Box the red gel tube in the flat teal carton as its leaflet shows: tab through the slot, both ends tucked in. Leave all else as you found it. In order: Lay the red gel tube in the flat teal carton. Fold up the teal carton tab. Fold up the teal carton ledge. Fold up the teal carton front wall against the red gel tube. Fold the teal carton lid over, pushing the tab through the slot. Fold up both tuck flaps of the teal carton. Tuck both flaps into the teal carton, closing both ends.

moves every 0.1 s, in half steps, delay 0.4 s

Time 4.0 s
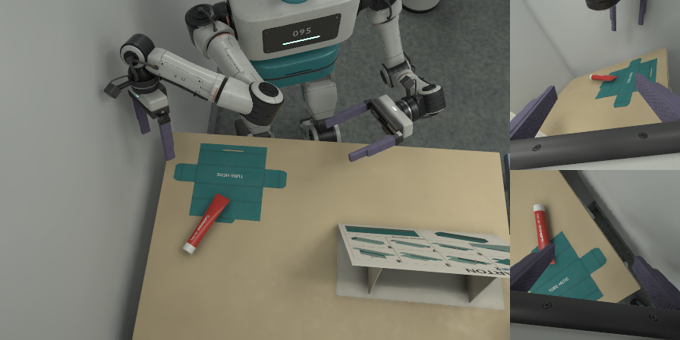C568 R417746366495590457437530571128e488709374 L535745365408507462466536587128e594790448

hold
R500496500 L500496500
R500486500e500488500 L500488500e500488500
R500474500e500474500 L500474500e499474502
R500464500e500462500 L500464500e499462502
R500456500e500456500 L500454500e501458498
R500450500e500452500 L500448500e503456495
R500452500e498454499 L500452500e503456495
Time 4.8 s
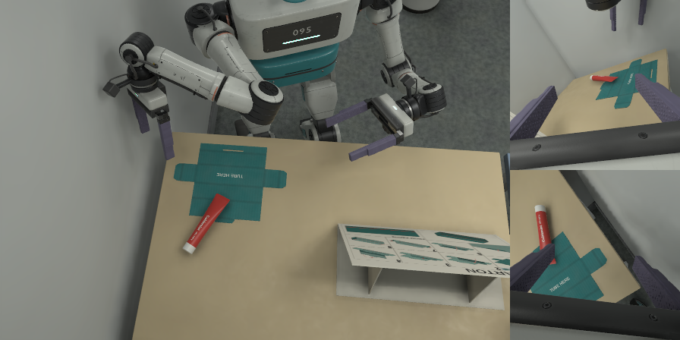C568 R417743366495590457437530571128e488706374 L535742365408507462466536587128e594787447

R500456500e500458500 L500458500e501458498
R500460500e500460500 L500460500e499460502
R500460500e500460500 L500460500e499460502
R500462500e500460500 L500460500e499460502
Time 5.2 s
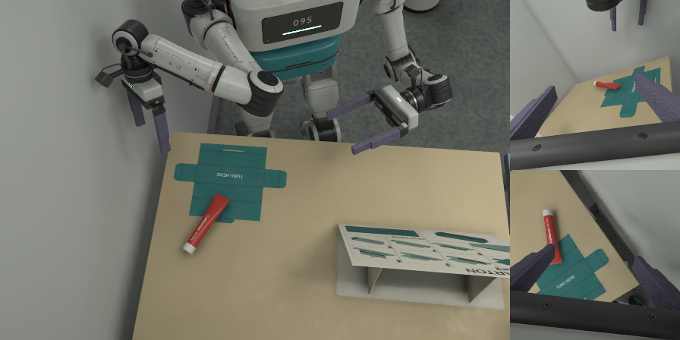C568 R417732366495590457437530571128e488696374 L535731365408507462466536587128e594777446

R500462500e500460500 L500462500e499460502
R500458500e500460500 L500460500e500460500
R500460500e500460500 L500460500e500460500
R500460500e500460500 L500460500e500460500
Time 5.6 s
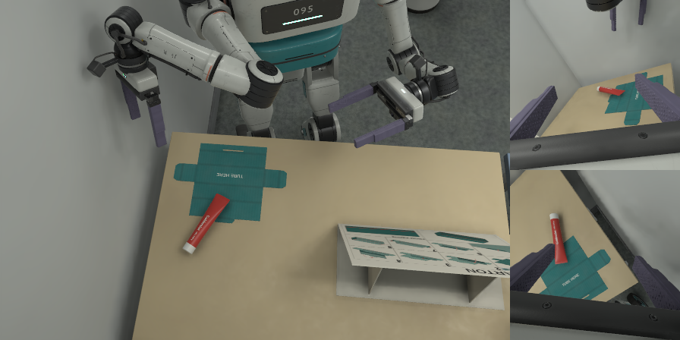C568 R417723366495590457437530571128e488687374 L535722365408507462466536587128e594768446

R500462500e500460500 L500462500e499460502
R500462500e500460500 L500462500e499460502
R500468500e500464500 L500466500e497462505
R500478500e503474499 L500478500e496470507
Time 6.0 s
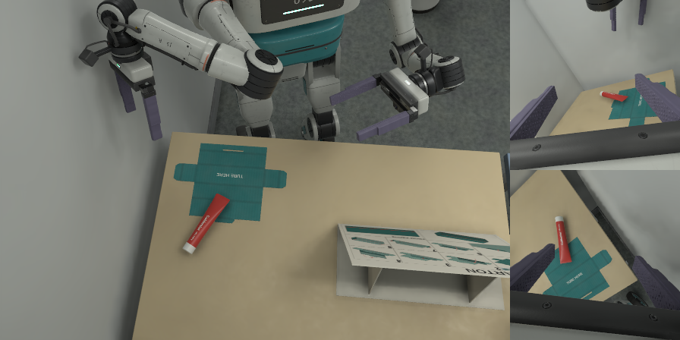C568 R417714366495590457437530571128e488678374 L535713365408507462466536587128e594759446

R500490500 L500492500e498486506
L500498500
hold
hold
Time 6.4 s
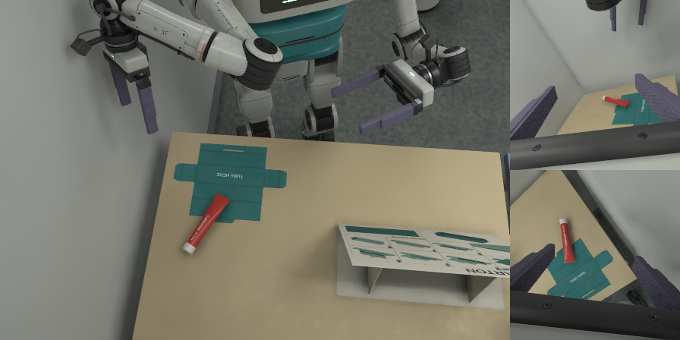C568 R417707366495590457437530571128e488670374 L535706365408507462466536587128e594751447

hold
R499452497507500500500
R500406493517502500496
R500390493520502499500e492422516
R498390492520502499493e488416521
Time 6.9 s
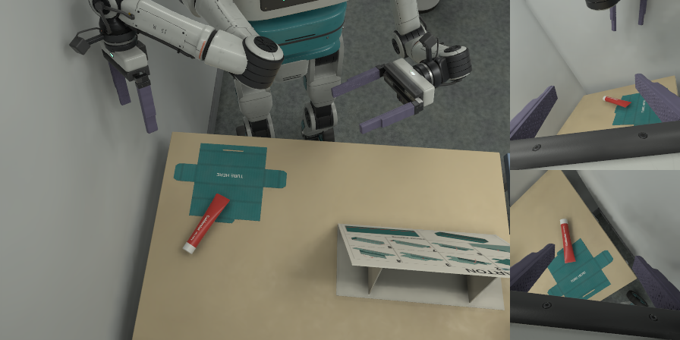C568 R417707366495590457437530571128e488670374 L535705365408507462466536587128e594751448

R498390492522502500500e485416526
R497398491528502502500e486418532
R493428486548508511500e484446520
R486462478568514524500e482478502
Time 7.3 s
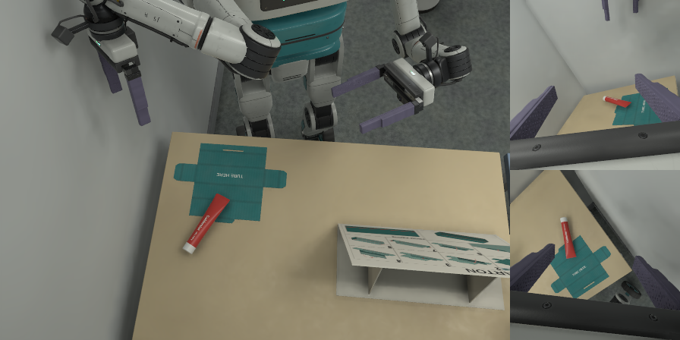C568 R416684364495595470438520575128e486655376 L535705366408507462466536587128e594751448

R481480468573516539478e483506486
R476484464569514551467e484522477
R476480457560510562500e487544472
R475474447550504572488e491562467
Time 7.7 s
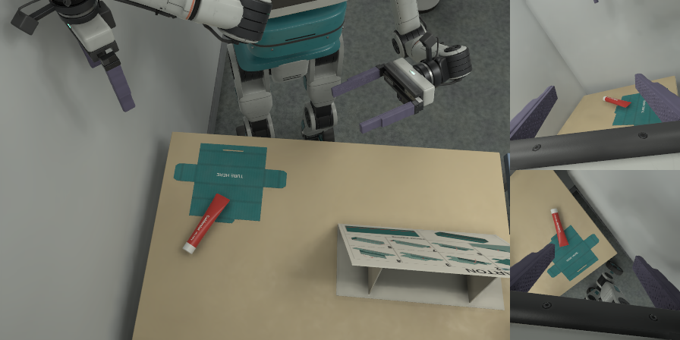C568 R415668362489599500441493581121e482643380 L535705366408507462466536587128e594751448

R481472434541496578500
R486474431531488576500
R493484457516490547500e502564482
R497494486e495536489
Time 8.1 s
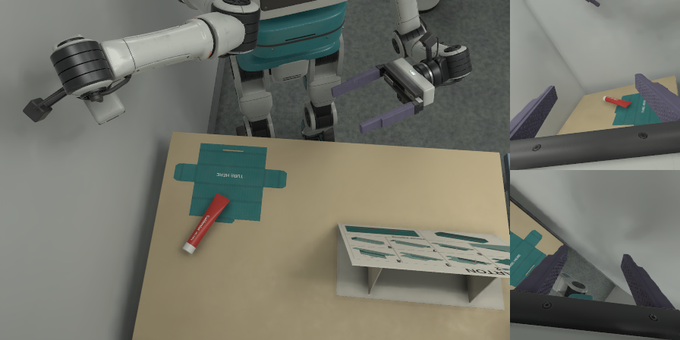C568 R409663352449568552471429564076e478652374 L535705366408507461466536587128e594751448

Re491522492
Re493520496
R500500493501498506494e493522493
R500492457510486536500e502554494
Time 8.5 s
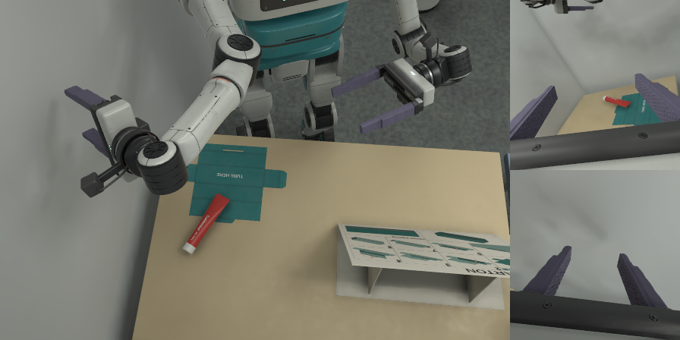C568 R408659342426536557497414551076e477666369 L535705365408507462466536587128e594750448

R503486417517470564500e517586500
R512490392516458576500e520610506
R522494385516450573500e519618518
R530504383518444567500e519620529
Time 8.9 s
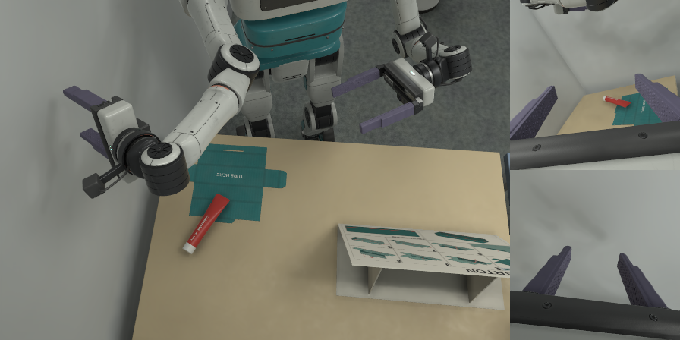C568 R407659340423532556501414550074e476673368 L535705366408507462466536587128e594751448

R540516383519442561500e513614538
R546526384525440556500
R551534388530440552500
R557540394536442551500
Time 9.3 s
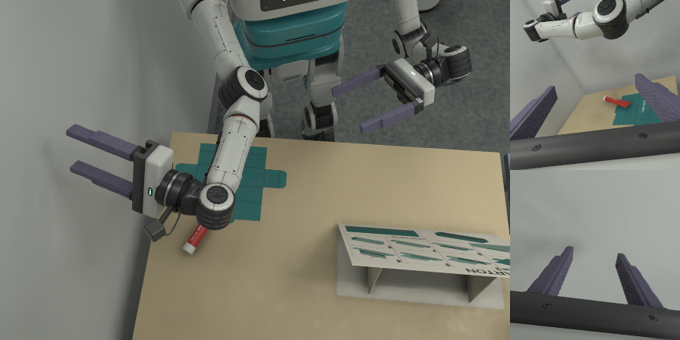C568 R410657317406478527533417545070e480698371 L535705365408507462466536587128e594750448

R562544397542446552500
R569544404547452556500
R576540416551460561500
R587524435554470567500
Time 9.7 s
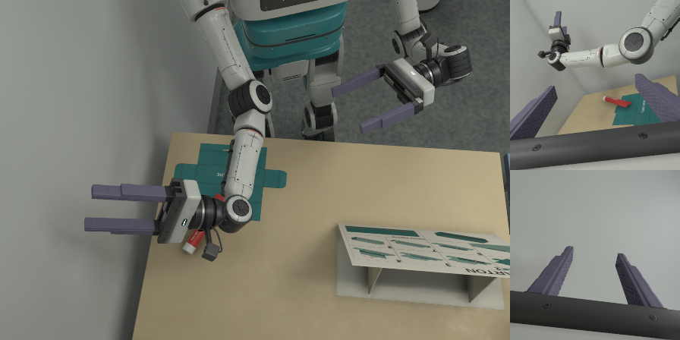C568 R421664291423440478545424547070e479721381 L535705365408507462466536587128e594750448

R598506458550478572500
R607486485539484572500
R603474504526490566500
R564480509514494541500
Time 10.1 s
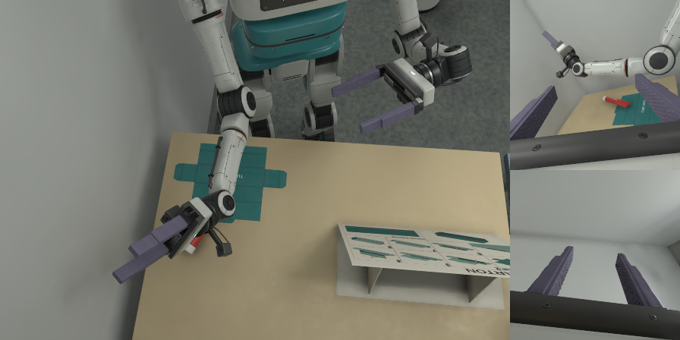C568 R440673270473435429566434535070e465737390 L535705365408507462466536587128e594750448

R521490505
R500496500501500503500
hold
hold
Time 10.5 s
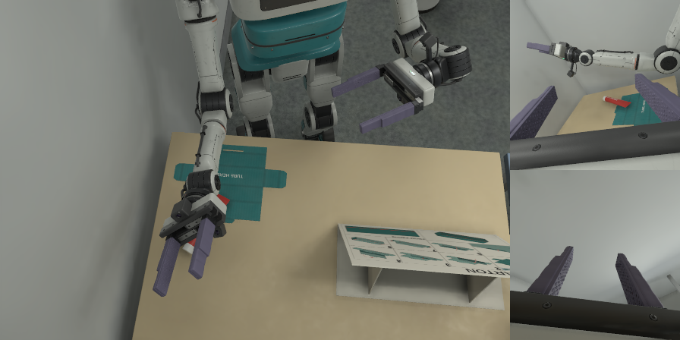C568 R460671269504447415587460530070e452741392 L535705366408507462466536587128e594750448

hold
R500498500
R500498500
R500498500
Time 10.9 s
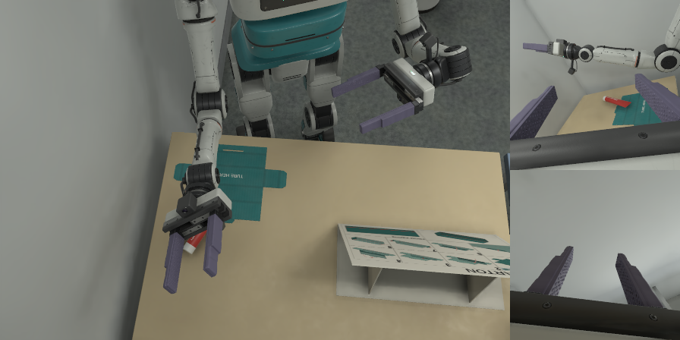C568 R460670269506448415588462529070e452741392 L535705366408507462466536587128e594750448

R500498500
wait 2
B496500495
B484500481
R496498502 B470501464
B463502455
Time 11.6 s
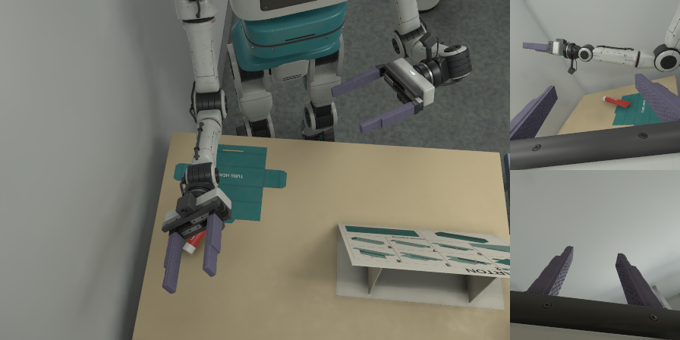C568 R460670269506448415588462529070e452741392 L535705365408507462466536587128e594750448

R496496507 L498498503 B466501458
B477500472
R503504495
R506504492
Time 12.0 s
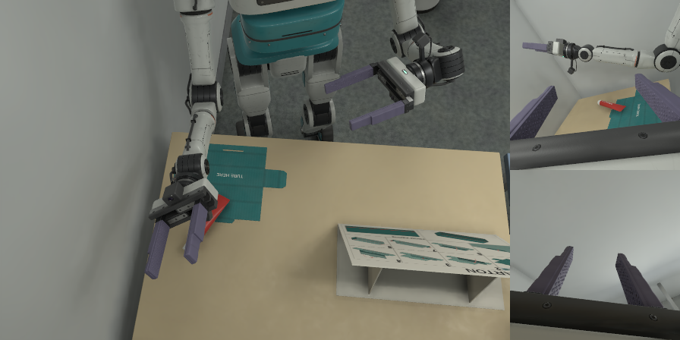C568 R444670281499448415590462523070e443741408 L526705372405507469473536590128e590750450

hold
R500500500
hold
hold
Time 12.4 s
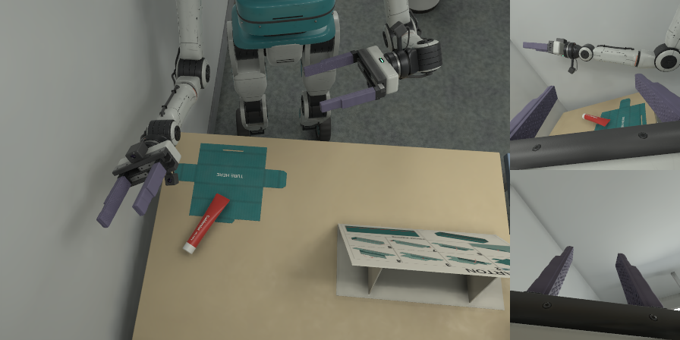C568 R429670295494448415591462517070e439741417 L517705379403507475479536591128e588750452

hold
hold
hold
R503504499502500501500
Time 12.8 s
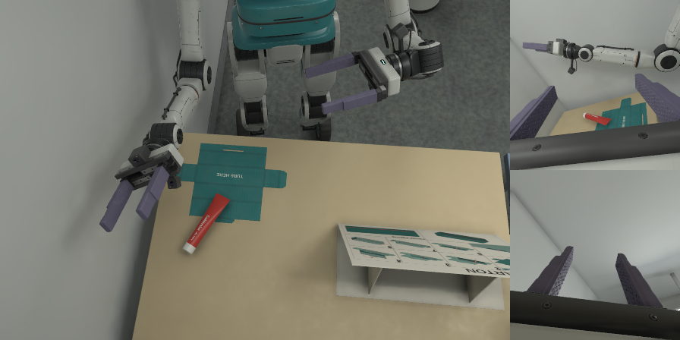C568 R430670294494448415591462517070e439741417 L518705379403507475479536591128e588750452

R510512492506498502500
R520528485513496502500
R531544480521494502500
R543564476528492502500
R550580476537492503500e497504505
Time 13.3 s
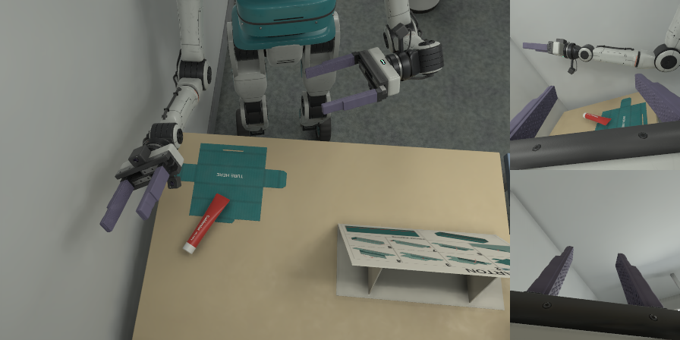C568 R431671293494449414591462516070e439741417 L518705379403507475479536591128e588750452

R553598478543492505500e491504506
R551614486547494505500e493504507
R549628495552496506500e494506508
R544636510553498507500e494506508
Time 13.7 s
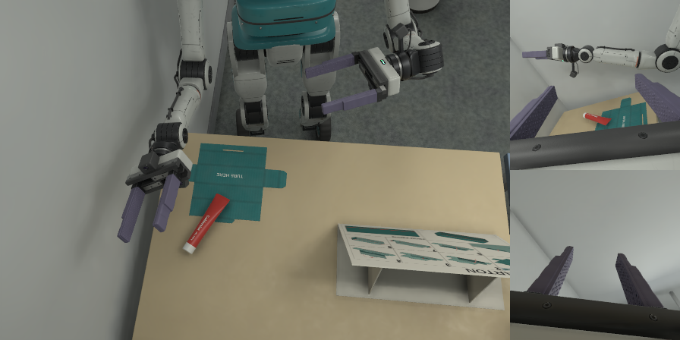C568 R439683289500465406591460514070e440742418 L518705379403507475479536591128e588750452

R535640526556502506500e494506508
R524640540557506509500e494504508
R512636554555510511500e496504507
R501626566554514510500e496504507
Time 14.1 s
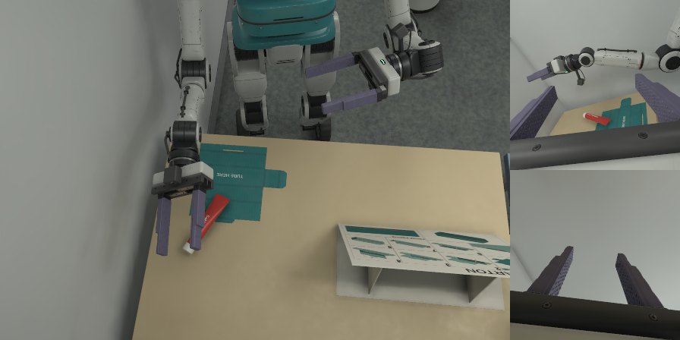C568 R450709286504502400592461503070e439743420 L518705379403507475479536591128e588750452

R493612575551516510500e497504505
R488596579545518511500e498504506
R485580579540520512500e498504506
R481564574535518512500e499502504
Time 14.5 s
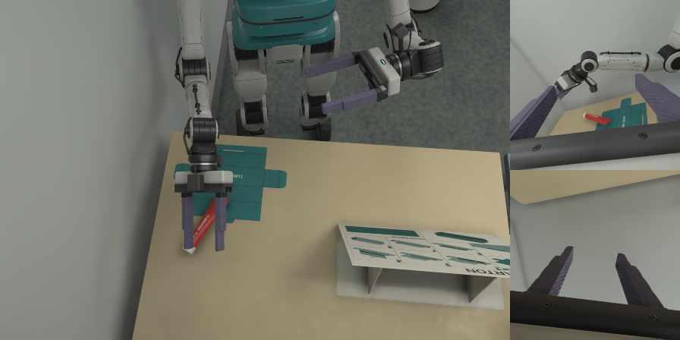C568 R454742299494547412594472479070e438745422 L518705379403507475479536591128e588750452

R481548567529516510500e498502503
R484536557522514510500e498502503
R488524543514510507500e501502503
R492514526509508504500e502500501
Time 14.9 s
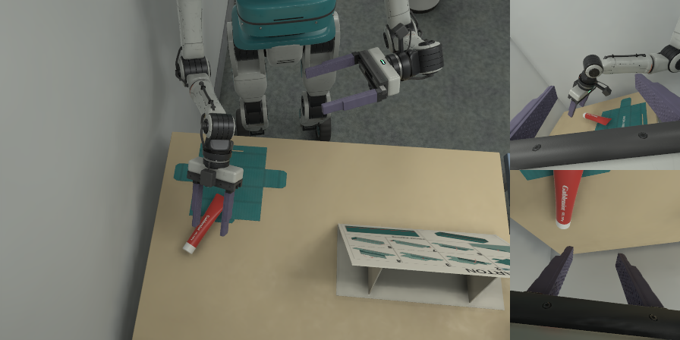C568 R451761316478570432591489460070e438746424 L518705379403507475479536591128e588750452

R495506511506504502500
hold
hold
hold
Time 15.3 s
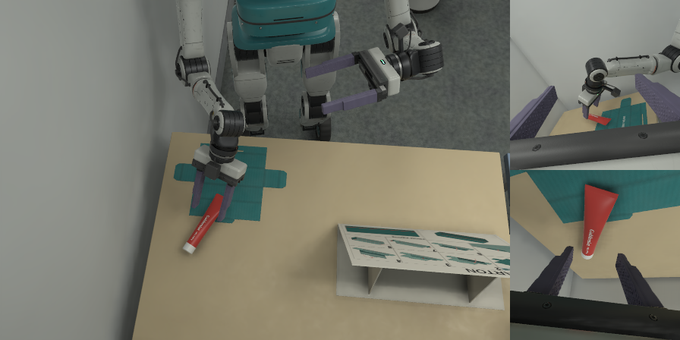C568 R449766325469576442588499452070e437746425 L518705379403507475479536591128e588750452

hold
hold
R501502498
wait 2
R500502500500500500497 L497506498501500498500
R496510492 L481536482508504488500
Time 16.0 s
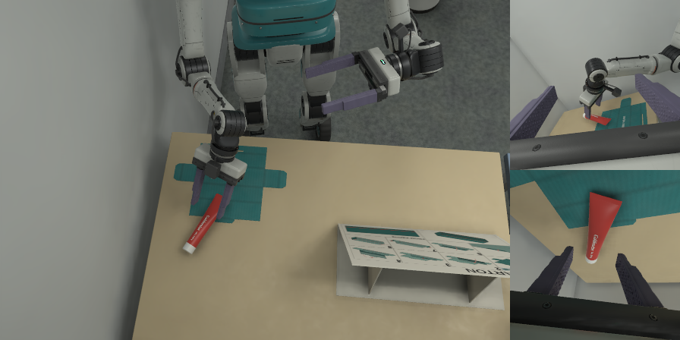C568 R448767326468577444587500451070e437746424 L518705379403507475479536591128e588750452

R491520482500502500500 L463568468516510480500
R487524477 L456584461520510475500
R487524477500502500496 L456586461519508472500
R486522478 L458584462517508471500
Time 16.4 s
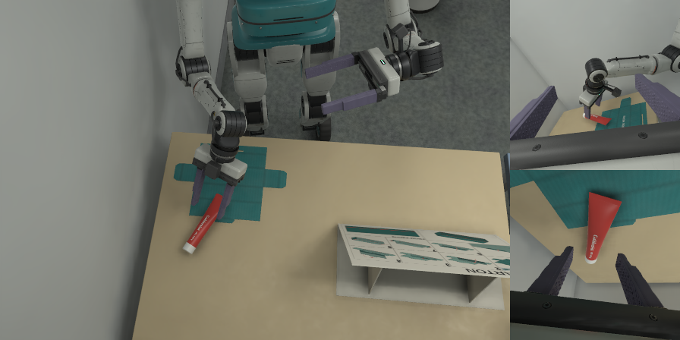C568 R448768325468577444587500451067e437746424 L516709377403511477482534592128e588750450

R487522479498502499500 L459582460516508470500
R487524479 L459582460516506470500
R489524481500502500497 L461582462515506471500
R491520484 L461582462513506470500
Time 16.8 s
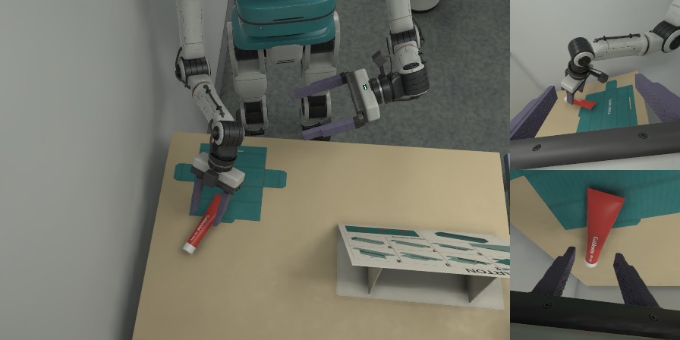C568 R445772321467577445586501450063e437745422 L507725370406531486493524597128e587745438

R493514488 L462582460511504469500
R496512492 L462582460508502470500
R497512493 L461582462508502470500
R497512493 L460580459508502470500
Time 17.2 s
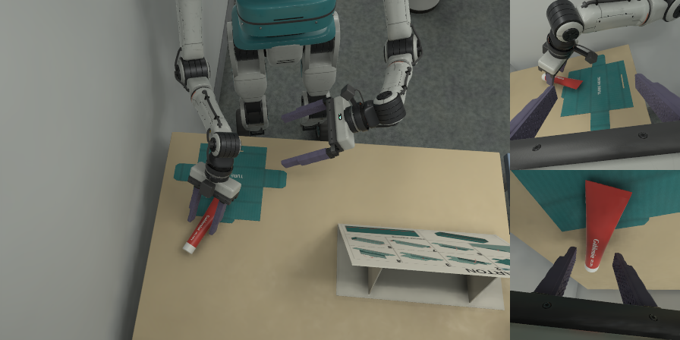C568 R443778316467577445586500448060e438744421 L498744361415552497504513599128e580738426

R496512495500500500496 L464574461507502471500
L478544476502500482500
R500502500500500500496 L494514491
hold
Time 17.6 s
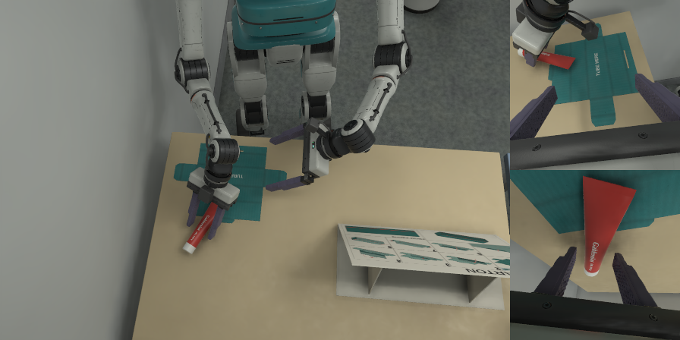C568 R442780315467577445586500448060e438743420 L489762352429570504509503600128e567729414

R502500501500500500496
R500502500500500500496 L498500499500500500500
hold
R500500500500500500496
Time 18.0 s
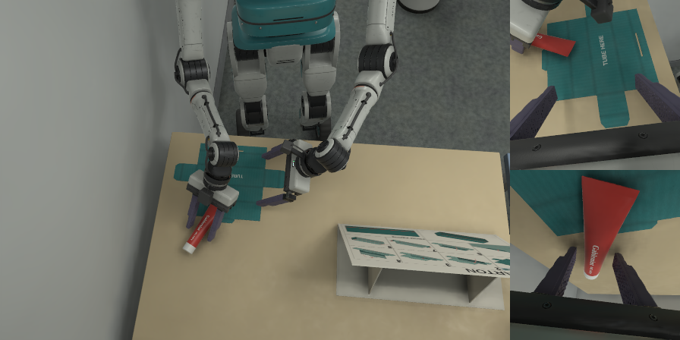C568 R441782314467577445586500448056e438743420 L486770348437578506510500599128e562725411

hold
R500500500500500500496
hold
R500500500500500500496
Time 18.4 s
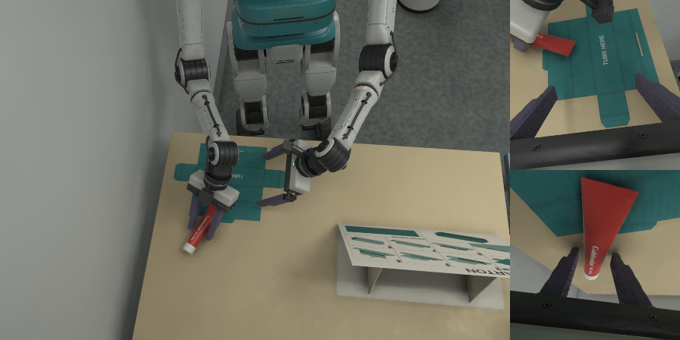C568 R441782314467576445586500448048e438743420 L485770348437578506510500599128e561725411

hold
R500500500500500500496
hold
R500500500500500500496
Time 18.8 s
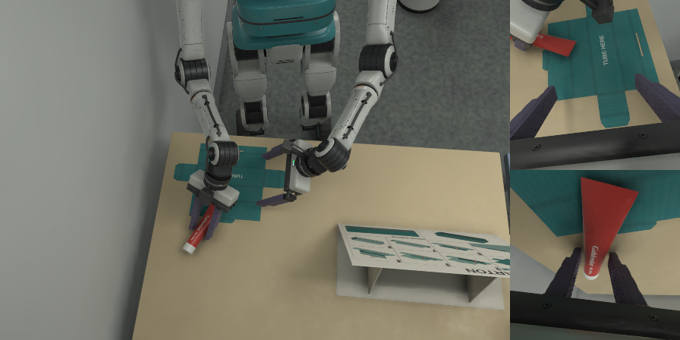C568 R441782314467576445586500448040e438743420 L485770348437578506510500599128e561725411

hold
R500500500500500500496
R501496503500500500505
R504476508
R509456516500500500505
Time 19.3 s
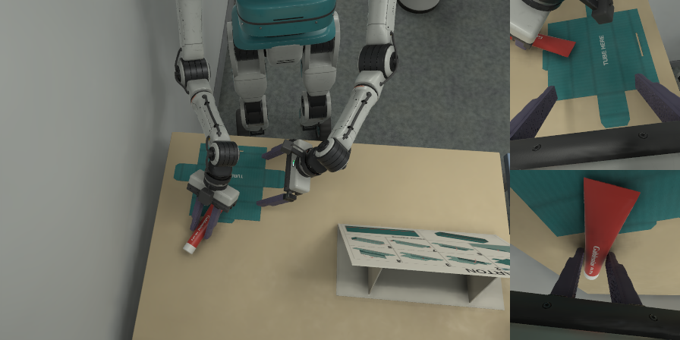C568 R441782314467576445586500448035e438743420 L485770348437578506510500599128e561725411

R511446519
R511448519
R512448518
R510450517500500500505
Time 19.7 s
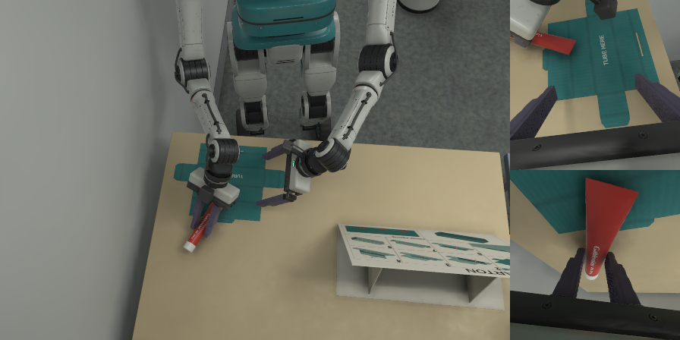C568 R443775317467577445586500448033e438744421 L485770348437578506510500599128e561725411

R507468512
hold
hold
hold
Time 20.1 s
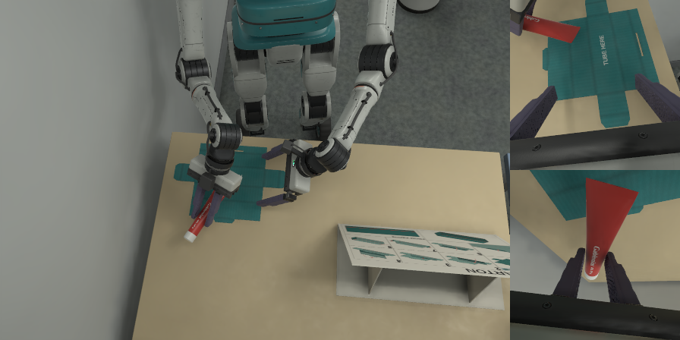C568 R445765320467577445586500448033e439743420 L485770348437578506510500599128e561725411

R508500498500484500500e479502505 L491522503
R517502497500466500500 L481546504
R519504496500460500500 L479552503
R527502496500460500500 L483546500500498500500
R534500499500460500500 L490538501
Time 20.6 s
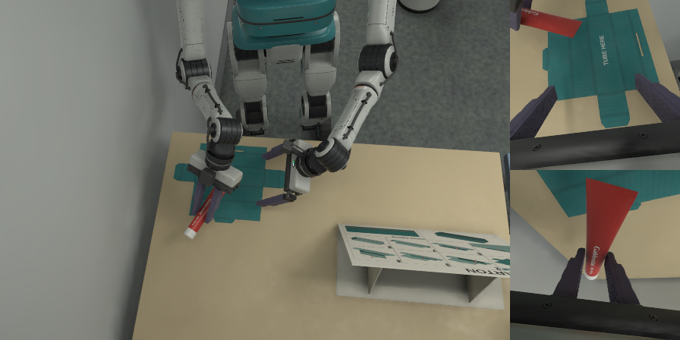C568 R446764320468577444587500450032e437743420 L485771348437578506510500599128e561725411

R538502501500460500500 L497526501
R539502502500460500500 L501514503
R544504503500460500500 L505514503
R547504505500460500500 L532514507
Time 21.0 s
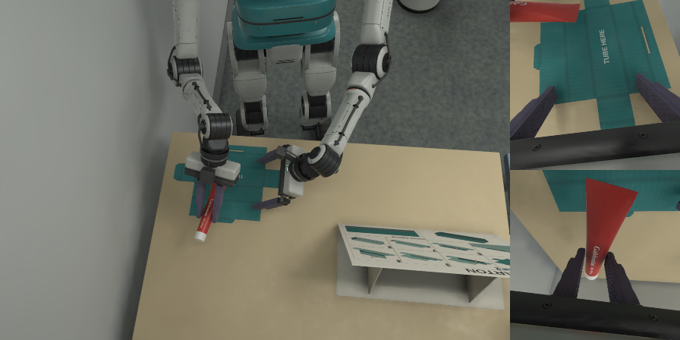C568 R452765320488577437598500482032e430744424 L481782348437577506510500600128e556726412

R549502509501460498500 L564514512
R554500512501460498500 L584516515
R558502515500460500500 L584514515
R557502519500460500500 L582514514
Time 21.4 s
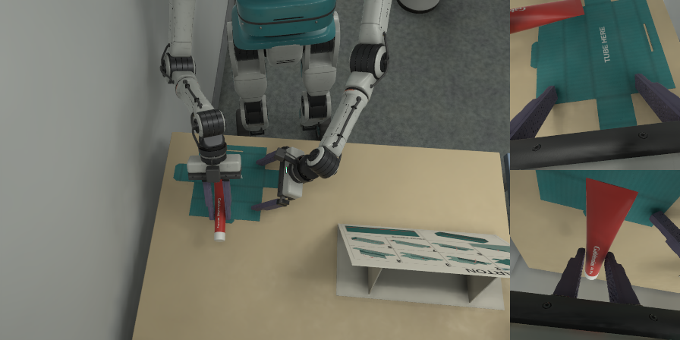C568 R462766321508577436599500513032e425744425 L482782349436577506509500600128e558727413

R559502523500460500500 L583514512
R563502528500460500500 L582514514
R567502533500462500500 L582514514
R568502539500462500500 L582514514
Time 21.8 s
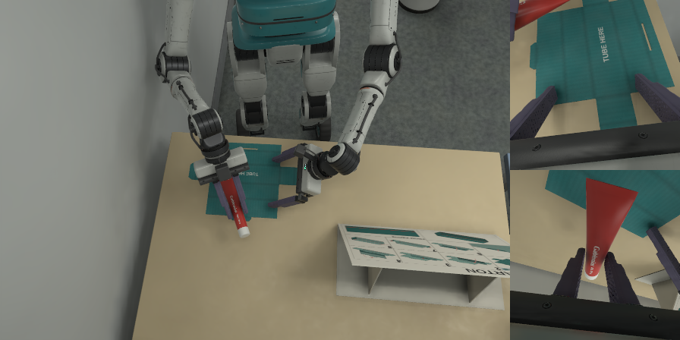C568 R473766324525577441592500539032e422743424 L497782351436577506509500600128e570732417

R572502544501460498500 L582514514
R573502549501460498500 L582514514
R575502553500460500500 L582514514e549498521
R578502560500460500500 L582514514
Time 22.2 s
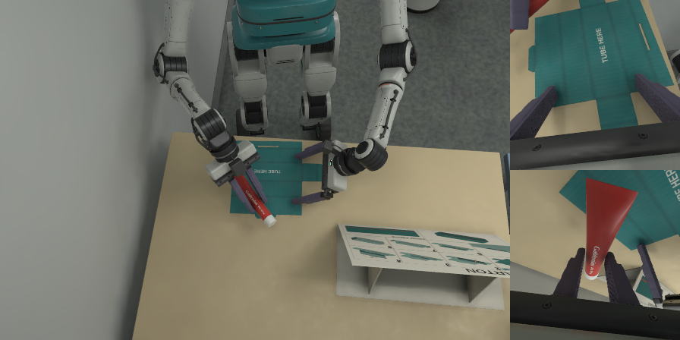C568 R487766330542577451576501565032e423742423 L513782353436576506509500600128e581734421

R580504568500460500500 L581514516
R582502575500460500500 L581514516
R580502578500460500500 L579514515
R574502576500466500500 L572514512
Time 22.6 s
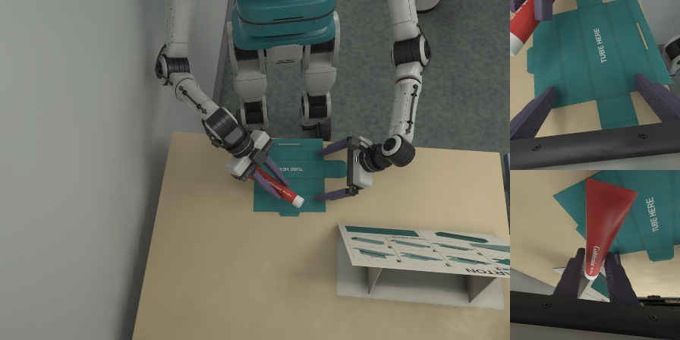C568 R504767342555577466552500585032e426741421 L529782356436576506509500600128e590734425

R564500567501472498500 L563514511
R548500551503478499500 L548514511
R531502533502486501500 L535514509
R515502517500492500500
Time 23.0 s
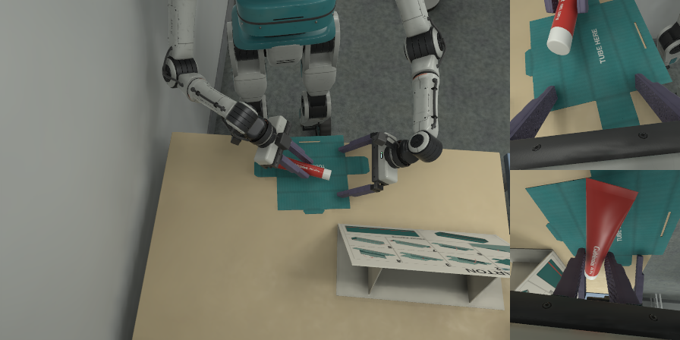C568 R522767359562577484524501597032e431742420 L545782358436576506509500600128e598733429

hold
R499500497
hold
hold
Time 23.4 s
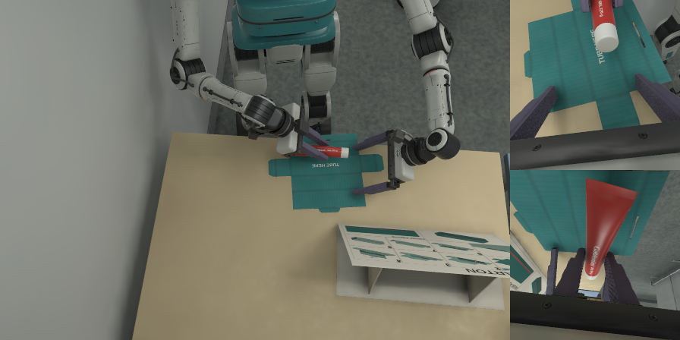C568 R531768369564577494510500600032e435742419 L553782359436576506509500600128e601732430

hold
L504514508499506494500
L502514511499510494500
L500514514499514497500
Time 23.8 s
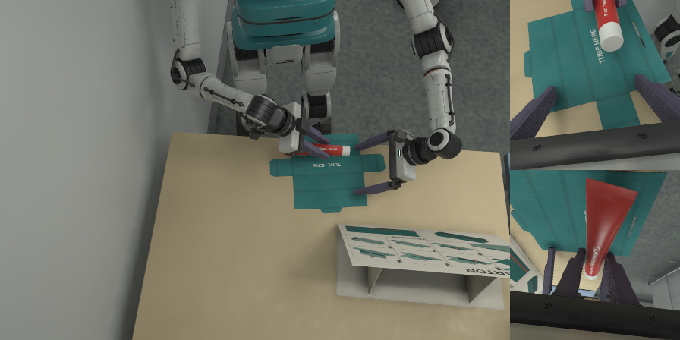C568 R531768369564576494509500600032e435742419 L553782359436576506509500600128e601732430

L499514516499514497500
hold
hold
hold
R511516498500498500500 L501504506
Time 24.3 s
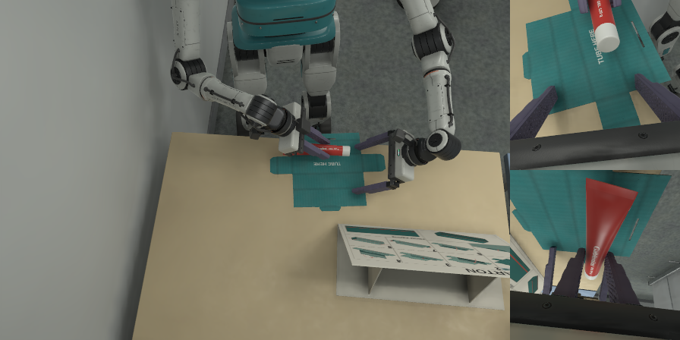C568 R531768369564576494509500600032e435742419 L553782360437577510517500599127e600731428

R523532494500494500500 L502494501500498500500
R526538493500492500500 L504492493500482500500
R524536492500492500500 L508492488498470499500
R521532495 L506500494498478499500
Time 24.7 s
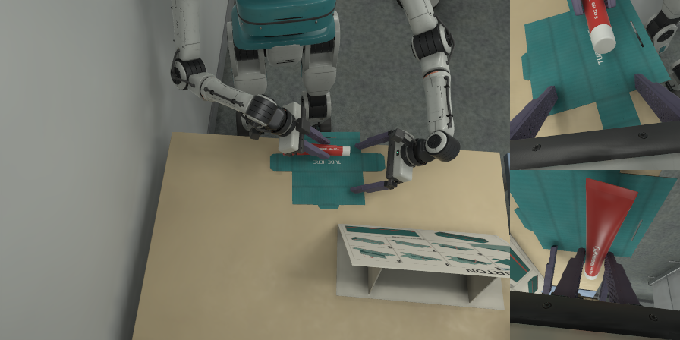C568 R531768369564576494509500600032e435742419 L552782361438577511518500598128e600731428

R517528497498496499500 L503508499
R508526498 L500516500
R506518499500500500520 L499522502
R503510499 L499522502
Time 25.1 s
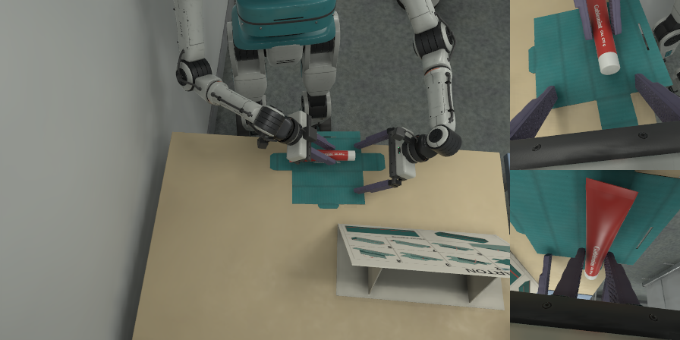C568 R537776367564576498503500600032e440742418 L554781360437578502503500600128e602734434

hold
hold
hold
hold
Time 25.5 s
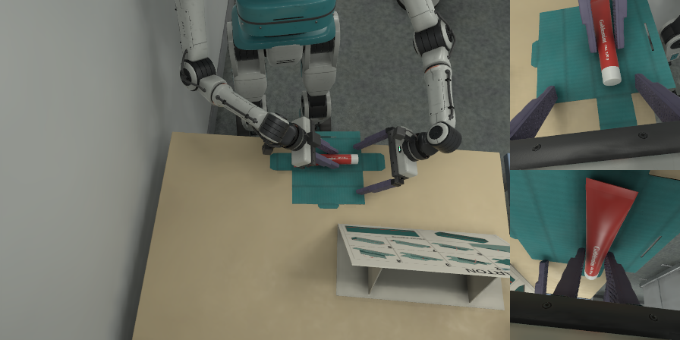C568 R539781367565576498502500600038e442742419 L554782359436577501502500600128e602734434

hold
R501502498
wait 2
R499472497
R500444493500500500460
R499450466500500500460
R500474440500500500460
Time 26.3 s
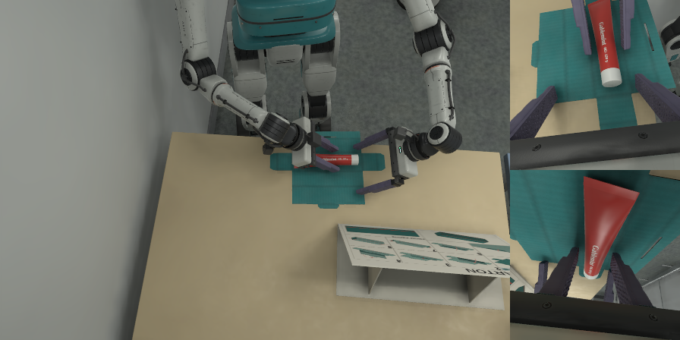C568 R539781367565576498502500600052e442742419 L554782359436577501502500600128e602734434

R496492420497500501500
R493500411494500501500
R492506408494500501468
R491510410493500500500
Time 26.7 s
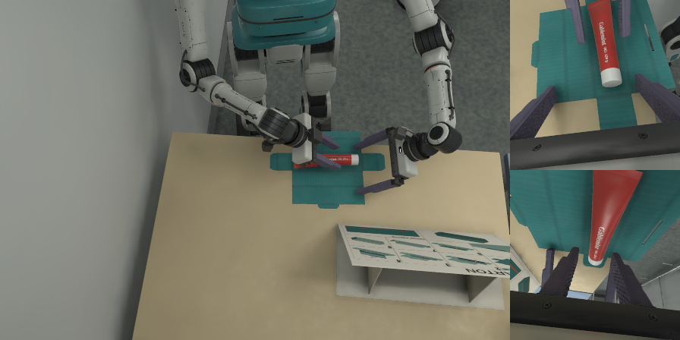C568 R539772362565576498502501600052e443737413 L554782359436577501502500600128e602734433

R493514413493502500500
R493524421494502501500
R495538439494500501500
R498550460
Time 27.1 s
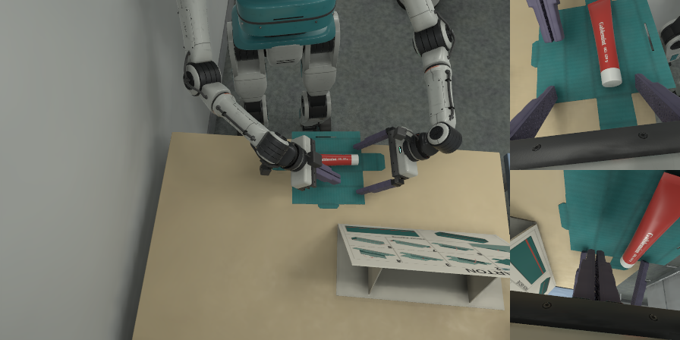C568 R537772343564576496501504600000e450728404 L554782359436577501502500600128e602734434

R500546483497502501500
R499532497
R500520507502502501500
R500508514
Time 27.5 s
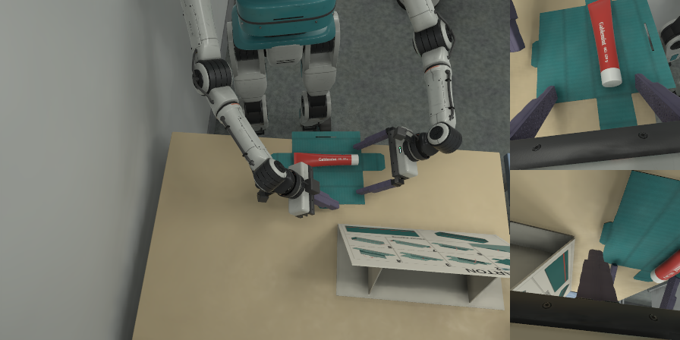C568 R536778328565576494501507600000e460717399 L554782359436577501502500600128e602734434

R500506514504500501500
R502504508
R502500508
R502496508
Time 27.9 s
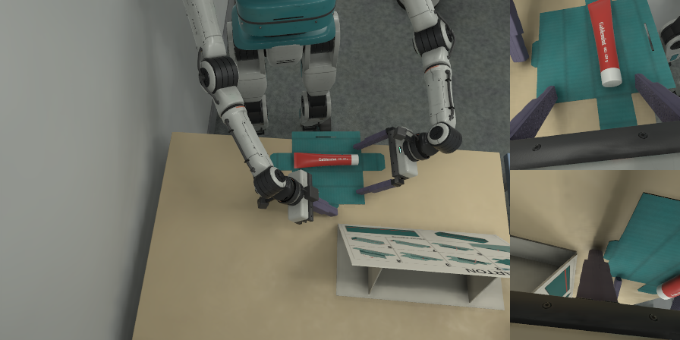C568 R536783328564576493502508600000e459719400 L554782359436577501502500600128e602734434

R502494508
R502494511
R503496514
R503502517504498501500
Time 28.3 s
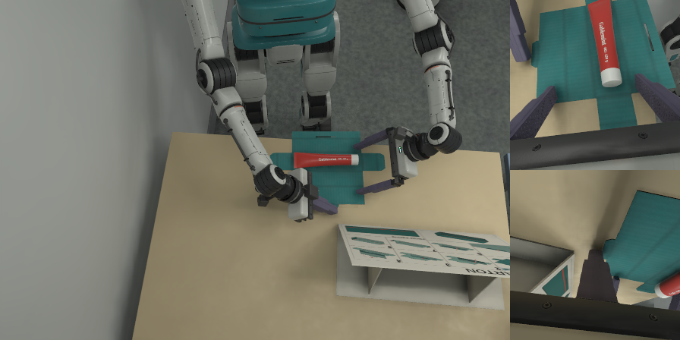C568 R535782329564576493503507600000e458720400 L554782360436577501502500600128e602734433

R503508521507498500500
R502514526
R503520521
R502516516504500501500
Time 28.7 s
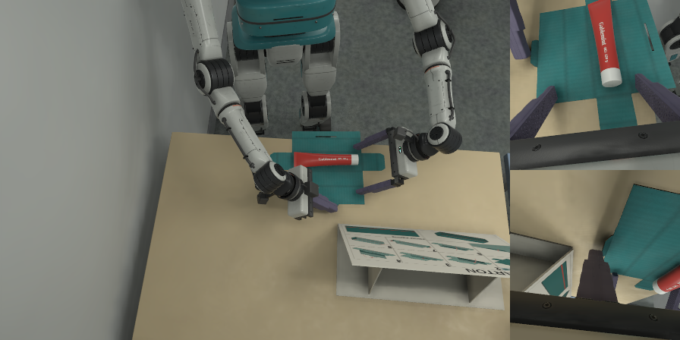C568 R535780331564576493503507600000e456722401 L554782360436577501502500600128e602734433

R502488518
R502460530
R502452554
R503462579
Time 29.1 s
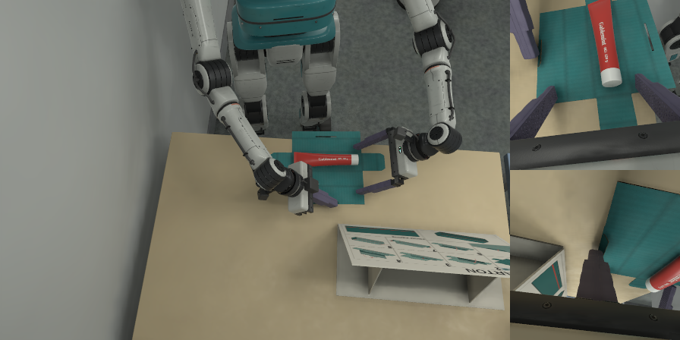C568 R536782334564576495502505600000e455725403 L554782360436577501502500600128e602734433

R510476593503498499500
R518488599506498499500
R522496599507500500500
R522500599507500500500
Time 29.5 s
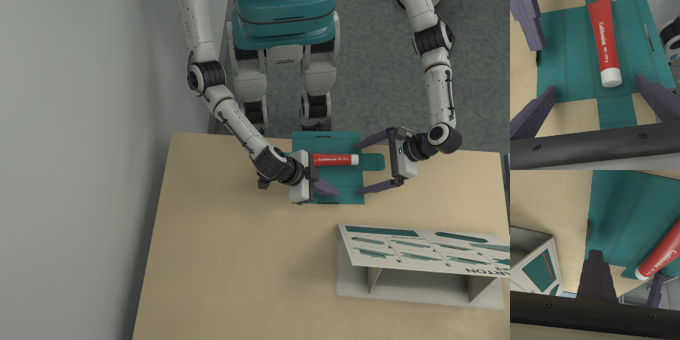C568 R536774344564577495502504600000e447733408 L554782360436577501502500600128e602734433

R522502599507498500500
R524506598507498500500
R527514593
R530526585504500501500
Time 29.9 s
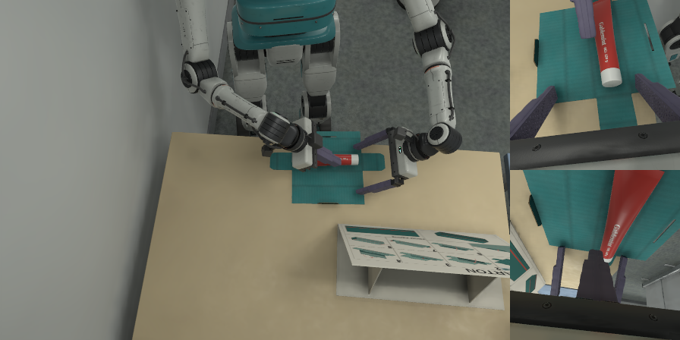C568 R540771366564577497503501600000e443741417 L554782360436577501502500600128e602734433

R531544564
R530554542
R517538521501498498500
hold
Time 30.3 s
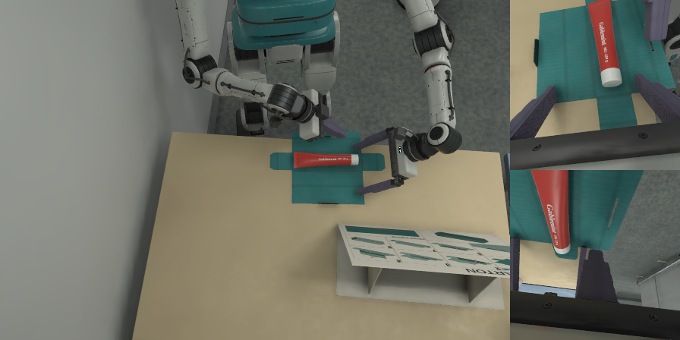C568 R545773388564577500502498600000e443747426 L554782360436577501502500600128e602734433

hold
hold
R503514495
R504524491500502500500
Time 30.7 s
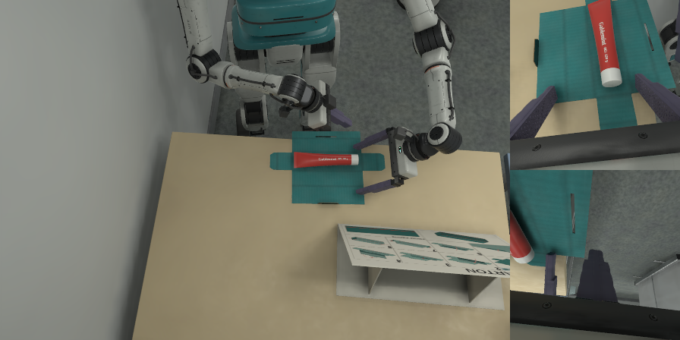C568 R550781396565576501502497600000e444750431 L554782360436577501502500600128e602734433

R502516487
R501504481 L499522504
R501496484
R501488488
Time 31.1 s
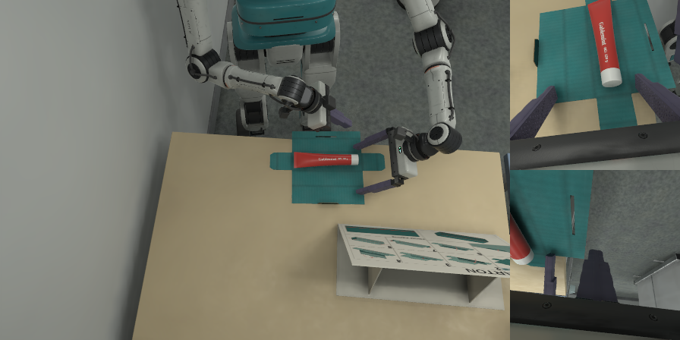C568 R551784395565576501502497600000e444750431 L554782360436577501502500600128e602734433

R500484486
R501482481
R501482477
R501482469 L499522504499500497500
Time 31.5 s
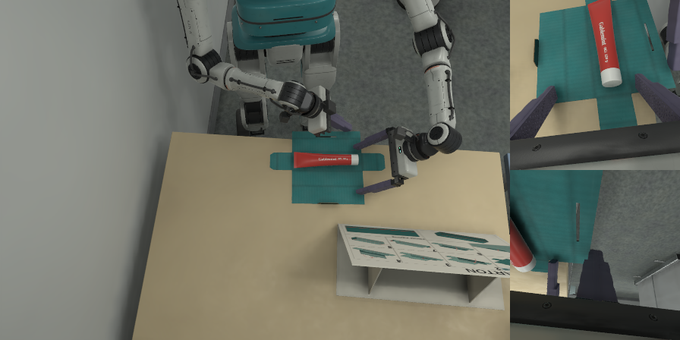C568 R551783394565576502502496600000e444749430 L554782360436577501502500600128e602734433

R501486462
R501494462
R501510467
R501518474
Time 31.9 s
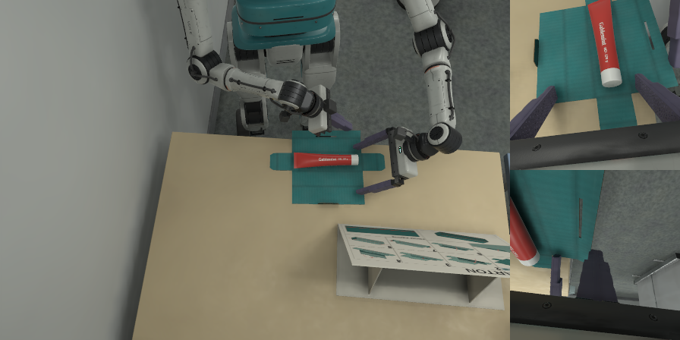C568 R550781393564576502502495600000e445748428 L554782359436577501502500600128e602734433

R500524478
R498528484 L498518506501500498472
R498520492 L498504506
R501510496 L500488507499500497460
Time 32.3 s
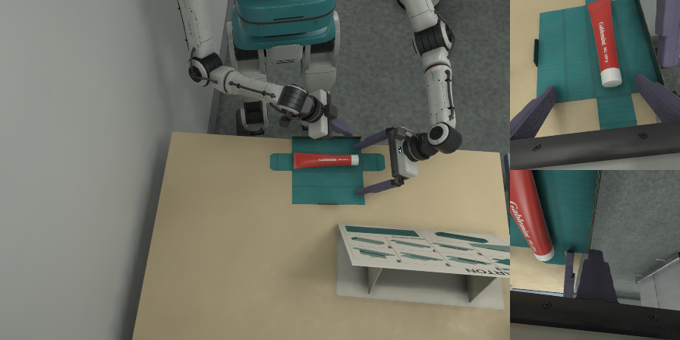C568 R551779386565576501502496600000e446747425 L554782359436577501502500600128e602734433

L511486512499502497461
R499510497501500503500 L520492516500500500465
R498510499 L524498518
L525500520500502500482
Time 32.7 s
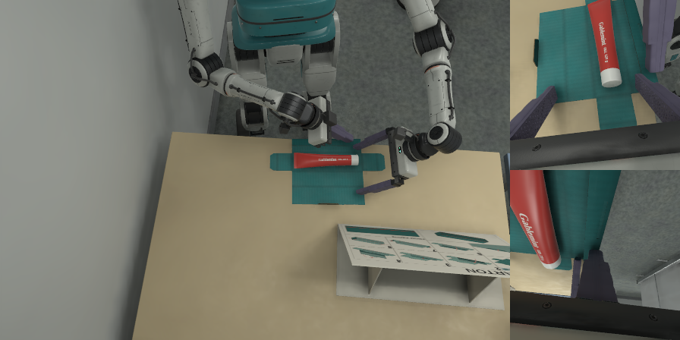C568 R551782384565576501502497600000e446747425 L554782360437578501502500600109e603734434

L524502521500502500500
L522502517
L512506511
L505514503
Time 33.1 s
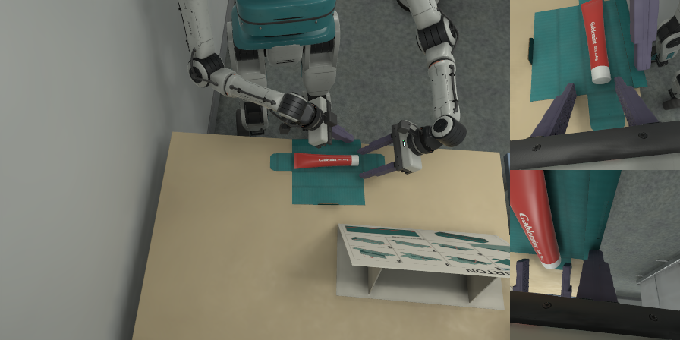C568 R551782384565576501502497600000e446746425 L559780364437578501502500600046e606734438

L502522501
R500508500 L501526503
R508500510 L501522503
R516492523
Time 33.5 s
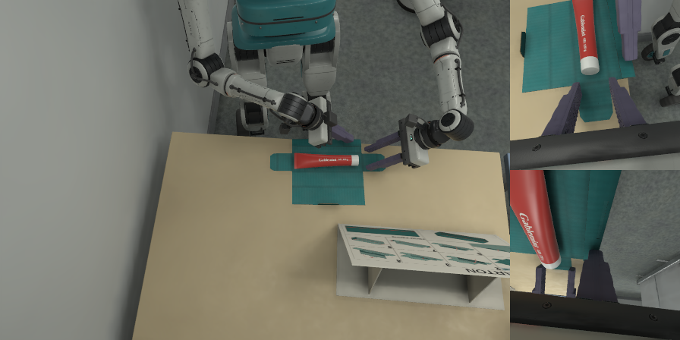C568 R551782384565576501502497600000e446746425 L562781367437578501503500600046e608734441

R525496531
R525502527
R516512516
R504520501
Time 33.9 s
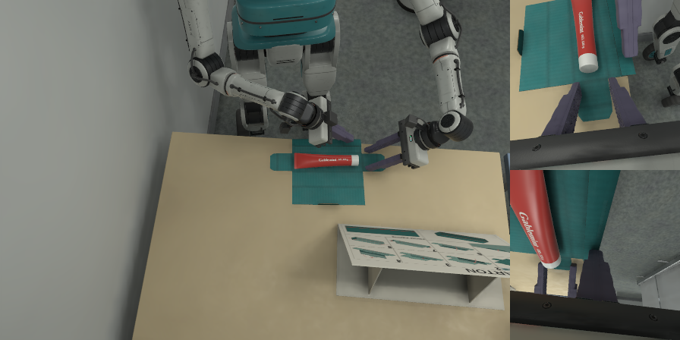C568 R552781386565576501503497600000e447747425 L562783367436577500503502600046e608735442

R500516486
R500504478
R501492484
R500486493
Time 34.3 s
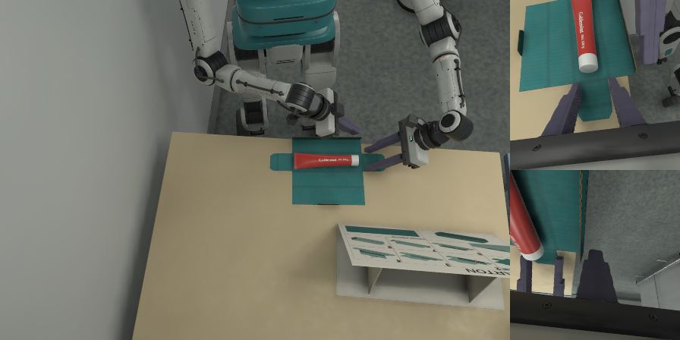C568 R556783390564576501503497600000e449747427 L562783367436577500503502600046e608735442

R501482491
R501480488
R500472478
R500466468
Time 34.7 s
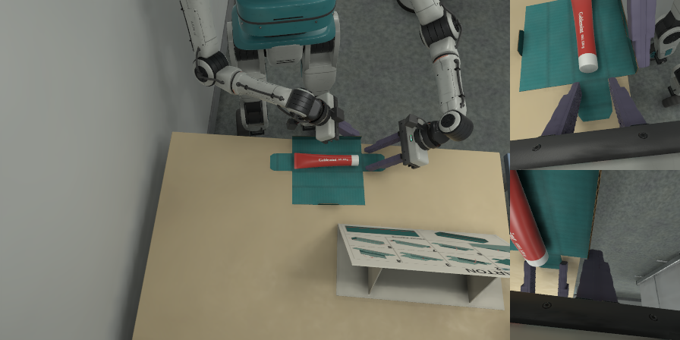C568 R556783388564576501502496600000e450746425 L562783367436577500503502600046e608735442

R499470458
R501482452
R500494447
R498500453
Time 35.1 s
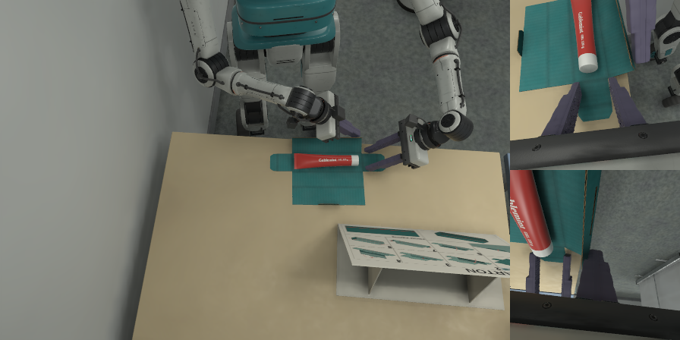C568 R555777385564576502502496600000e451744422 L562783367436577500503502600046e608735442

R496480481
R491458499498502499510
R478466471497502501509
R464488432499500502513
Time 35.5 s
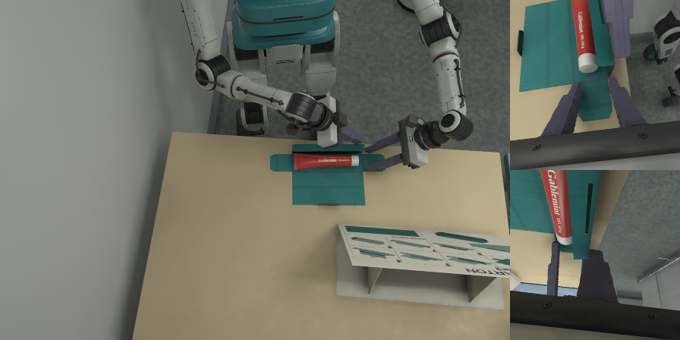C568 R555773375565576502502496600000e453740417 L562783367436577500503502600046e608735442

R458500416500498500500
R457500413498500499509
R458500412497500501500
R460504413497500501505
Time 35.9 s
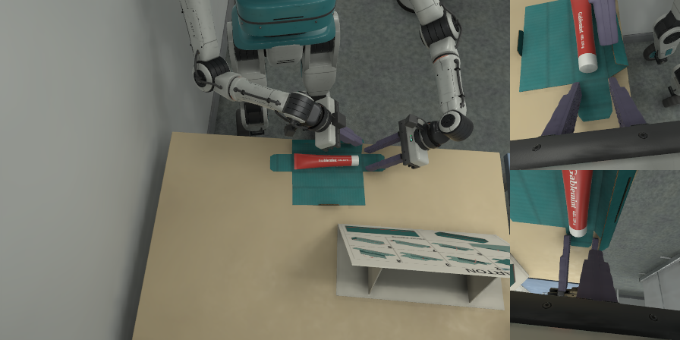C568 R550767368564577500503498600010e451737413 L562783367436577500503502600046e608735442

R462512417
R468524423497502501500
R482544437
R494558455
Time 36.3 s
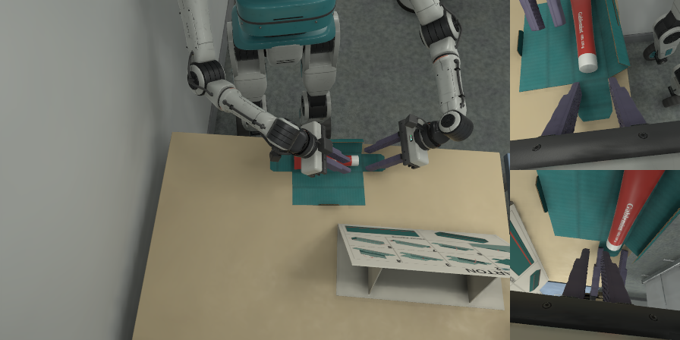C568 R541767349565576500502499600024e450730405 L562783367436577500503502600046e608735442

R500542476
hold
hold
hold
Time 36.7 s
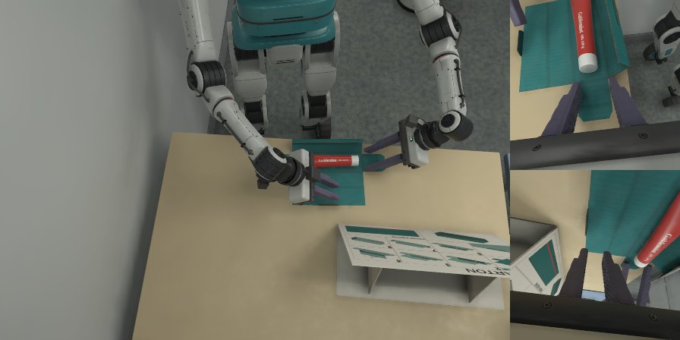C568 R536773336565576499502500600024e454723401 L562783367436577500503502600046e608735442

hold
hold
hold
R501504498
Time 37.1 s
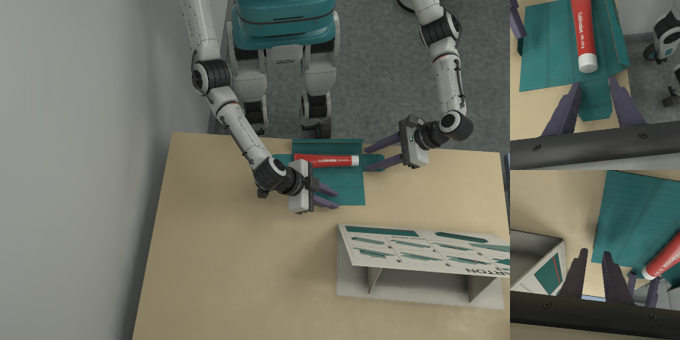C568 R536777334564576498503500600024e455722401 L562783367436577500503502600046e608735442

hold
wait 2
R502522497500498500496
R504540493500496500476
R504530493
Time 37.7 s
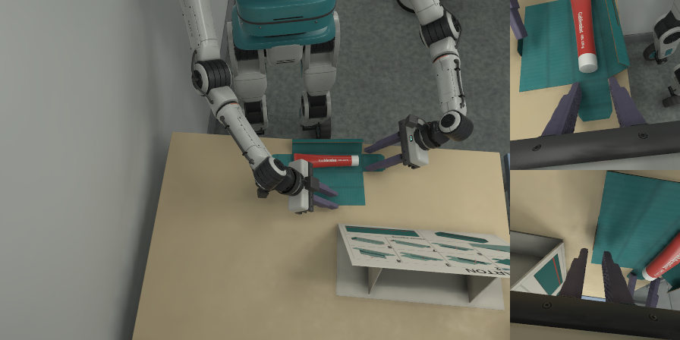C568 R536777334564576498503500600024e455722401 L562783367436577500503502600046e608735442

hold
hold
R500504500
R500510500
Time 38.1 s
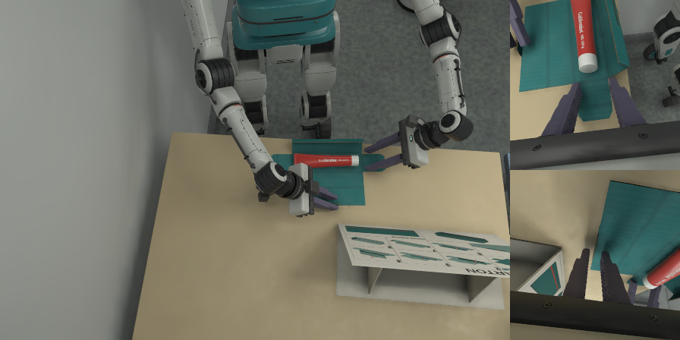C568 R536782334565576499501500600001e459720400 L562783367436577500503502600046e608735442

R499516502 L501518503504500498507
L501504503
L499492509
R499516502 L500490539507498497500e523498530
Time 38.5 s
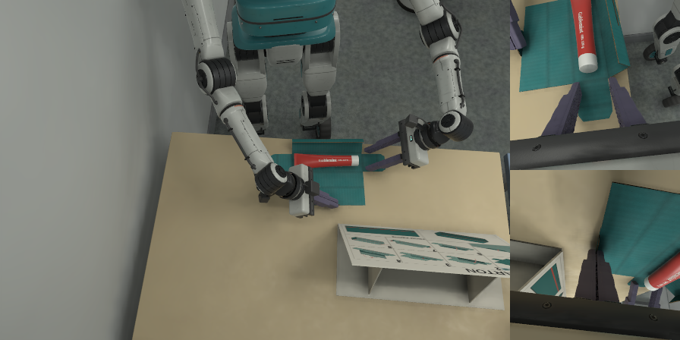C568 R536782334565576499501501600000e459720400 L562783367436577500503502600046e608735442

L502494562507498500500
L487500544504498501500
L471500507
L475502480
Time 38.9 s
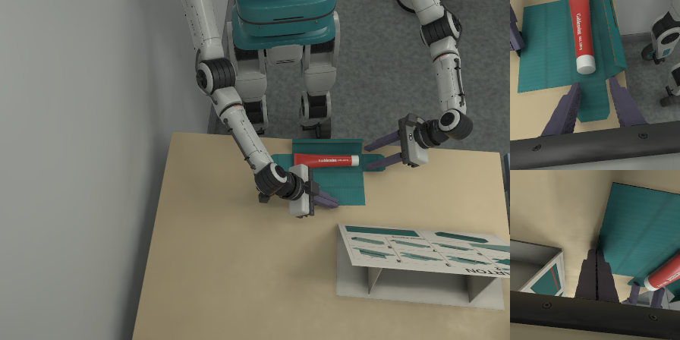C568 R536782334565576499501501600000e458721400 L562781373438578502502499600053e610735444

L491502467
L499502466
L497504464
L494508477
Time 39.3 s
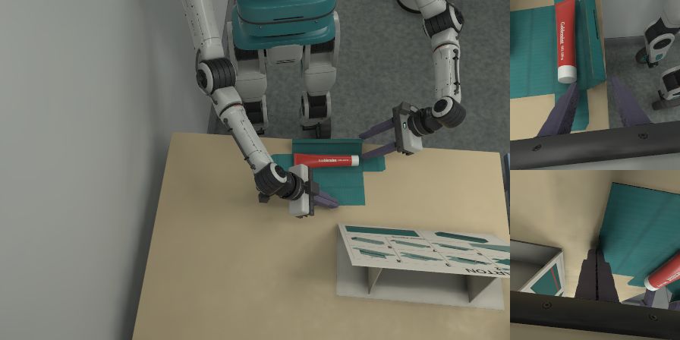C568 R536782334565576499501501600000e458721400 L558781374437578503501498600053e611736447

L492510490
L496518499500500500500
R499514502 L499524502
R499500502494500501500 L499522502
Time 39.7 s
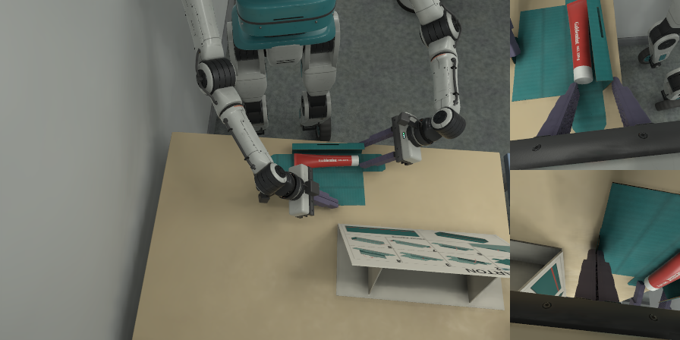C568 R536782334565576499501501600000e458721400 L557781369437578503501497600053e608735441

R499482502487500501500
R499466504480500501500 L501522503
R501462510473500501500
R501466513468498500500
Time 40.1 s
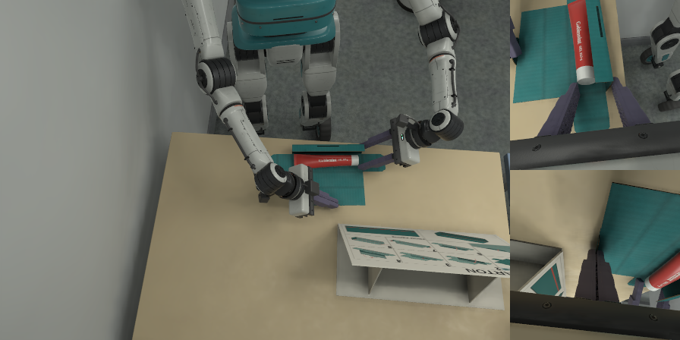C568 R536782334565576497502503600000e457722401 L556782369436577502502499600052e607735442

R500468514468498500500
R500470517470498502500
R500474517473498501516
R502484511484498499500
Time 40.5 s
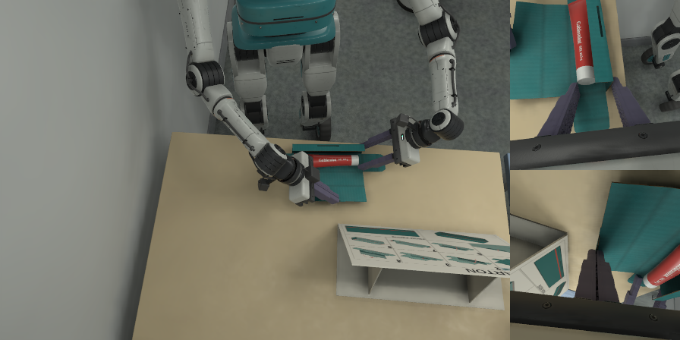C568 R536774336564574481502523597000e447732407 L556782369436577501502500600052e607736442

R502496504496498499500
hold
hold
hold
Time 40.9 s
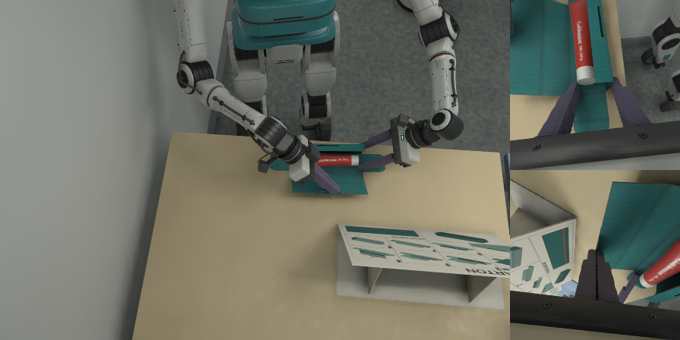C568 R536768339564569466502543590000e440738413 L556782369436577501502500600052e607736442

R501500496503500499500
R505492489512500501500
R512484482522500500500
R522492464526500501500
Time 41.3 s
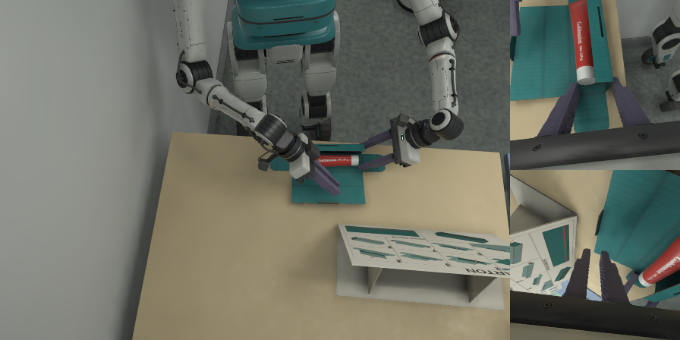C568 R536768340564569466501543590016e440738413 L556783369436577501502500600052e607736442

R527506446527500499493
R529528457524500500500
R527554477517500500484
R523570487512500501500
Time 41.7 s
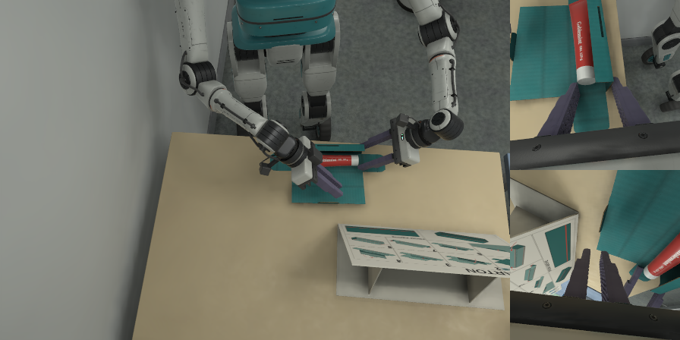C568 R539766335564573476502530595016e447731406 L556783369436577501502500600053e607736442

R520572492509500501500
R514550497506502502500
R503524499
hold
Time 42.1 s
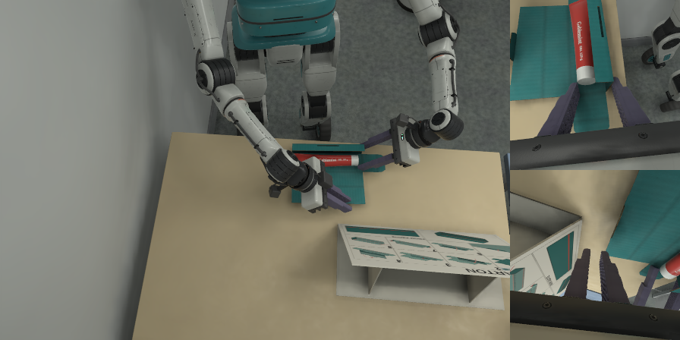C568 R545775329565575488501515599016e461720401 L556783369436577501502500600052e607736442

hold
hold
hold
R502506508506500499500
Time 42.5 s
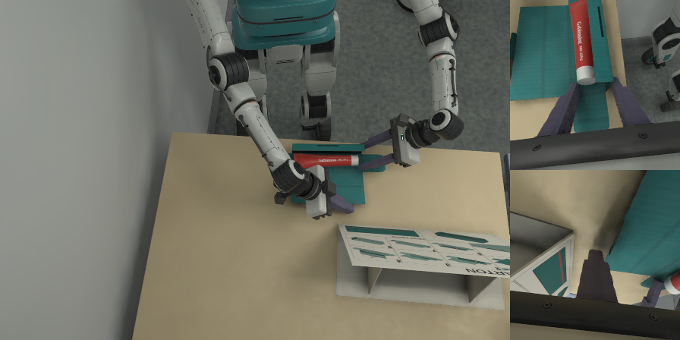C568 R546781329564576489501513599000e467716400 L556783369436577501502500600053e607736442

R500506517510500499500
R500492514509500501500
R500476507
R501468510504500501500
R500460517507500500500
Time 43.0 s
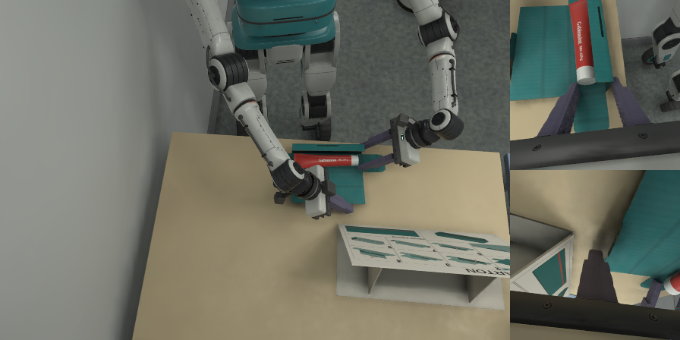C568 R546782331565576492502509600000e466717400 L556783369436577501502500600053e607736442

R499454526507498500500
R501452534
R505458547
R509462554
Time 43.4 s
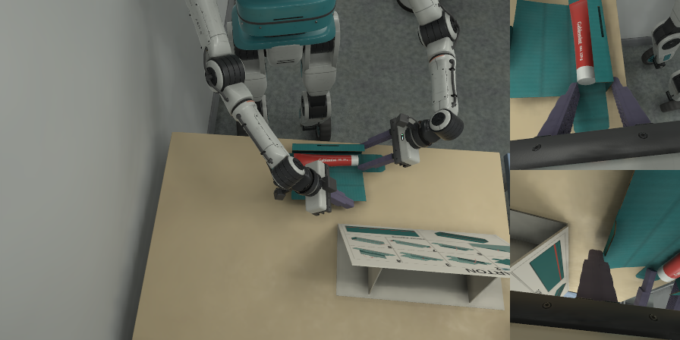C568 R546774333564577494502506600000e463719400 L556783369436577501502500600053e607736442

R516474559
R520484559
R516492559
R511500556
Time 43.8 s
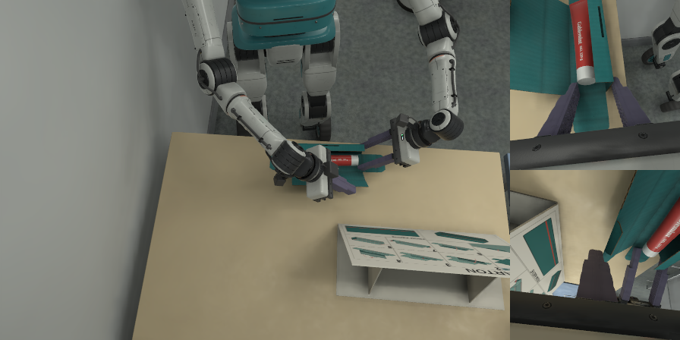C568 R546765341564577495502505600000e456725403 L556783369436577501502500600053e607736442

R508510553
R504518548503500499500
R502526540
R502528533
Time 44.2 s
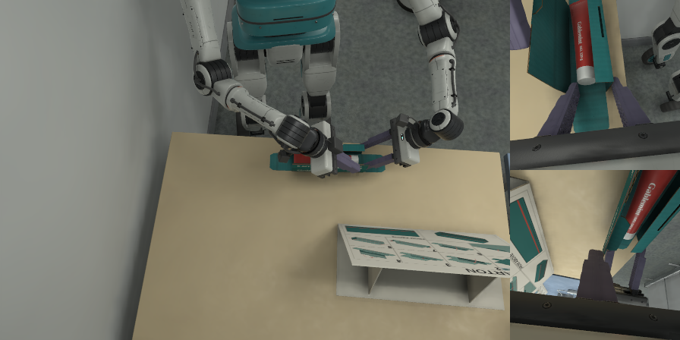C568 R549761355564577495502505600000e454732408 L556783369436577501502500600053e607736442

R502524523
R502520516
R500518507
R501514503
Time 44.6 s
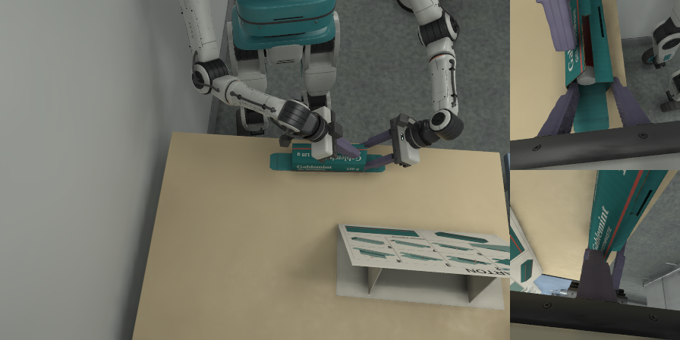C568 R550765365564576495502504600000e451737413 L556783369436577501502500600053e607736442

R500510500
R501508498 L499522504507500497495
L501522503
R501504498 L501522503507500497490
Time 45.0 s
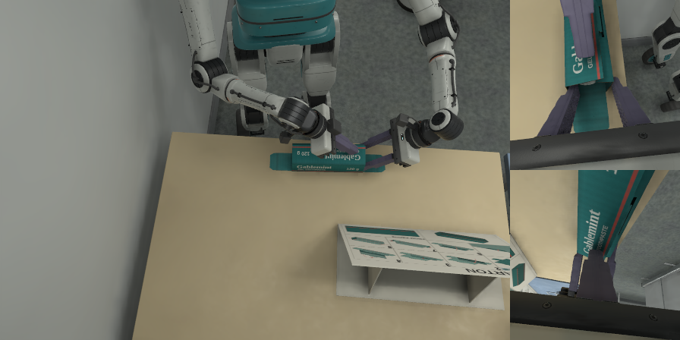C568 R550768368564576496502504600000e450739415 L556783369436577501502500600053e607736442

R501504498 L500522500507498497490
L501522498507498497490
hold
R501504498 L501522503
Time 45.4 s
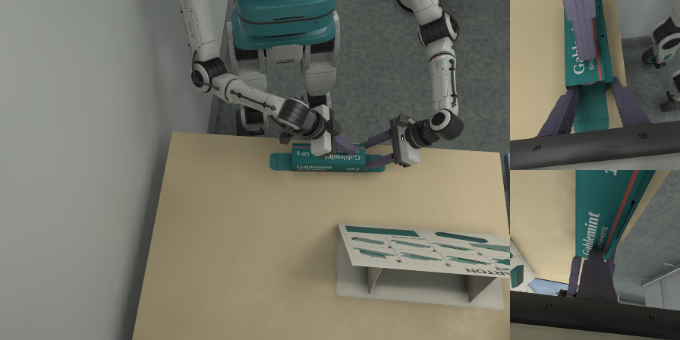C568 R550769368564576496502504600000e450739415 L556783368436577501502500600052e607736442

hold
hold
hold
hold
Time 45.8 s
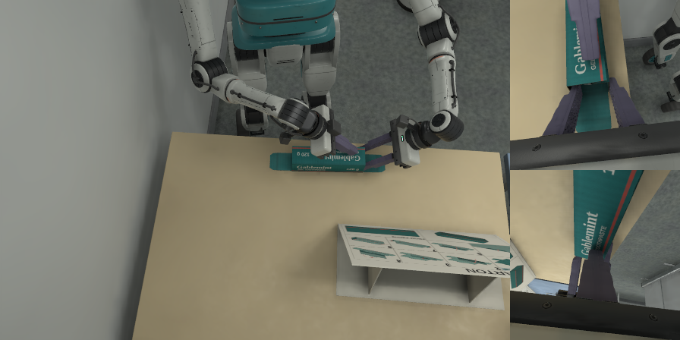C568 R550770368564576496502504600000e450739415 L556783368436577501501500600044e607736441

hold
R502504494
R501506491
R500510493
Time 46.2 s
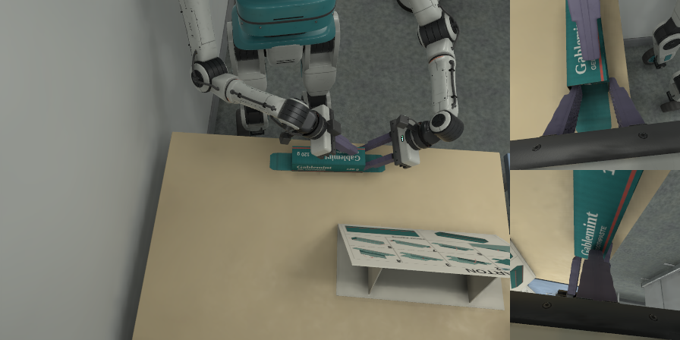C568 R550770368564576496502504600000e450739415 L556783368436577501501500600044e607735441

R501514496 L501522503505500496500
hold
hold
hold
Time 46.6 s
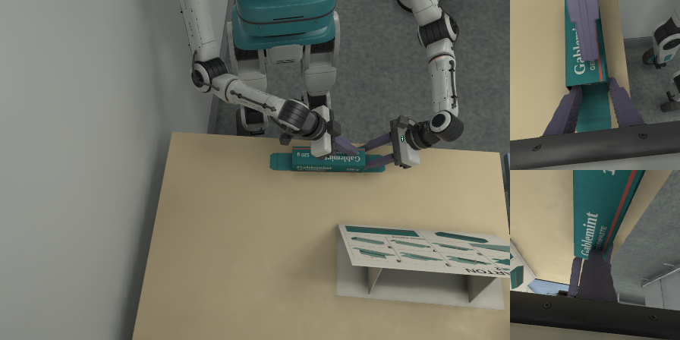C568 R550770368564576496502503600000e450739415 L556782367436577501501500600044e607735441

R499506497 L501520503
R489486498500502500500 L502508504
R477464499500506500512 L507496504
R459464497500522500500 L534486503499502497500
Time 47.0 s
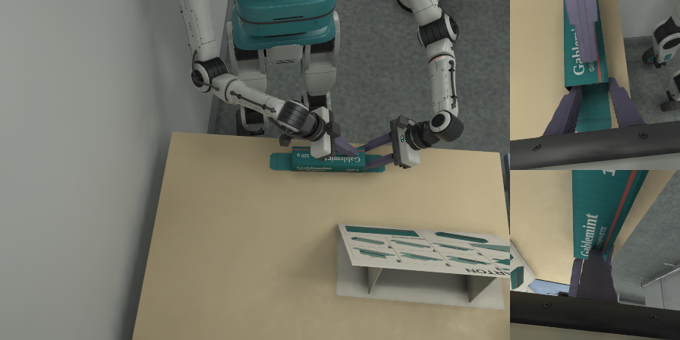C568 R550771368565576496502504600000e450739415 L556783367436577501502500600044e607735441

R446480495499540502521 L560478500491504499492
R438494495501546503500 L554482495472512495500
R438500492502548501518 L531492494452522489485
R436504491500548500500 L516494494444528486500
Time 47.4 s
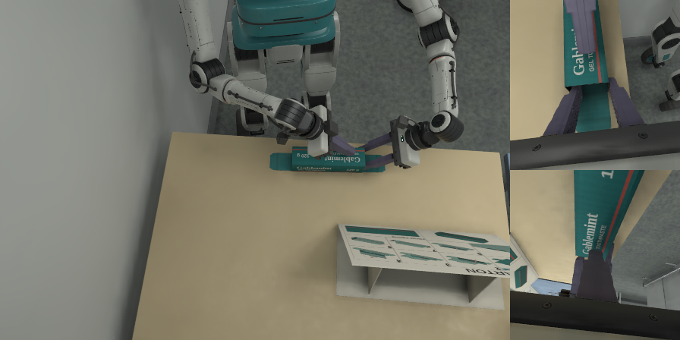C568 R545765367564576491510504599000e446740416 L559781368437578502502499600042e608735441

R437504494499548502500 L512492493443528484490
R436504495501548503500 L513494492447528479500
R436502495502548501500 L514494493449528475500
R434504494502548501500 L513494494451528469500
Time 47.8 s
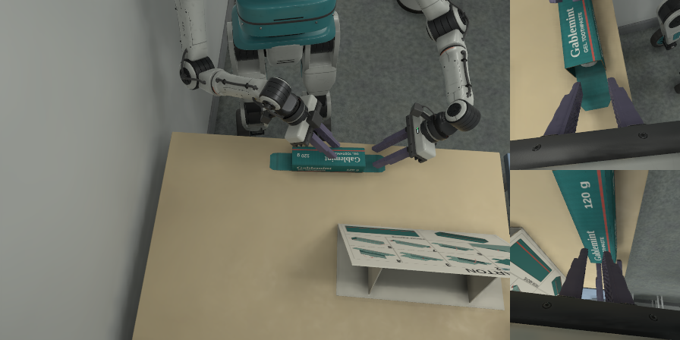C568 R531765366556577469545504589024e438746425 L568778367441580486518530594027e615734450

R434504494501548503500 L513494494453528466500
R435504497501548503500 L513494494458528462500
R435504497501546503500 L515494496461528457500
R433504499502546501500 L517494497466528453500
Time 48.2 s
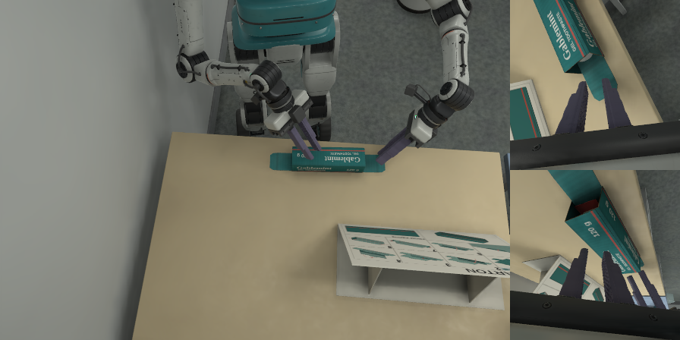C568 R518765365542577453571504570024e435751434 L570777365450580467541555572024e619733461

R433502499502548501500 L517494497471528449500
R433506499501548503500 L517494497477528448500
R435512500501546503500 L517494497482528447500
R446530502502536501500 L518496498486528445500
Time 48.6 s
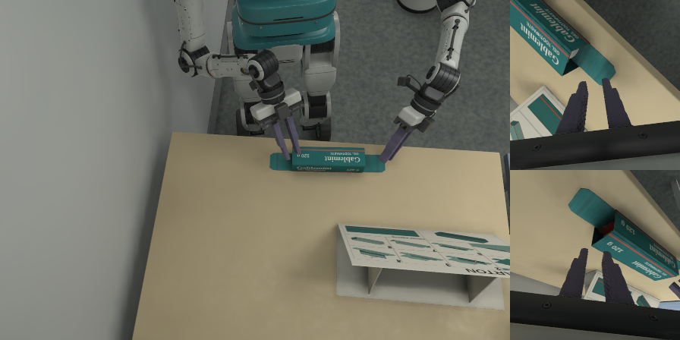C568 R503766364522578441592504540024e436753441 L573775364466580450572556541024e623730468

R461548500500522500500 L520500499489528444500
R476558500500510500500 L524522500492522454500
R486558500 L526540501496514466500
R493536500 L518532502500508483500
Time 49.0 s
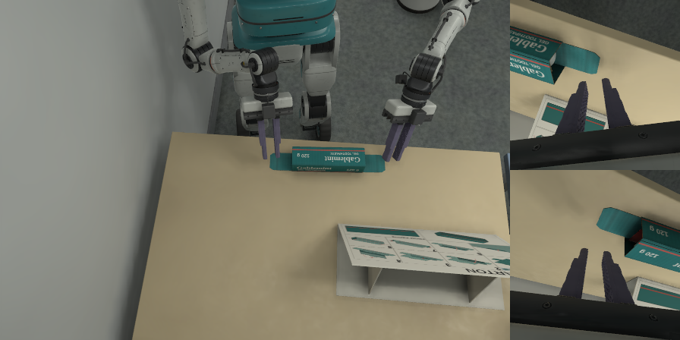C568 R489768364500579438600505506024e439755446 L577774363487580442595526514024e625728466

R499512502
hold
L500502500
hold
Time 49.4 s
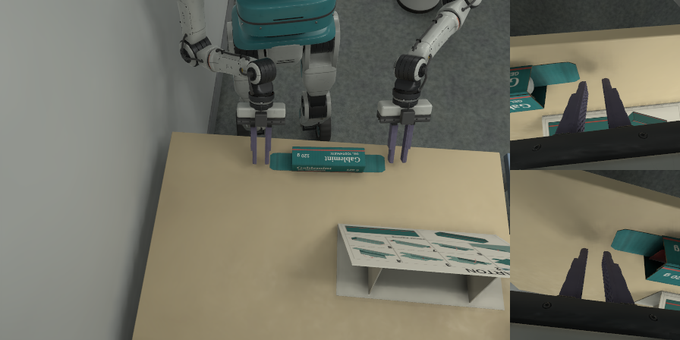C568 R484780364495579439600505498024e435756452 L582779363503579439600495498024e624728466

hold
R500498500
hold
R500498500
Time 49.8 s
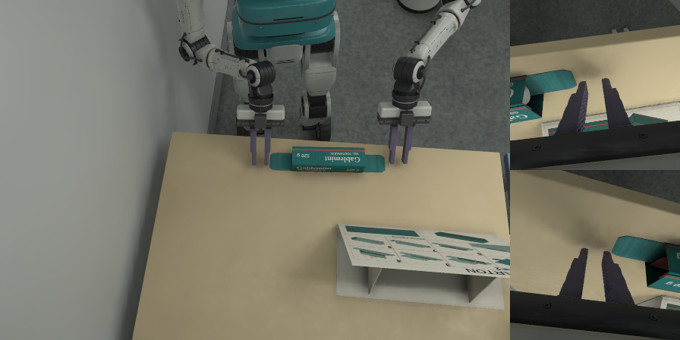C568 R484780364495579439600505499024e435756452 L582779363503579439600495498024e624728466

hold
hold
hold
R501508506500502500500 L498508499498502499500
R501514513 L499514497498504499500
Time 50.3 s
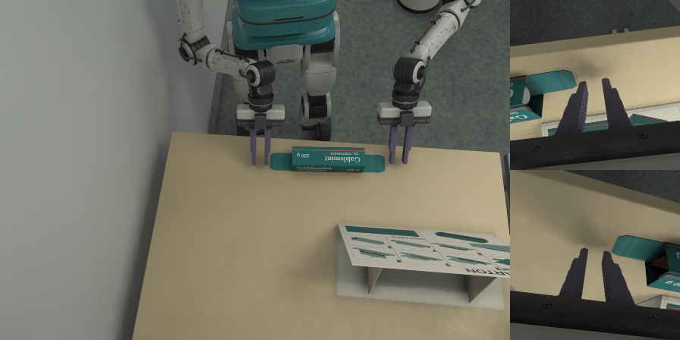C568 R484780365495579439600505499024e435756452 L582779363503579439600495498024e624728466

R499516516500502500500 L498518499500504500500
R500516514500504500500 L497516498
R509510508 L488510499500502500500
R518504502 L483506500
R516504501 L483504500
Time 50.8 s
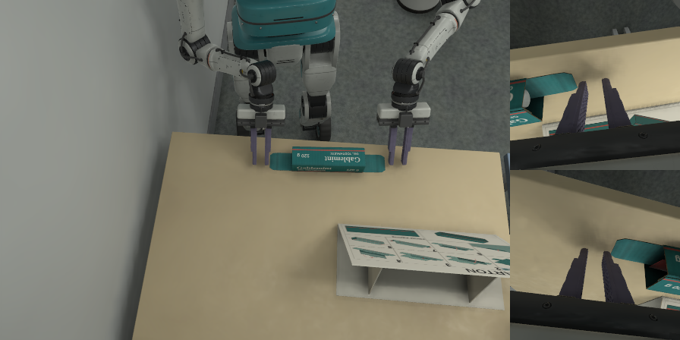C568 R484782366495579439600505498024e434756454 L582781363502578438600494497024e624728466

R510502499
R507498500 L493500500
R509494501 L491496499
R510488499 L490490501
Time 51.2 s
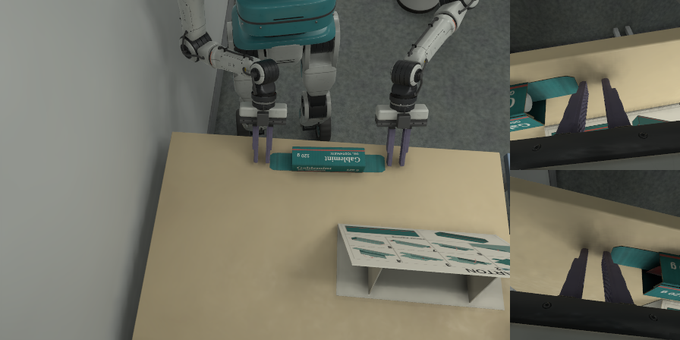C568 R485783368493578438600505496022e436757455 L580782363502578438600494496023e623730466

R510486499 L487486501
R512486501 L487488501
R514488500 L486488500
R514490500 L484490502
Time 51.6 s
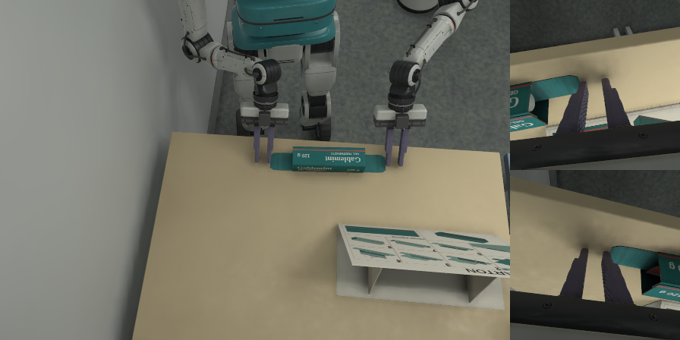C568 R485782368492579439600506495022e437757454 L580782363503578438600493496023e623730465

R512490501 L487492501
R493484500 L507484500
R480476501 L520474499501502503500
R510482499499500494500e501498491 L488480499500500507500
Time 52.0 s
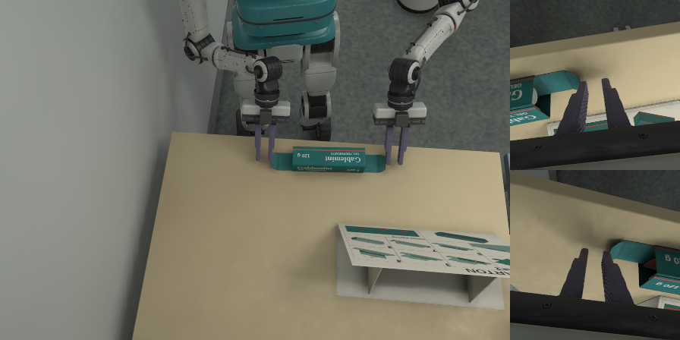C568 R487779368493579439600505495023e439756453 L579779363502578438600494496023e623730465

R547498498499500490500 L451500501501500510500
R540522498500500493500 L458524501500500507500
R514540500 L487540501
R502534501 L499534502
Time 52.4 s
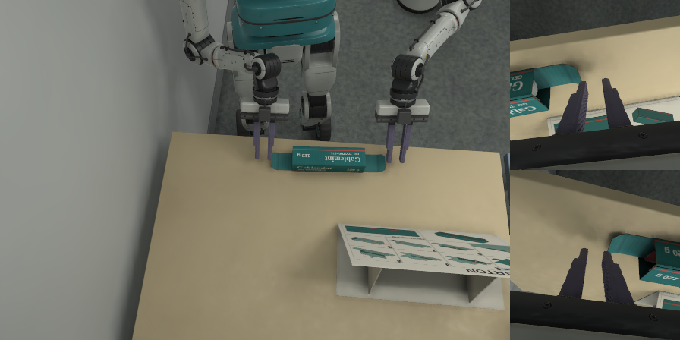C568 R487775368495579438600503496024e439756452 L578775363500579438600497495024e624728464

R503518499 L497518501
R507506500 L493506500
R513500499 L487500501
R513494499 L487494501
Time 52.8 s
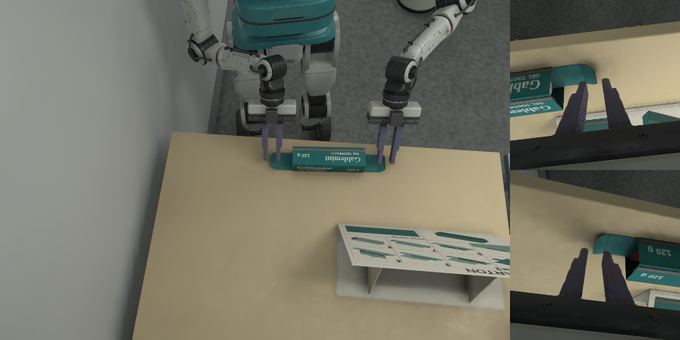C568 R492781368497579439600500496024e440757453 L573780363497579438600500495024e621732465

R510492499 L488492499
R509492501501500506500 L491492499501500496500
R509496501501500510500 L492496502499500490500
R506498499500500507500 L496498499500500493500
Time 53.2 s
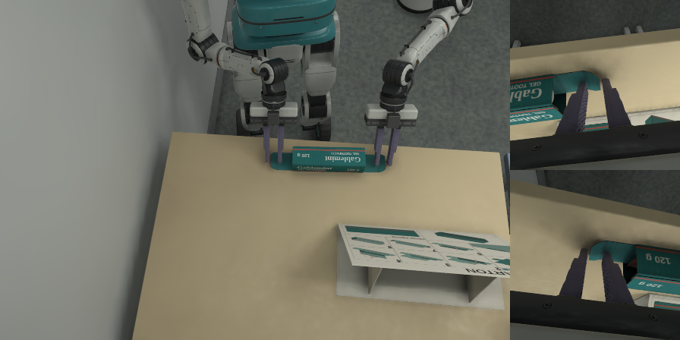C568 R494782367498579438600500496024e442757453 L571782363497579438600500495024e619733464

hold
hold
R500500500500500500476 L500500500500500500476
hold
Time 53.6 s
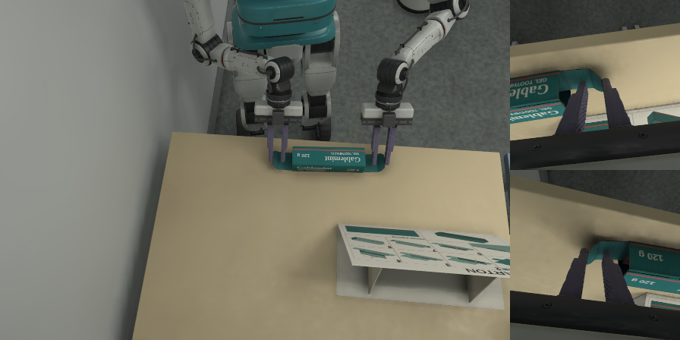C568 R496780367494579439600505496024e445756451 L570780364501579438600495496024e617735462

hold
hold
hold
hold
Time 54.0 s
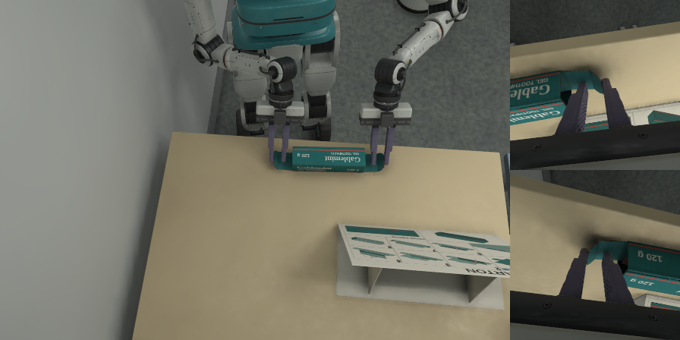C568 R496780367493579439600505496024e445756451 L570780363501579438600495496024e617735462

R498498499 L504498501
R498488499 L503488499
R501476498 L500476500
R506472499 L496472499
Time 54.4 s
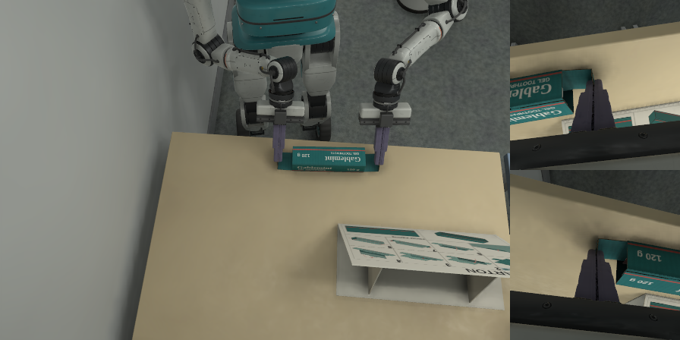C568 R496780367494579439600505496000e446756451 L569780363501579438600496495000e617735462

R510472499 L493474500
R514476500 L486476500
R517478500e515496481 L482476502
R520480499e511494473 L477480502
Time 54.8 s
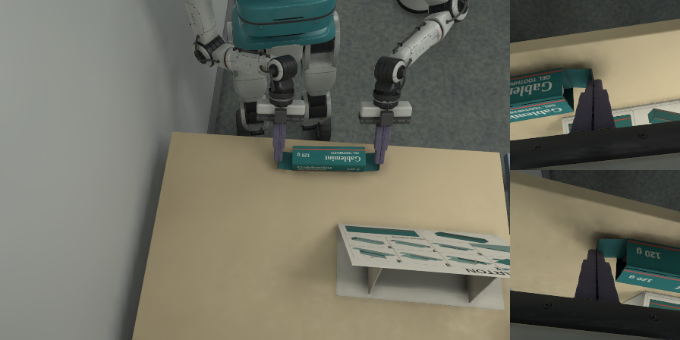C568 R497777367494579439600505496000e448756449 L569777363501579438600495496000e617735461

R520484499500500500524e512494479 L478484500500502500524
R514490500 L487492501
L494496501
hold
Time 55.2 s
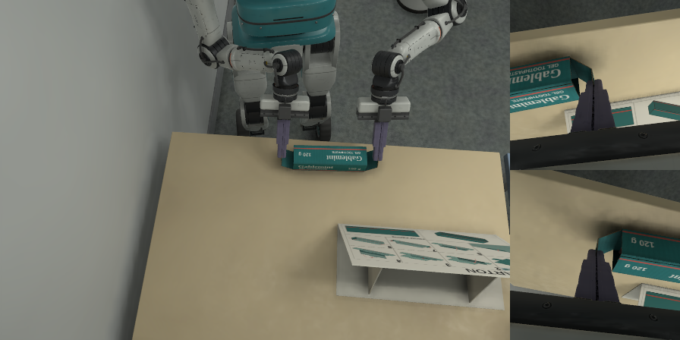C568 R501771367493579439600505496000e451755445 L565771364501579438600495496000e615736457

hold
hold
hold
hold
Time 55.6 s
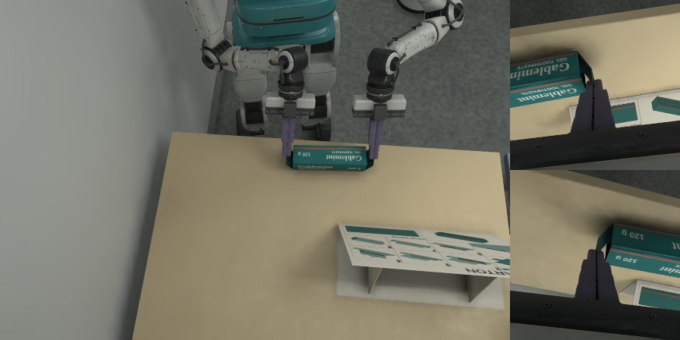C568 R503770367493579439600505496017e452754444 L563770364501579438600495495000e614736456

hold
hold
R498500499501500498500 L503502499502500501500
R487500501506498487500 L514502500507500512500
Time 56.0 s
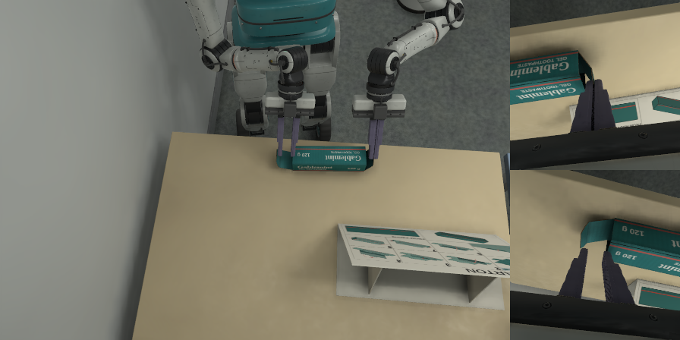C568 R503770367493579439600505496024e452754444 L563770364501579438600495495021e614736456

R474500502512498475500 L524500500513500523500
R472500503514498468500 L529498500517502528500e540462512
R473500501514498468500 L528500502518502531500
R478504504516496470500 L522502503518504531500
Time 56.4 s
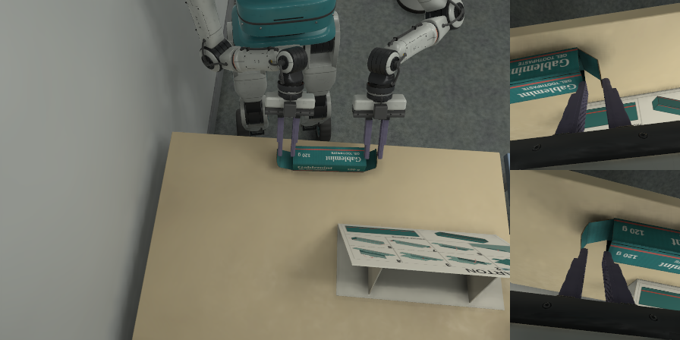C568 R501770367497580440600501497024e451755445 L564770364498580440600499495025e616735457

R485508504516492472500 L514508504519508529500
R491510506516490472500 L509510504518510527500
R494512506516490472500 L507510504518510527500
R496512507516490472500 L506510506518512527500
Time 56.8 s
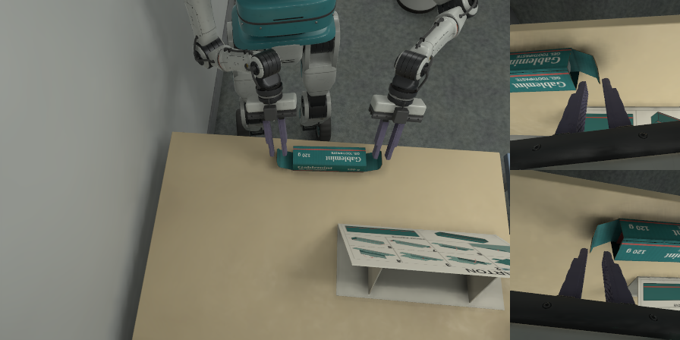C568 R496770368516584448598480497024e444756450 L570770364481584450598519495025e623728460

R496512507516488472500 L504512508518512527500
R494512508516488472500 L504512508518510527500
R494510508516490472500 L506510506518510527500
R494510508516490472500 L507508507518512527500
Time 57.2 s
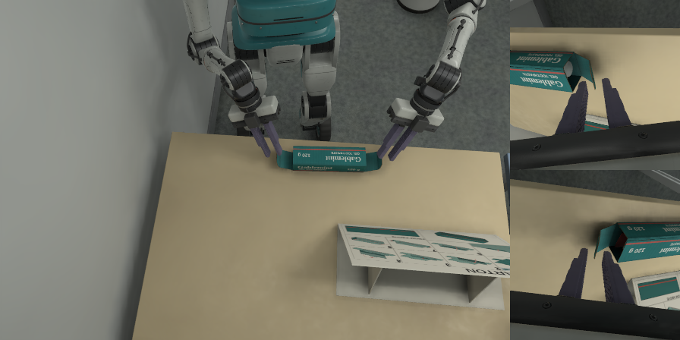C568 R494772369538584461591459501024e440756452 L572772365460584464591540492025e624726458

R493510507516488472500 L507508507518512527500
R493508507516488472500 L506510506518510527500
R493506507516488472500 L506510506518510527500
R493506507516488472500 L508508506518512527500
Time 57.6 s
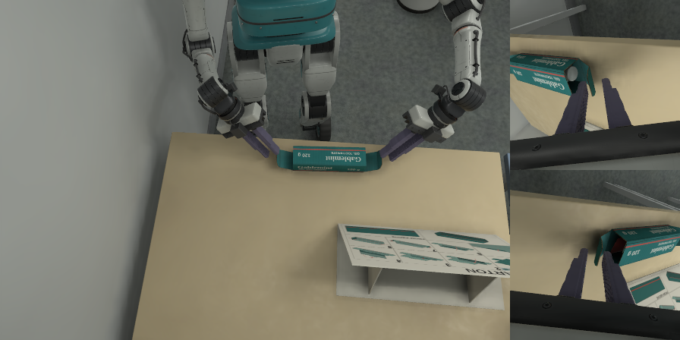C568 R493775371558578475580440502024e437756452 L573774366440578480580560491025e622727453

R492506504515490474500 L508506506518510524500
R495504504508494484500 L505504503510506514500
R499502502503498495500
L502500501
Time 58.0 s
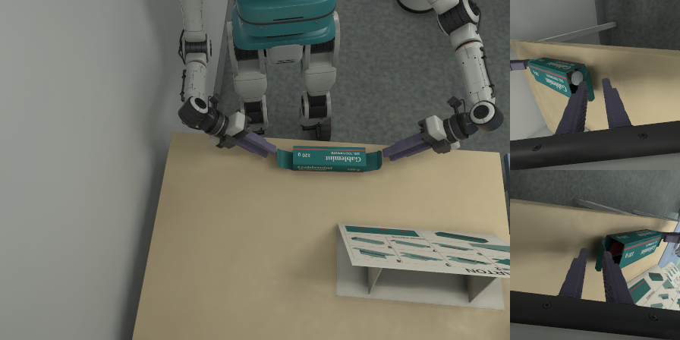C568 R491776372576565491565424500024e435756449 L575776368423564497564576495025e616728443

hold
hold
hold
R514504504500502500500 L494504506
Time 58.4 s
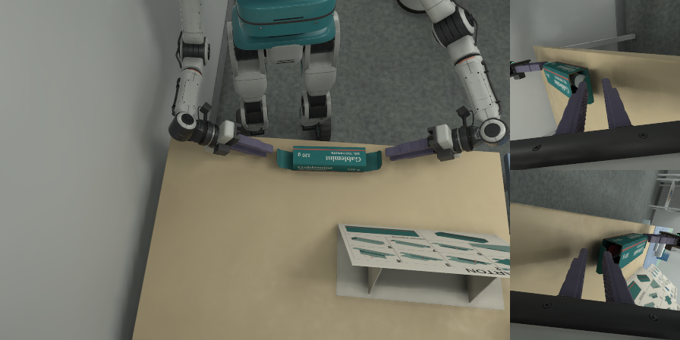C568 R490777373582557497557418498024e435755448 L576777368418557504557582497025e614727438

R526510508 L487508508
R530510506500502500500 L481510507
R529506500 L476508503
R530506498 L474508502
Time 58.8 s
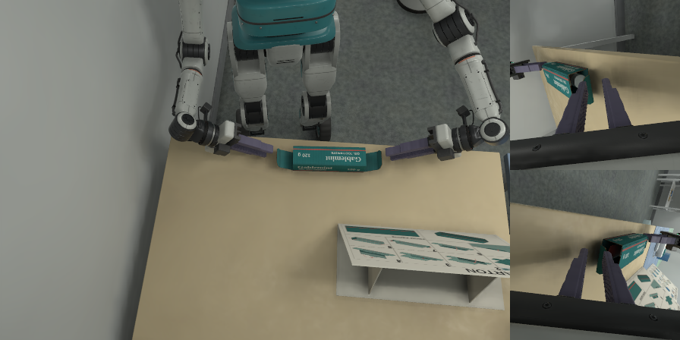C568 R491777373582557497557418498024e436755449 L575777369418557504557582497025e614728439

R526506498 L474508502
R516504498 L484504502
hold
hold
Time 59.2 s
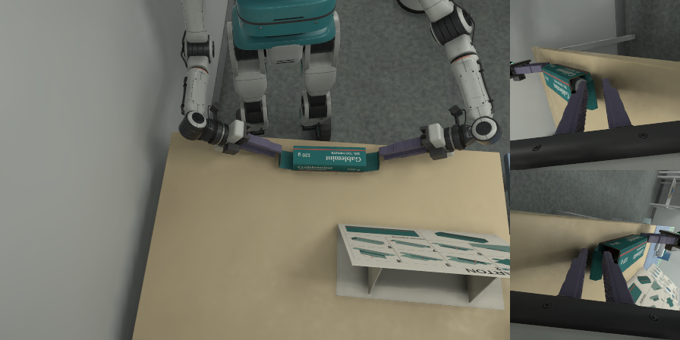C568 R499779374582557496557418497024e439756450 L570779370418557503557582497025e613730441

R500500500500500500489 L500502500500500500489
hold
hold
hold
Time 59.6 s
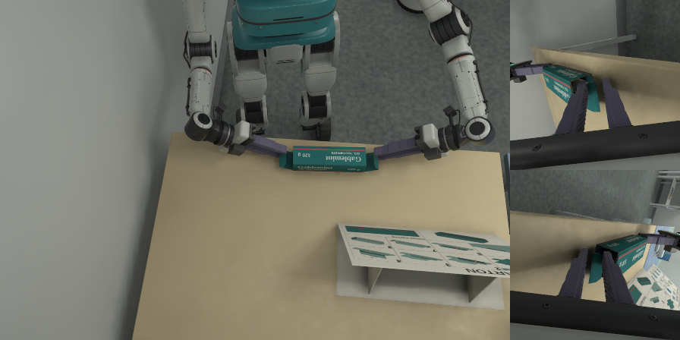C568 R500780373582557496557418497024e440756450 L568779370418557503557582497025e613730441

hold
hold
R502498501 L497498501502500501500
R512490501498500492500 L488492499502500508500
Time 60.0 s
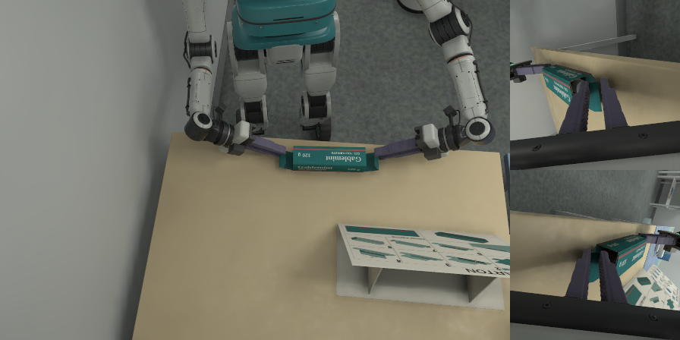C568 R500779373582557496557418497014e440756450 L568780370418557503557582497014e613731441

R522484500500500483500 L478484500500500517500
R526486498 L473484501
R526488498501500496497 L474488502499500504500
R524482500499500497493 L477484502
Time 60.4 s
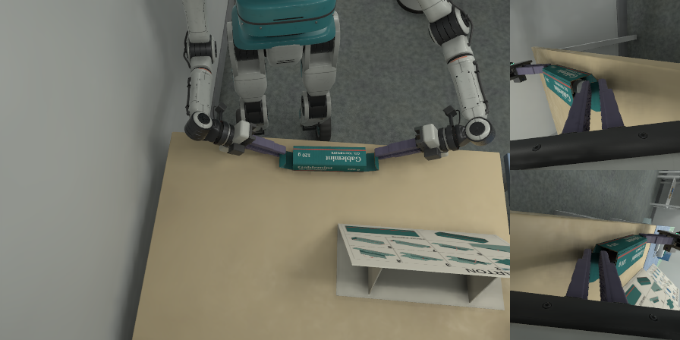C568 R501778373583555496555416498013e440756450 L568779370417555504555583498014e612731441

R517480500498500499497 L483480500
R514484500500500500505 L486486500500500500497
R517490500 L483494500
R520494499 L482500502
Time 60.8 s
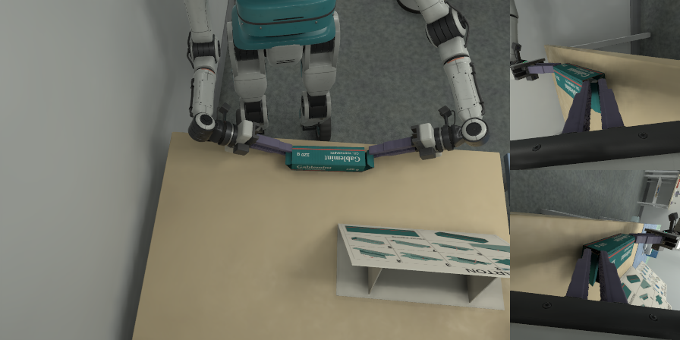C568 R506775373586550496550414497008e443756450 L562775370414550504550586498013e611732442

R516500498 L484500502
hold
hold
R511502502
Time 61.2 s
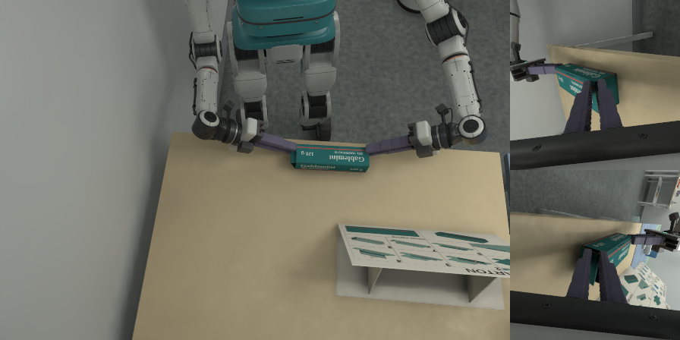C568 R508773373586551496551414497012e444756449 L560774370414551504551586498012e611733443

R508508503 L488498499
R504512501 L490498501
R502510501 L493498500
R501506503 L496498499
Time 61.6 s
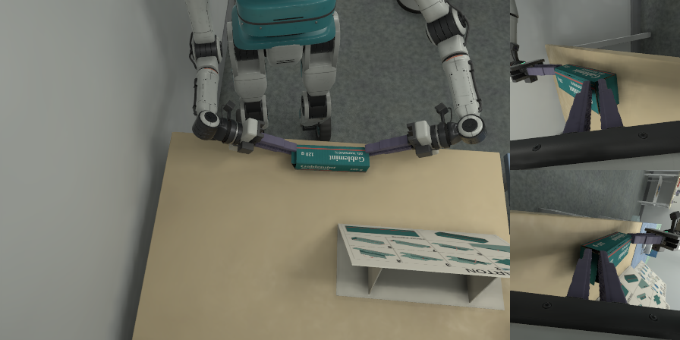C568 R508773373586551496551414497012e444756449 L560773370414552504552586498012e612732443

R499504502 L497500501
R503498499 L497500501501500503503
R506494499500500500506
R507492500
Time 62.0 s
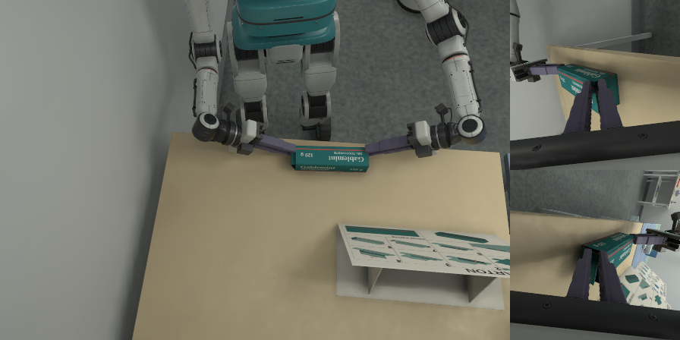C568 R508775373586550496550413497013e444756449 L560773370414551504551586497011e611732443

R507492500498500499514
R507494500
R503496499500500500508
R502494501
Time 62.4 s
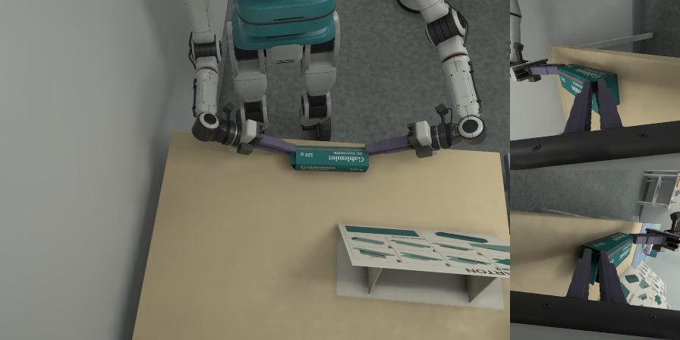C568 R508775373586550496550414497018e444756449 L560773371414550504550586498015e611733442

R502494501
hold
hold
hold
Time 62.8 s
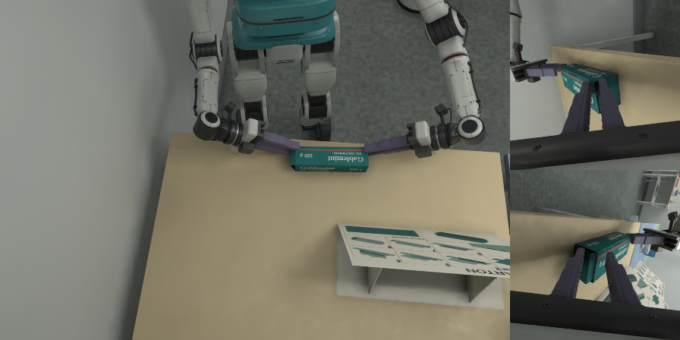C568 R509773373587550495550413498035e444756449 L560773371413550504550587498014e611733442

R507500500
R513500499
R513498499
R513498499
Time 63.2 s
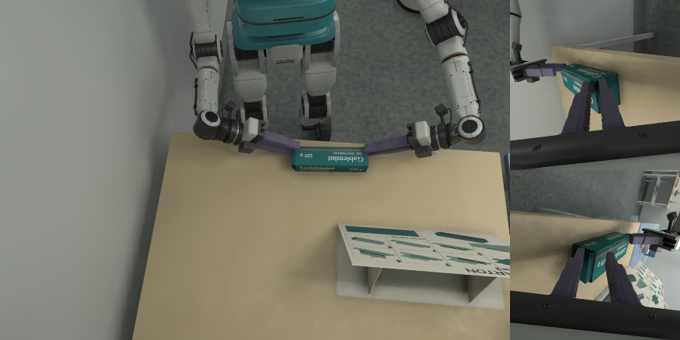C568 R509773373587550495550413498035e444756449 L560773371413550504550587498014e611733442

R513498499 L497500501
R510500499
hold
hold
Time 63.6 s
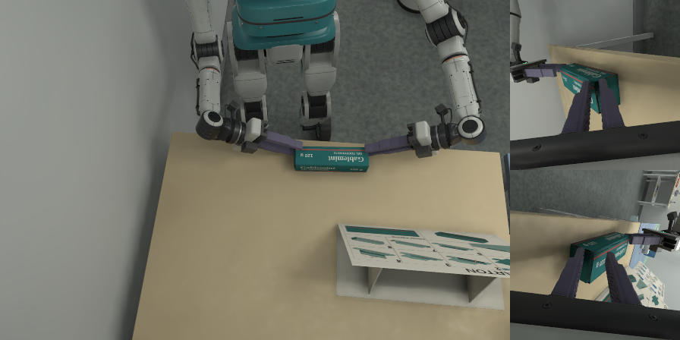C568 R511773373587550495550413498035e446756449 L560773371413550504550587498014e611733442

hold
R480490501501500506500 L520490499499500494505
R456480502500500514512e482498491 L544480496497498486522
R448474499495504521500 L552472494495494479500
R452472497492508523526 L547470495492490476534
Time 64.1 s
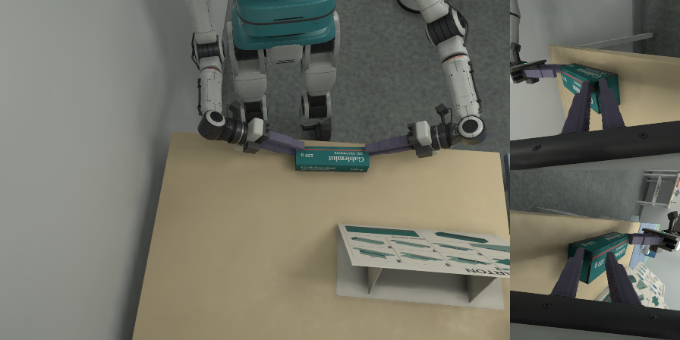C568 R512773373586550495550414498035e446756448 L560773371414550504550586498015e611733443

R456470497489512527500 L542470495489486473500
R462470496488514528514 L535468495486486474519
R465470495488514528500 L532468495486486474500
R466472497490512525500e475494483 L532470495486488474500e533468530
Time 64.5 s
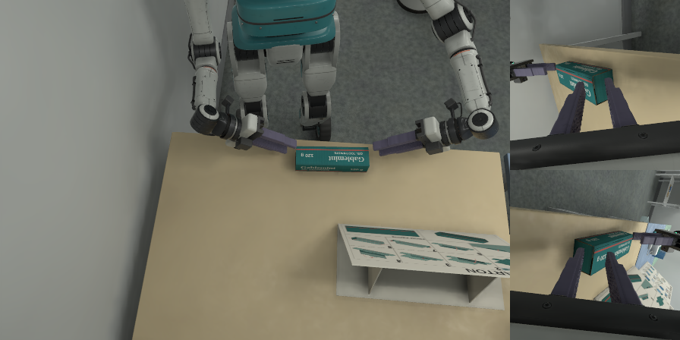C568 R502767372578562491562422498061e441755447 L570768369422562498562578497056e618728446

R479482498494506516500e478496486 L519480496491494484500
Re490498493 L506494499498498496500
hold
hold
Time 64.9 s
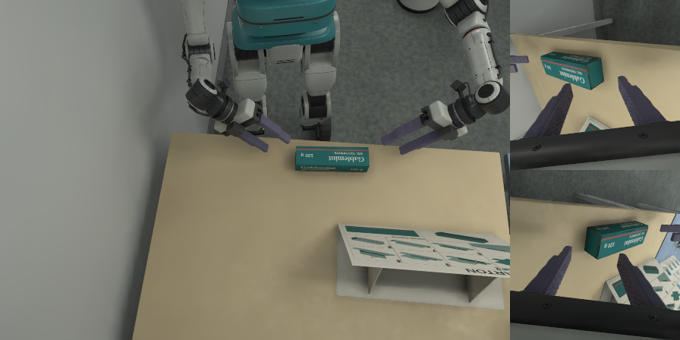C568 R495761372563574479576435497075e437755445 L577762368435575484576565497075e626722454

hold
hold
hold
hold
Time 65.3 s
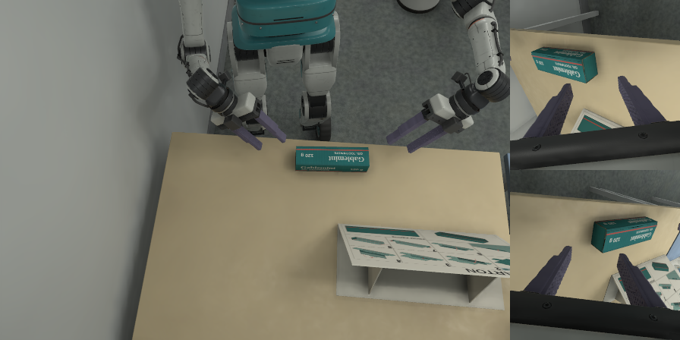C568 R493760372559577477579438497075e436754444 L579760368439577481579561497075e627721454

hold
hold
hold
hold
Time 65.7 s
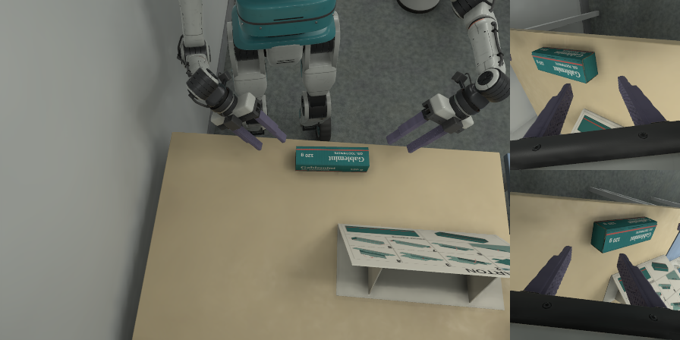C568 R493760372560577477579438497075e436754444 L578760368439577481579562497075e627721454

hold
hold
hold
hold
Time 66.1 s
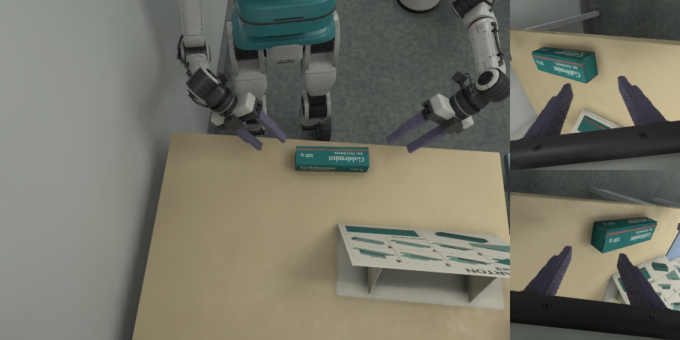C568 R493760372560577477578438497075e436754444 L578760368439577482579562497075e627721454

done
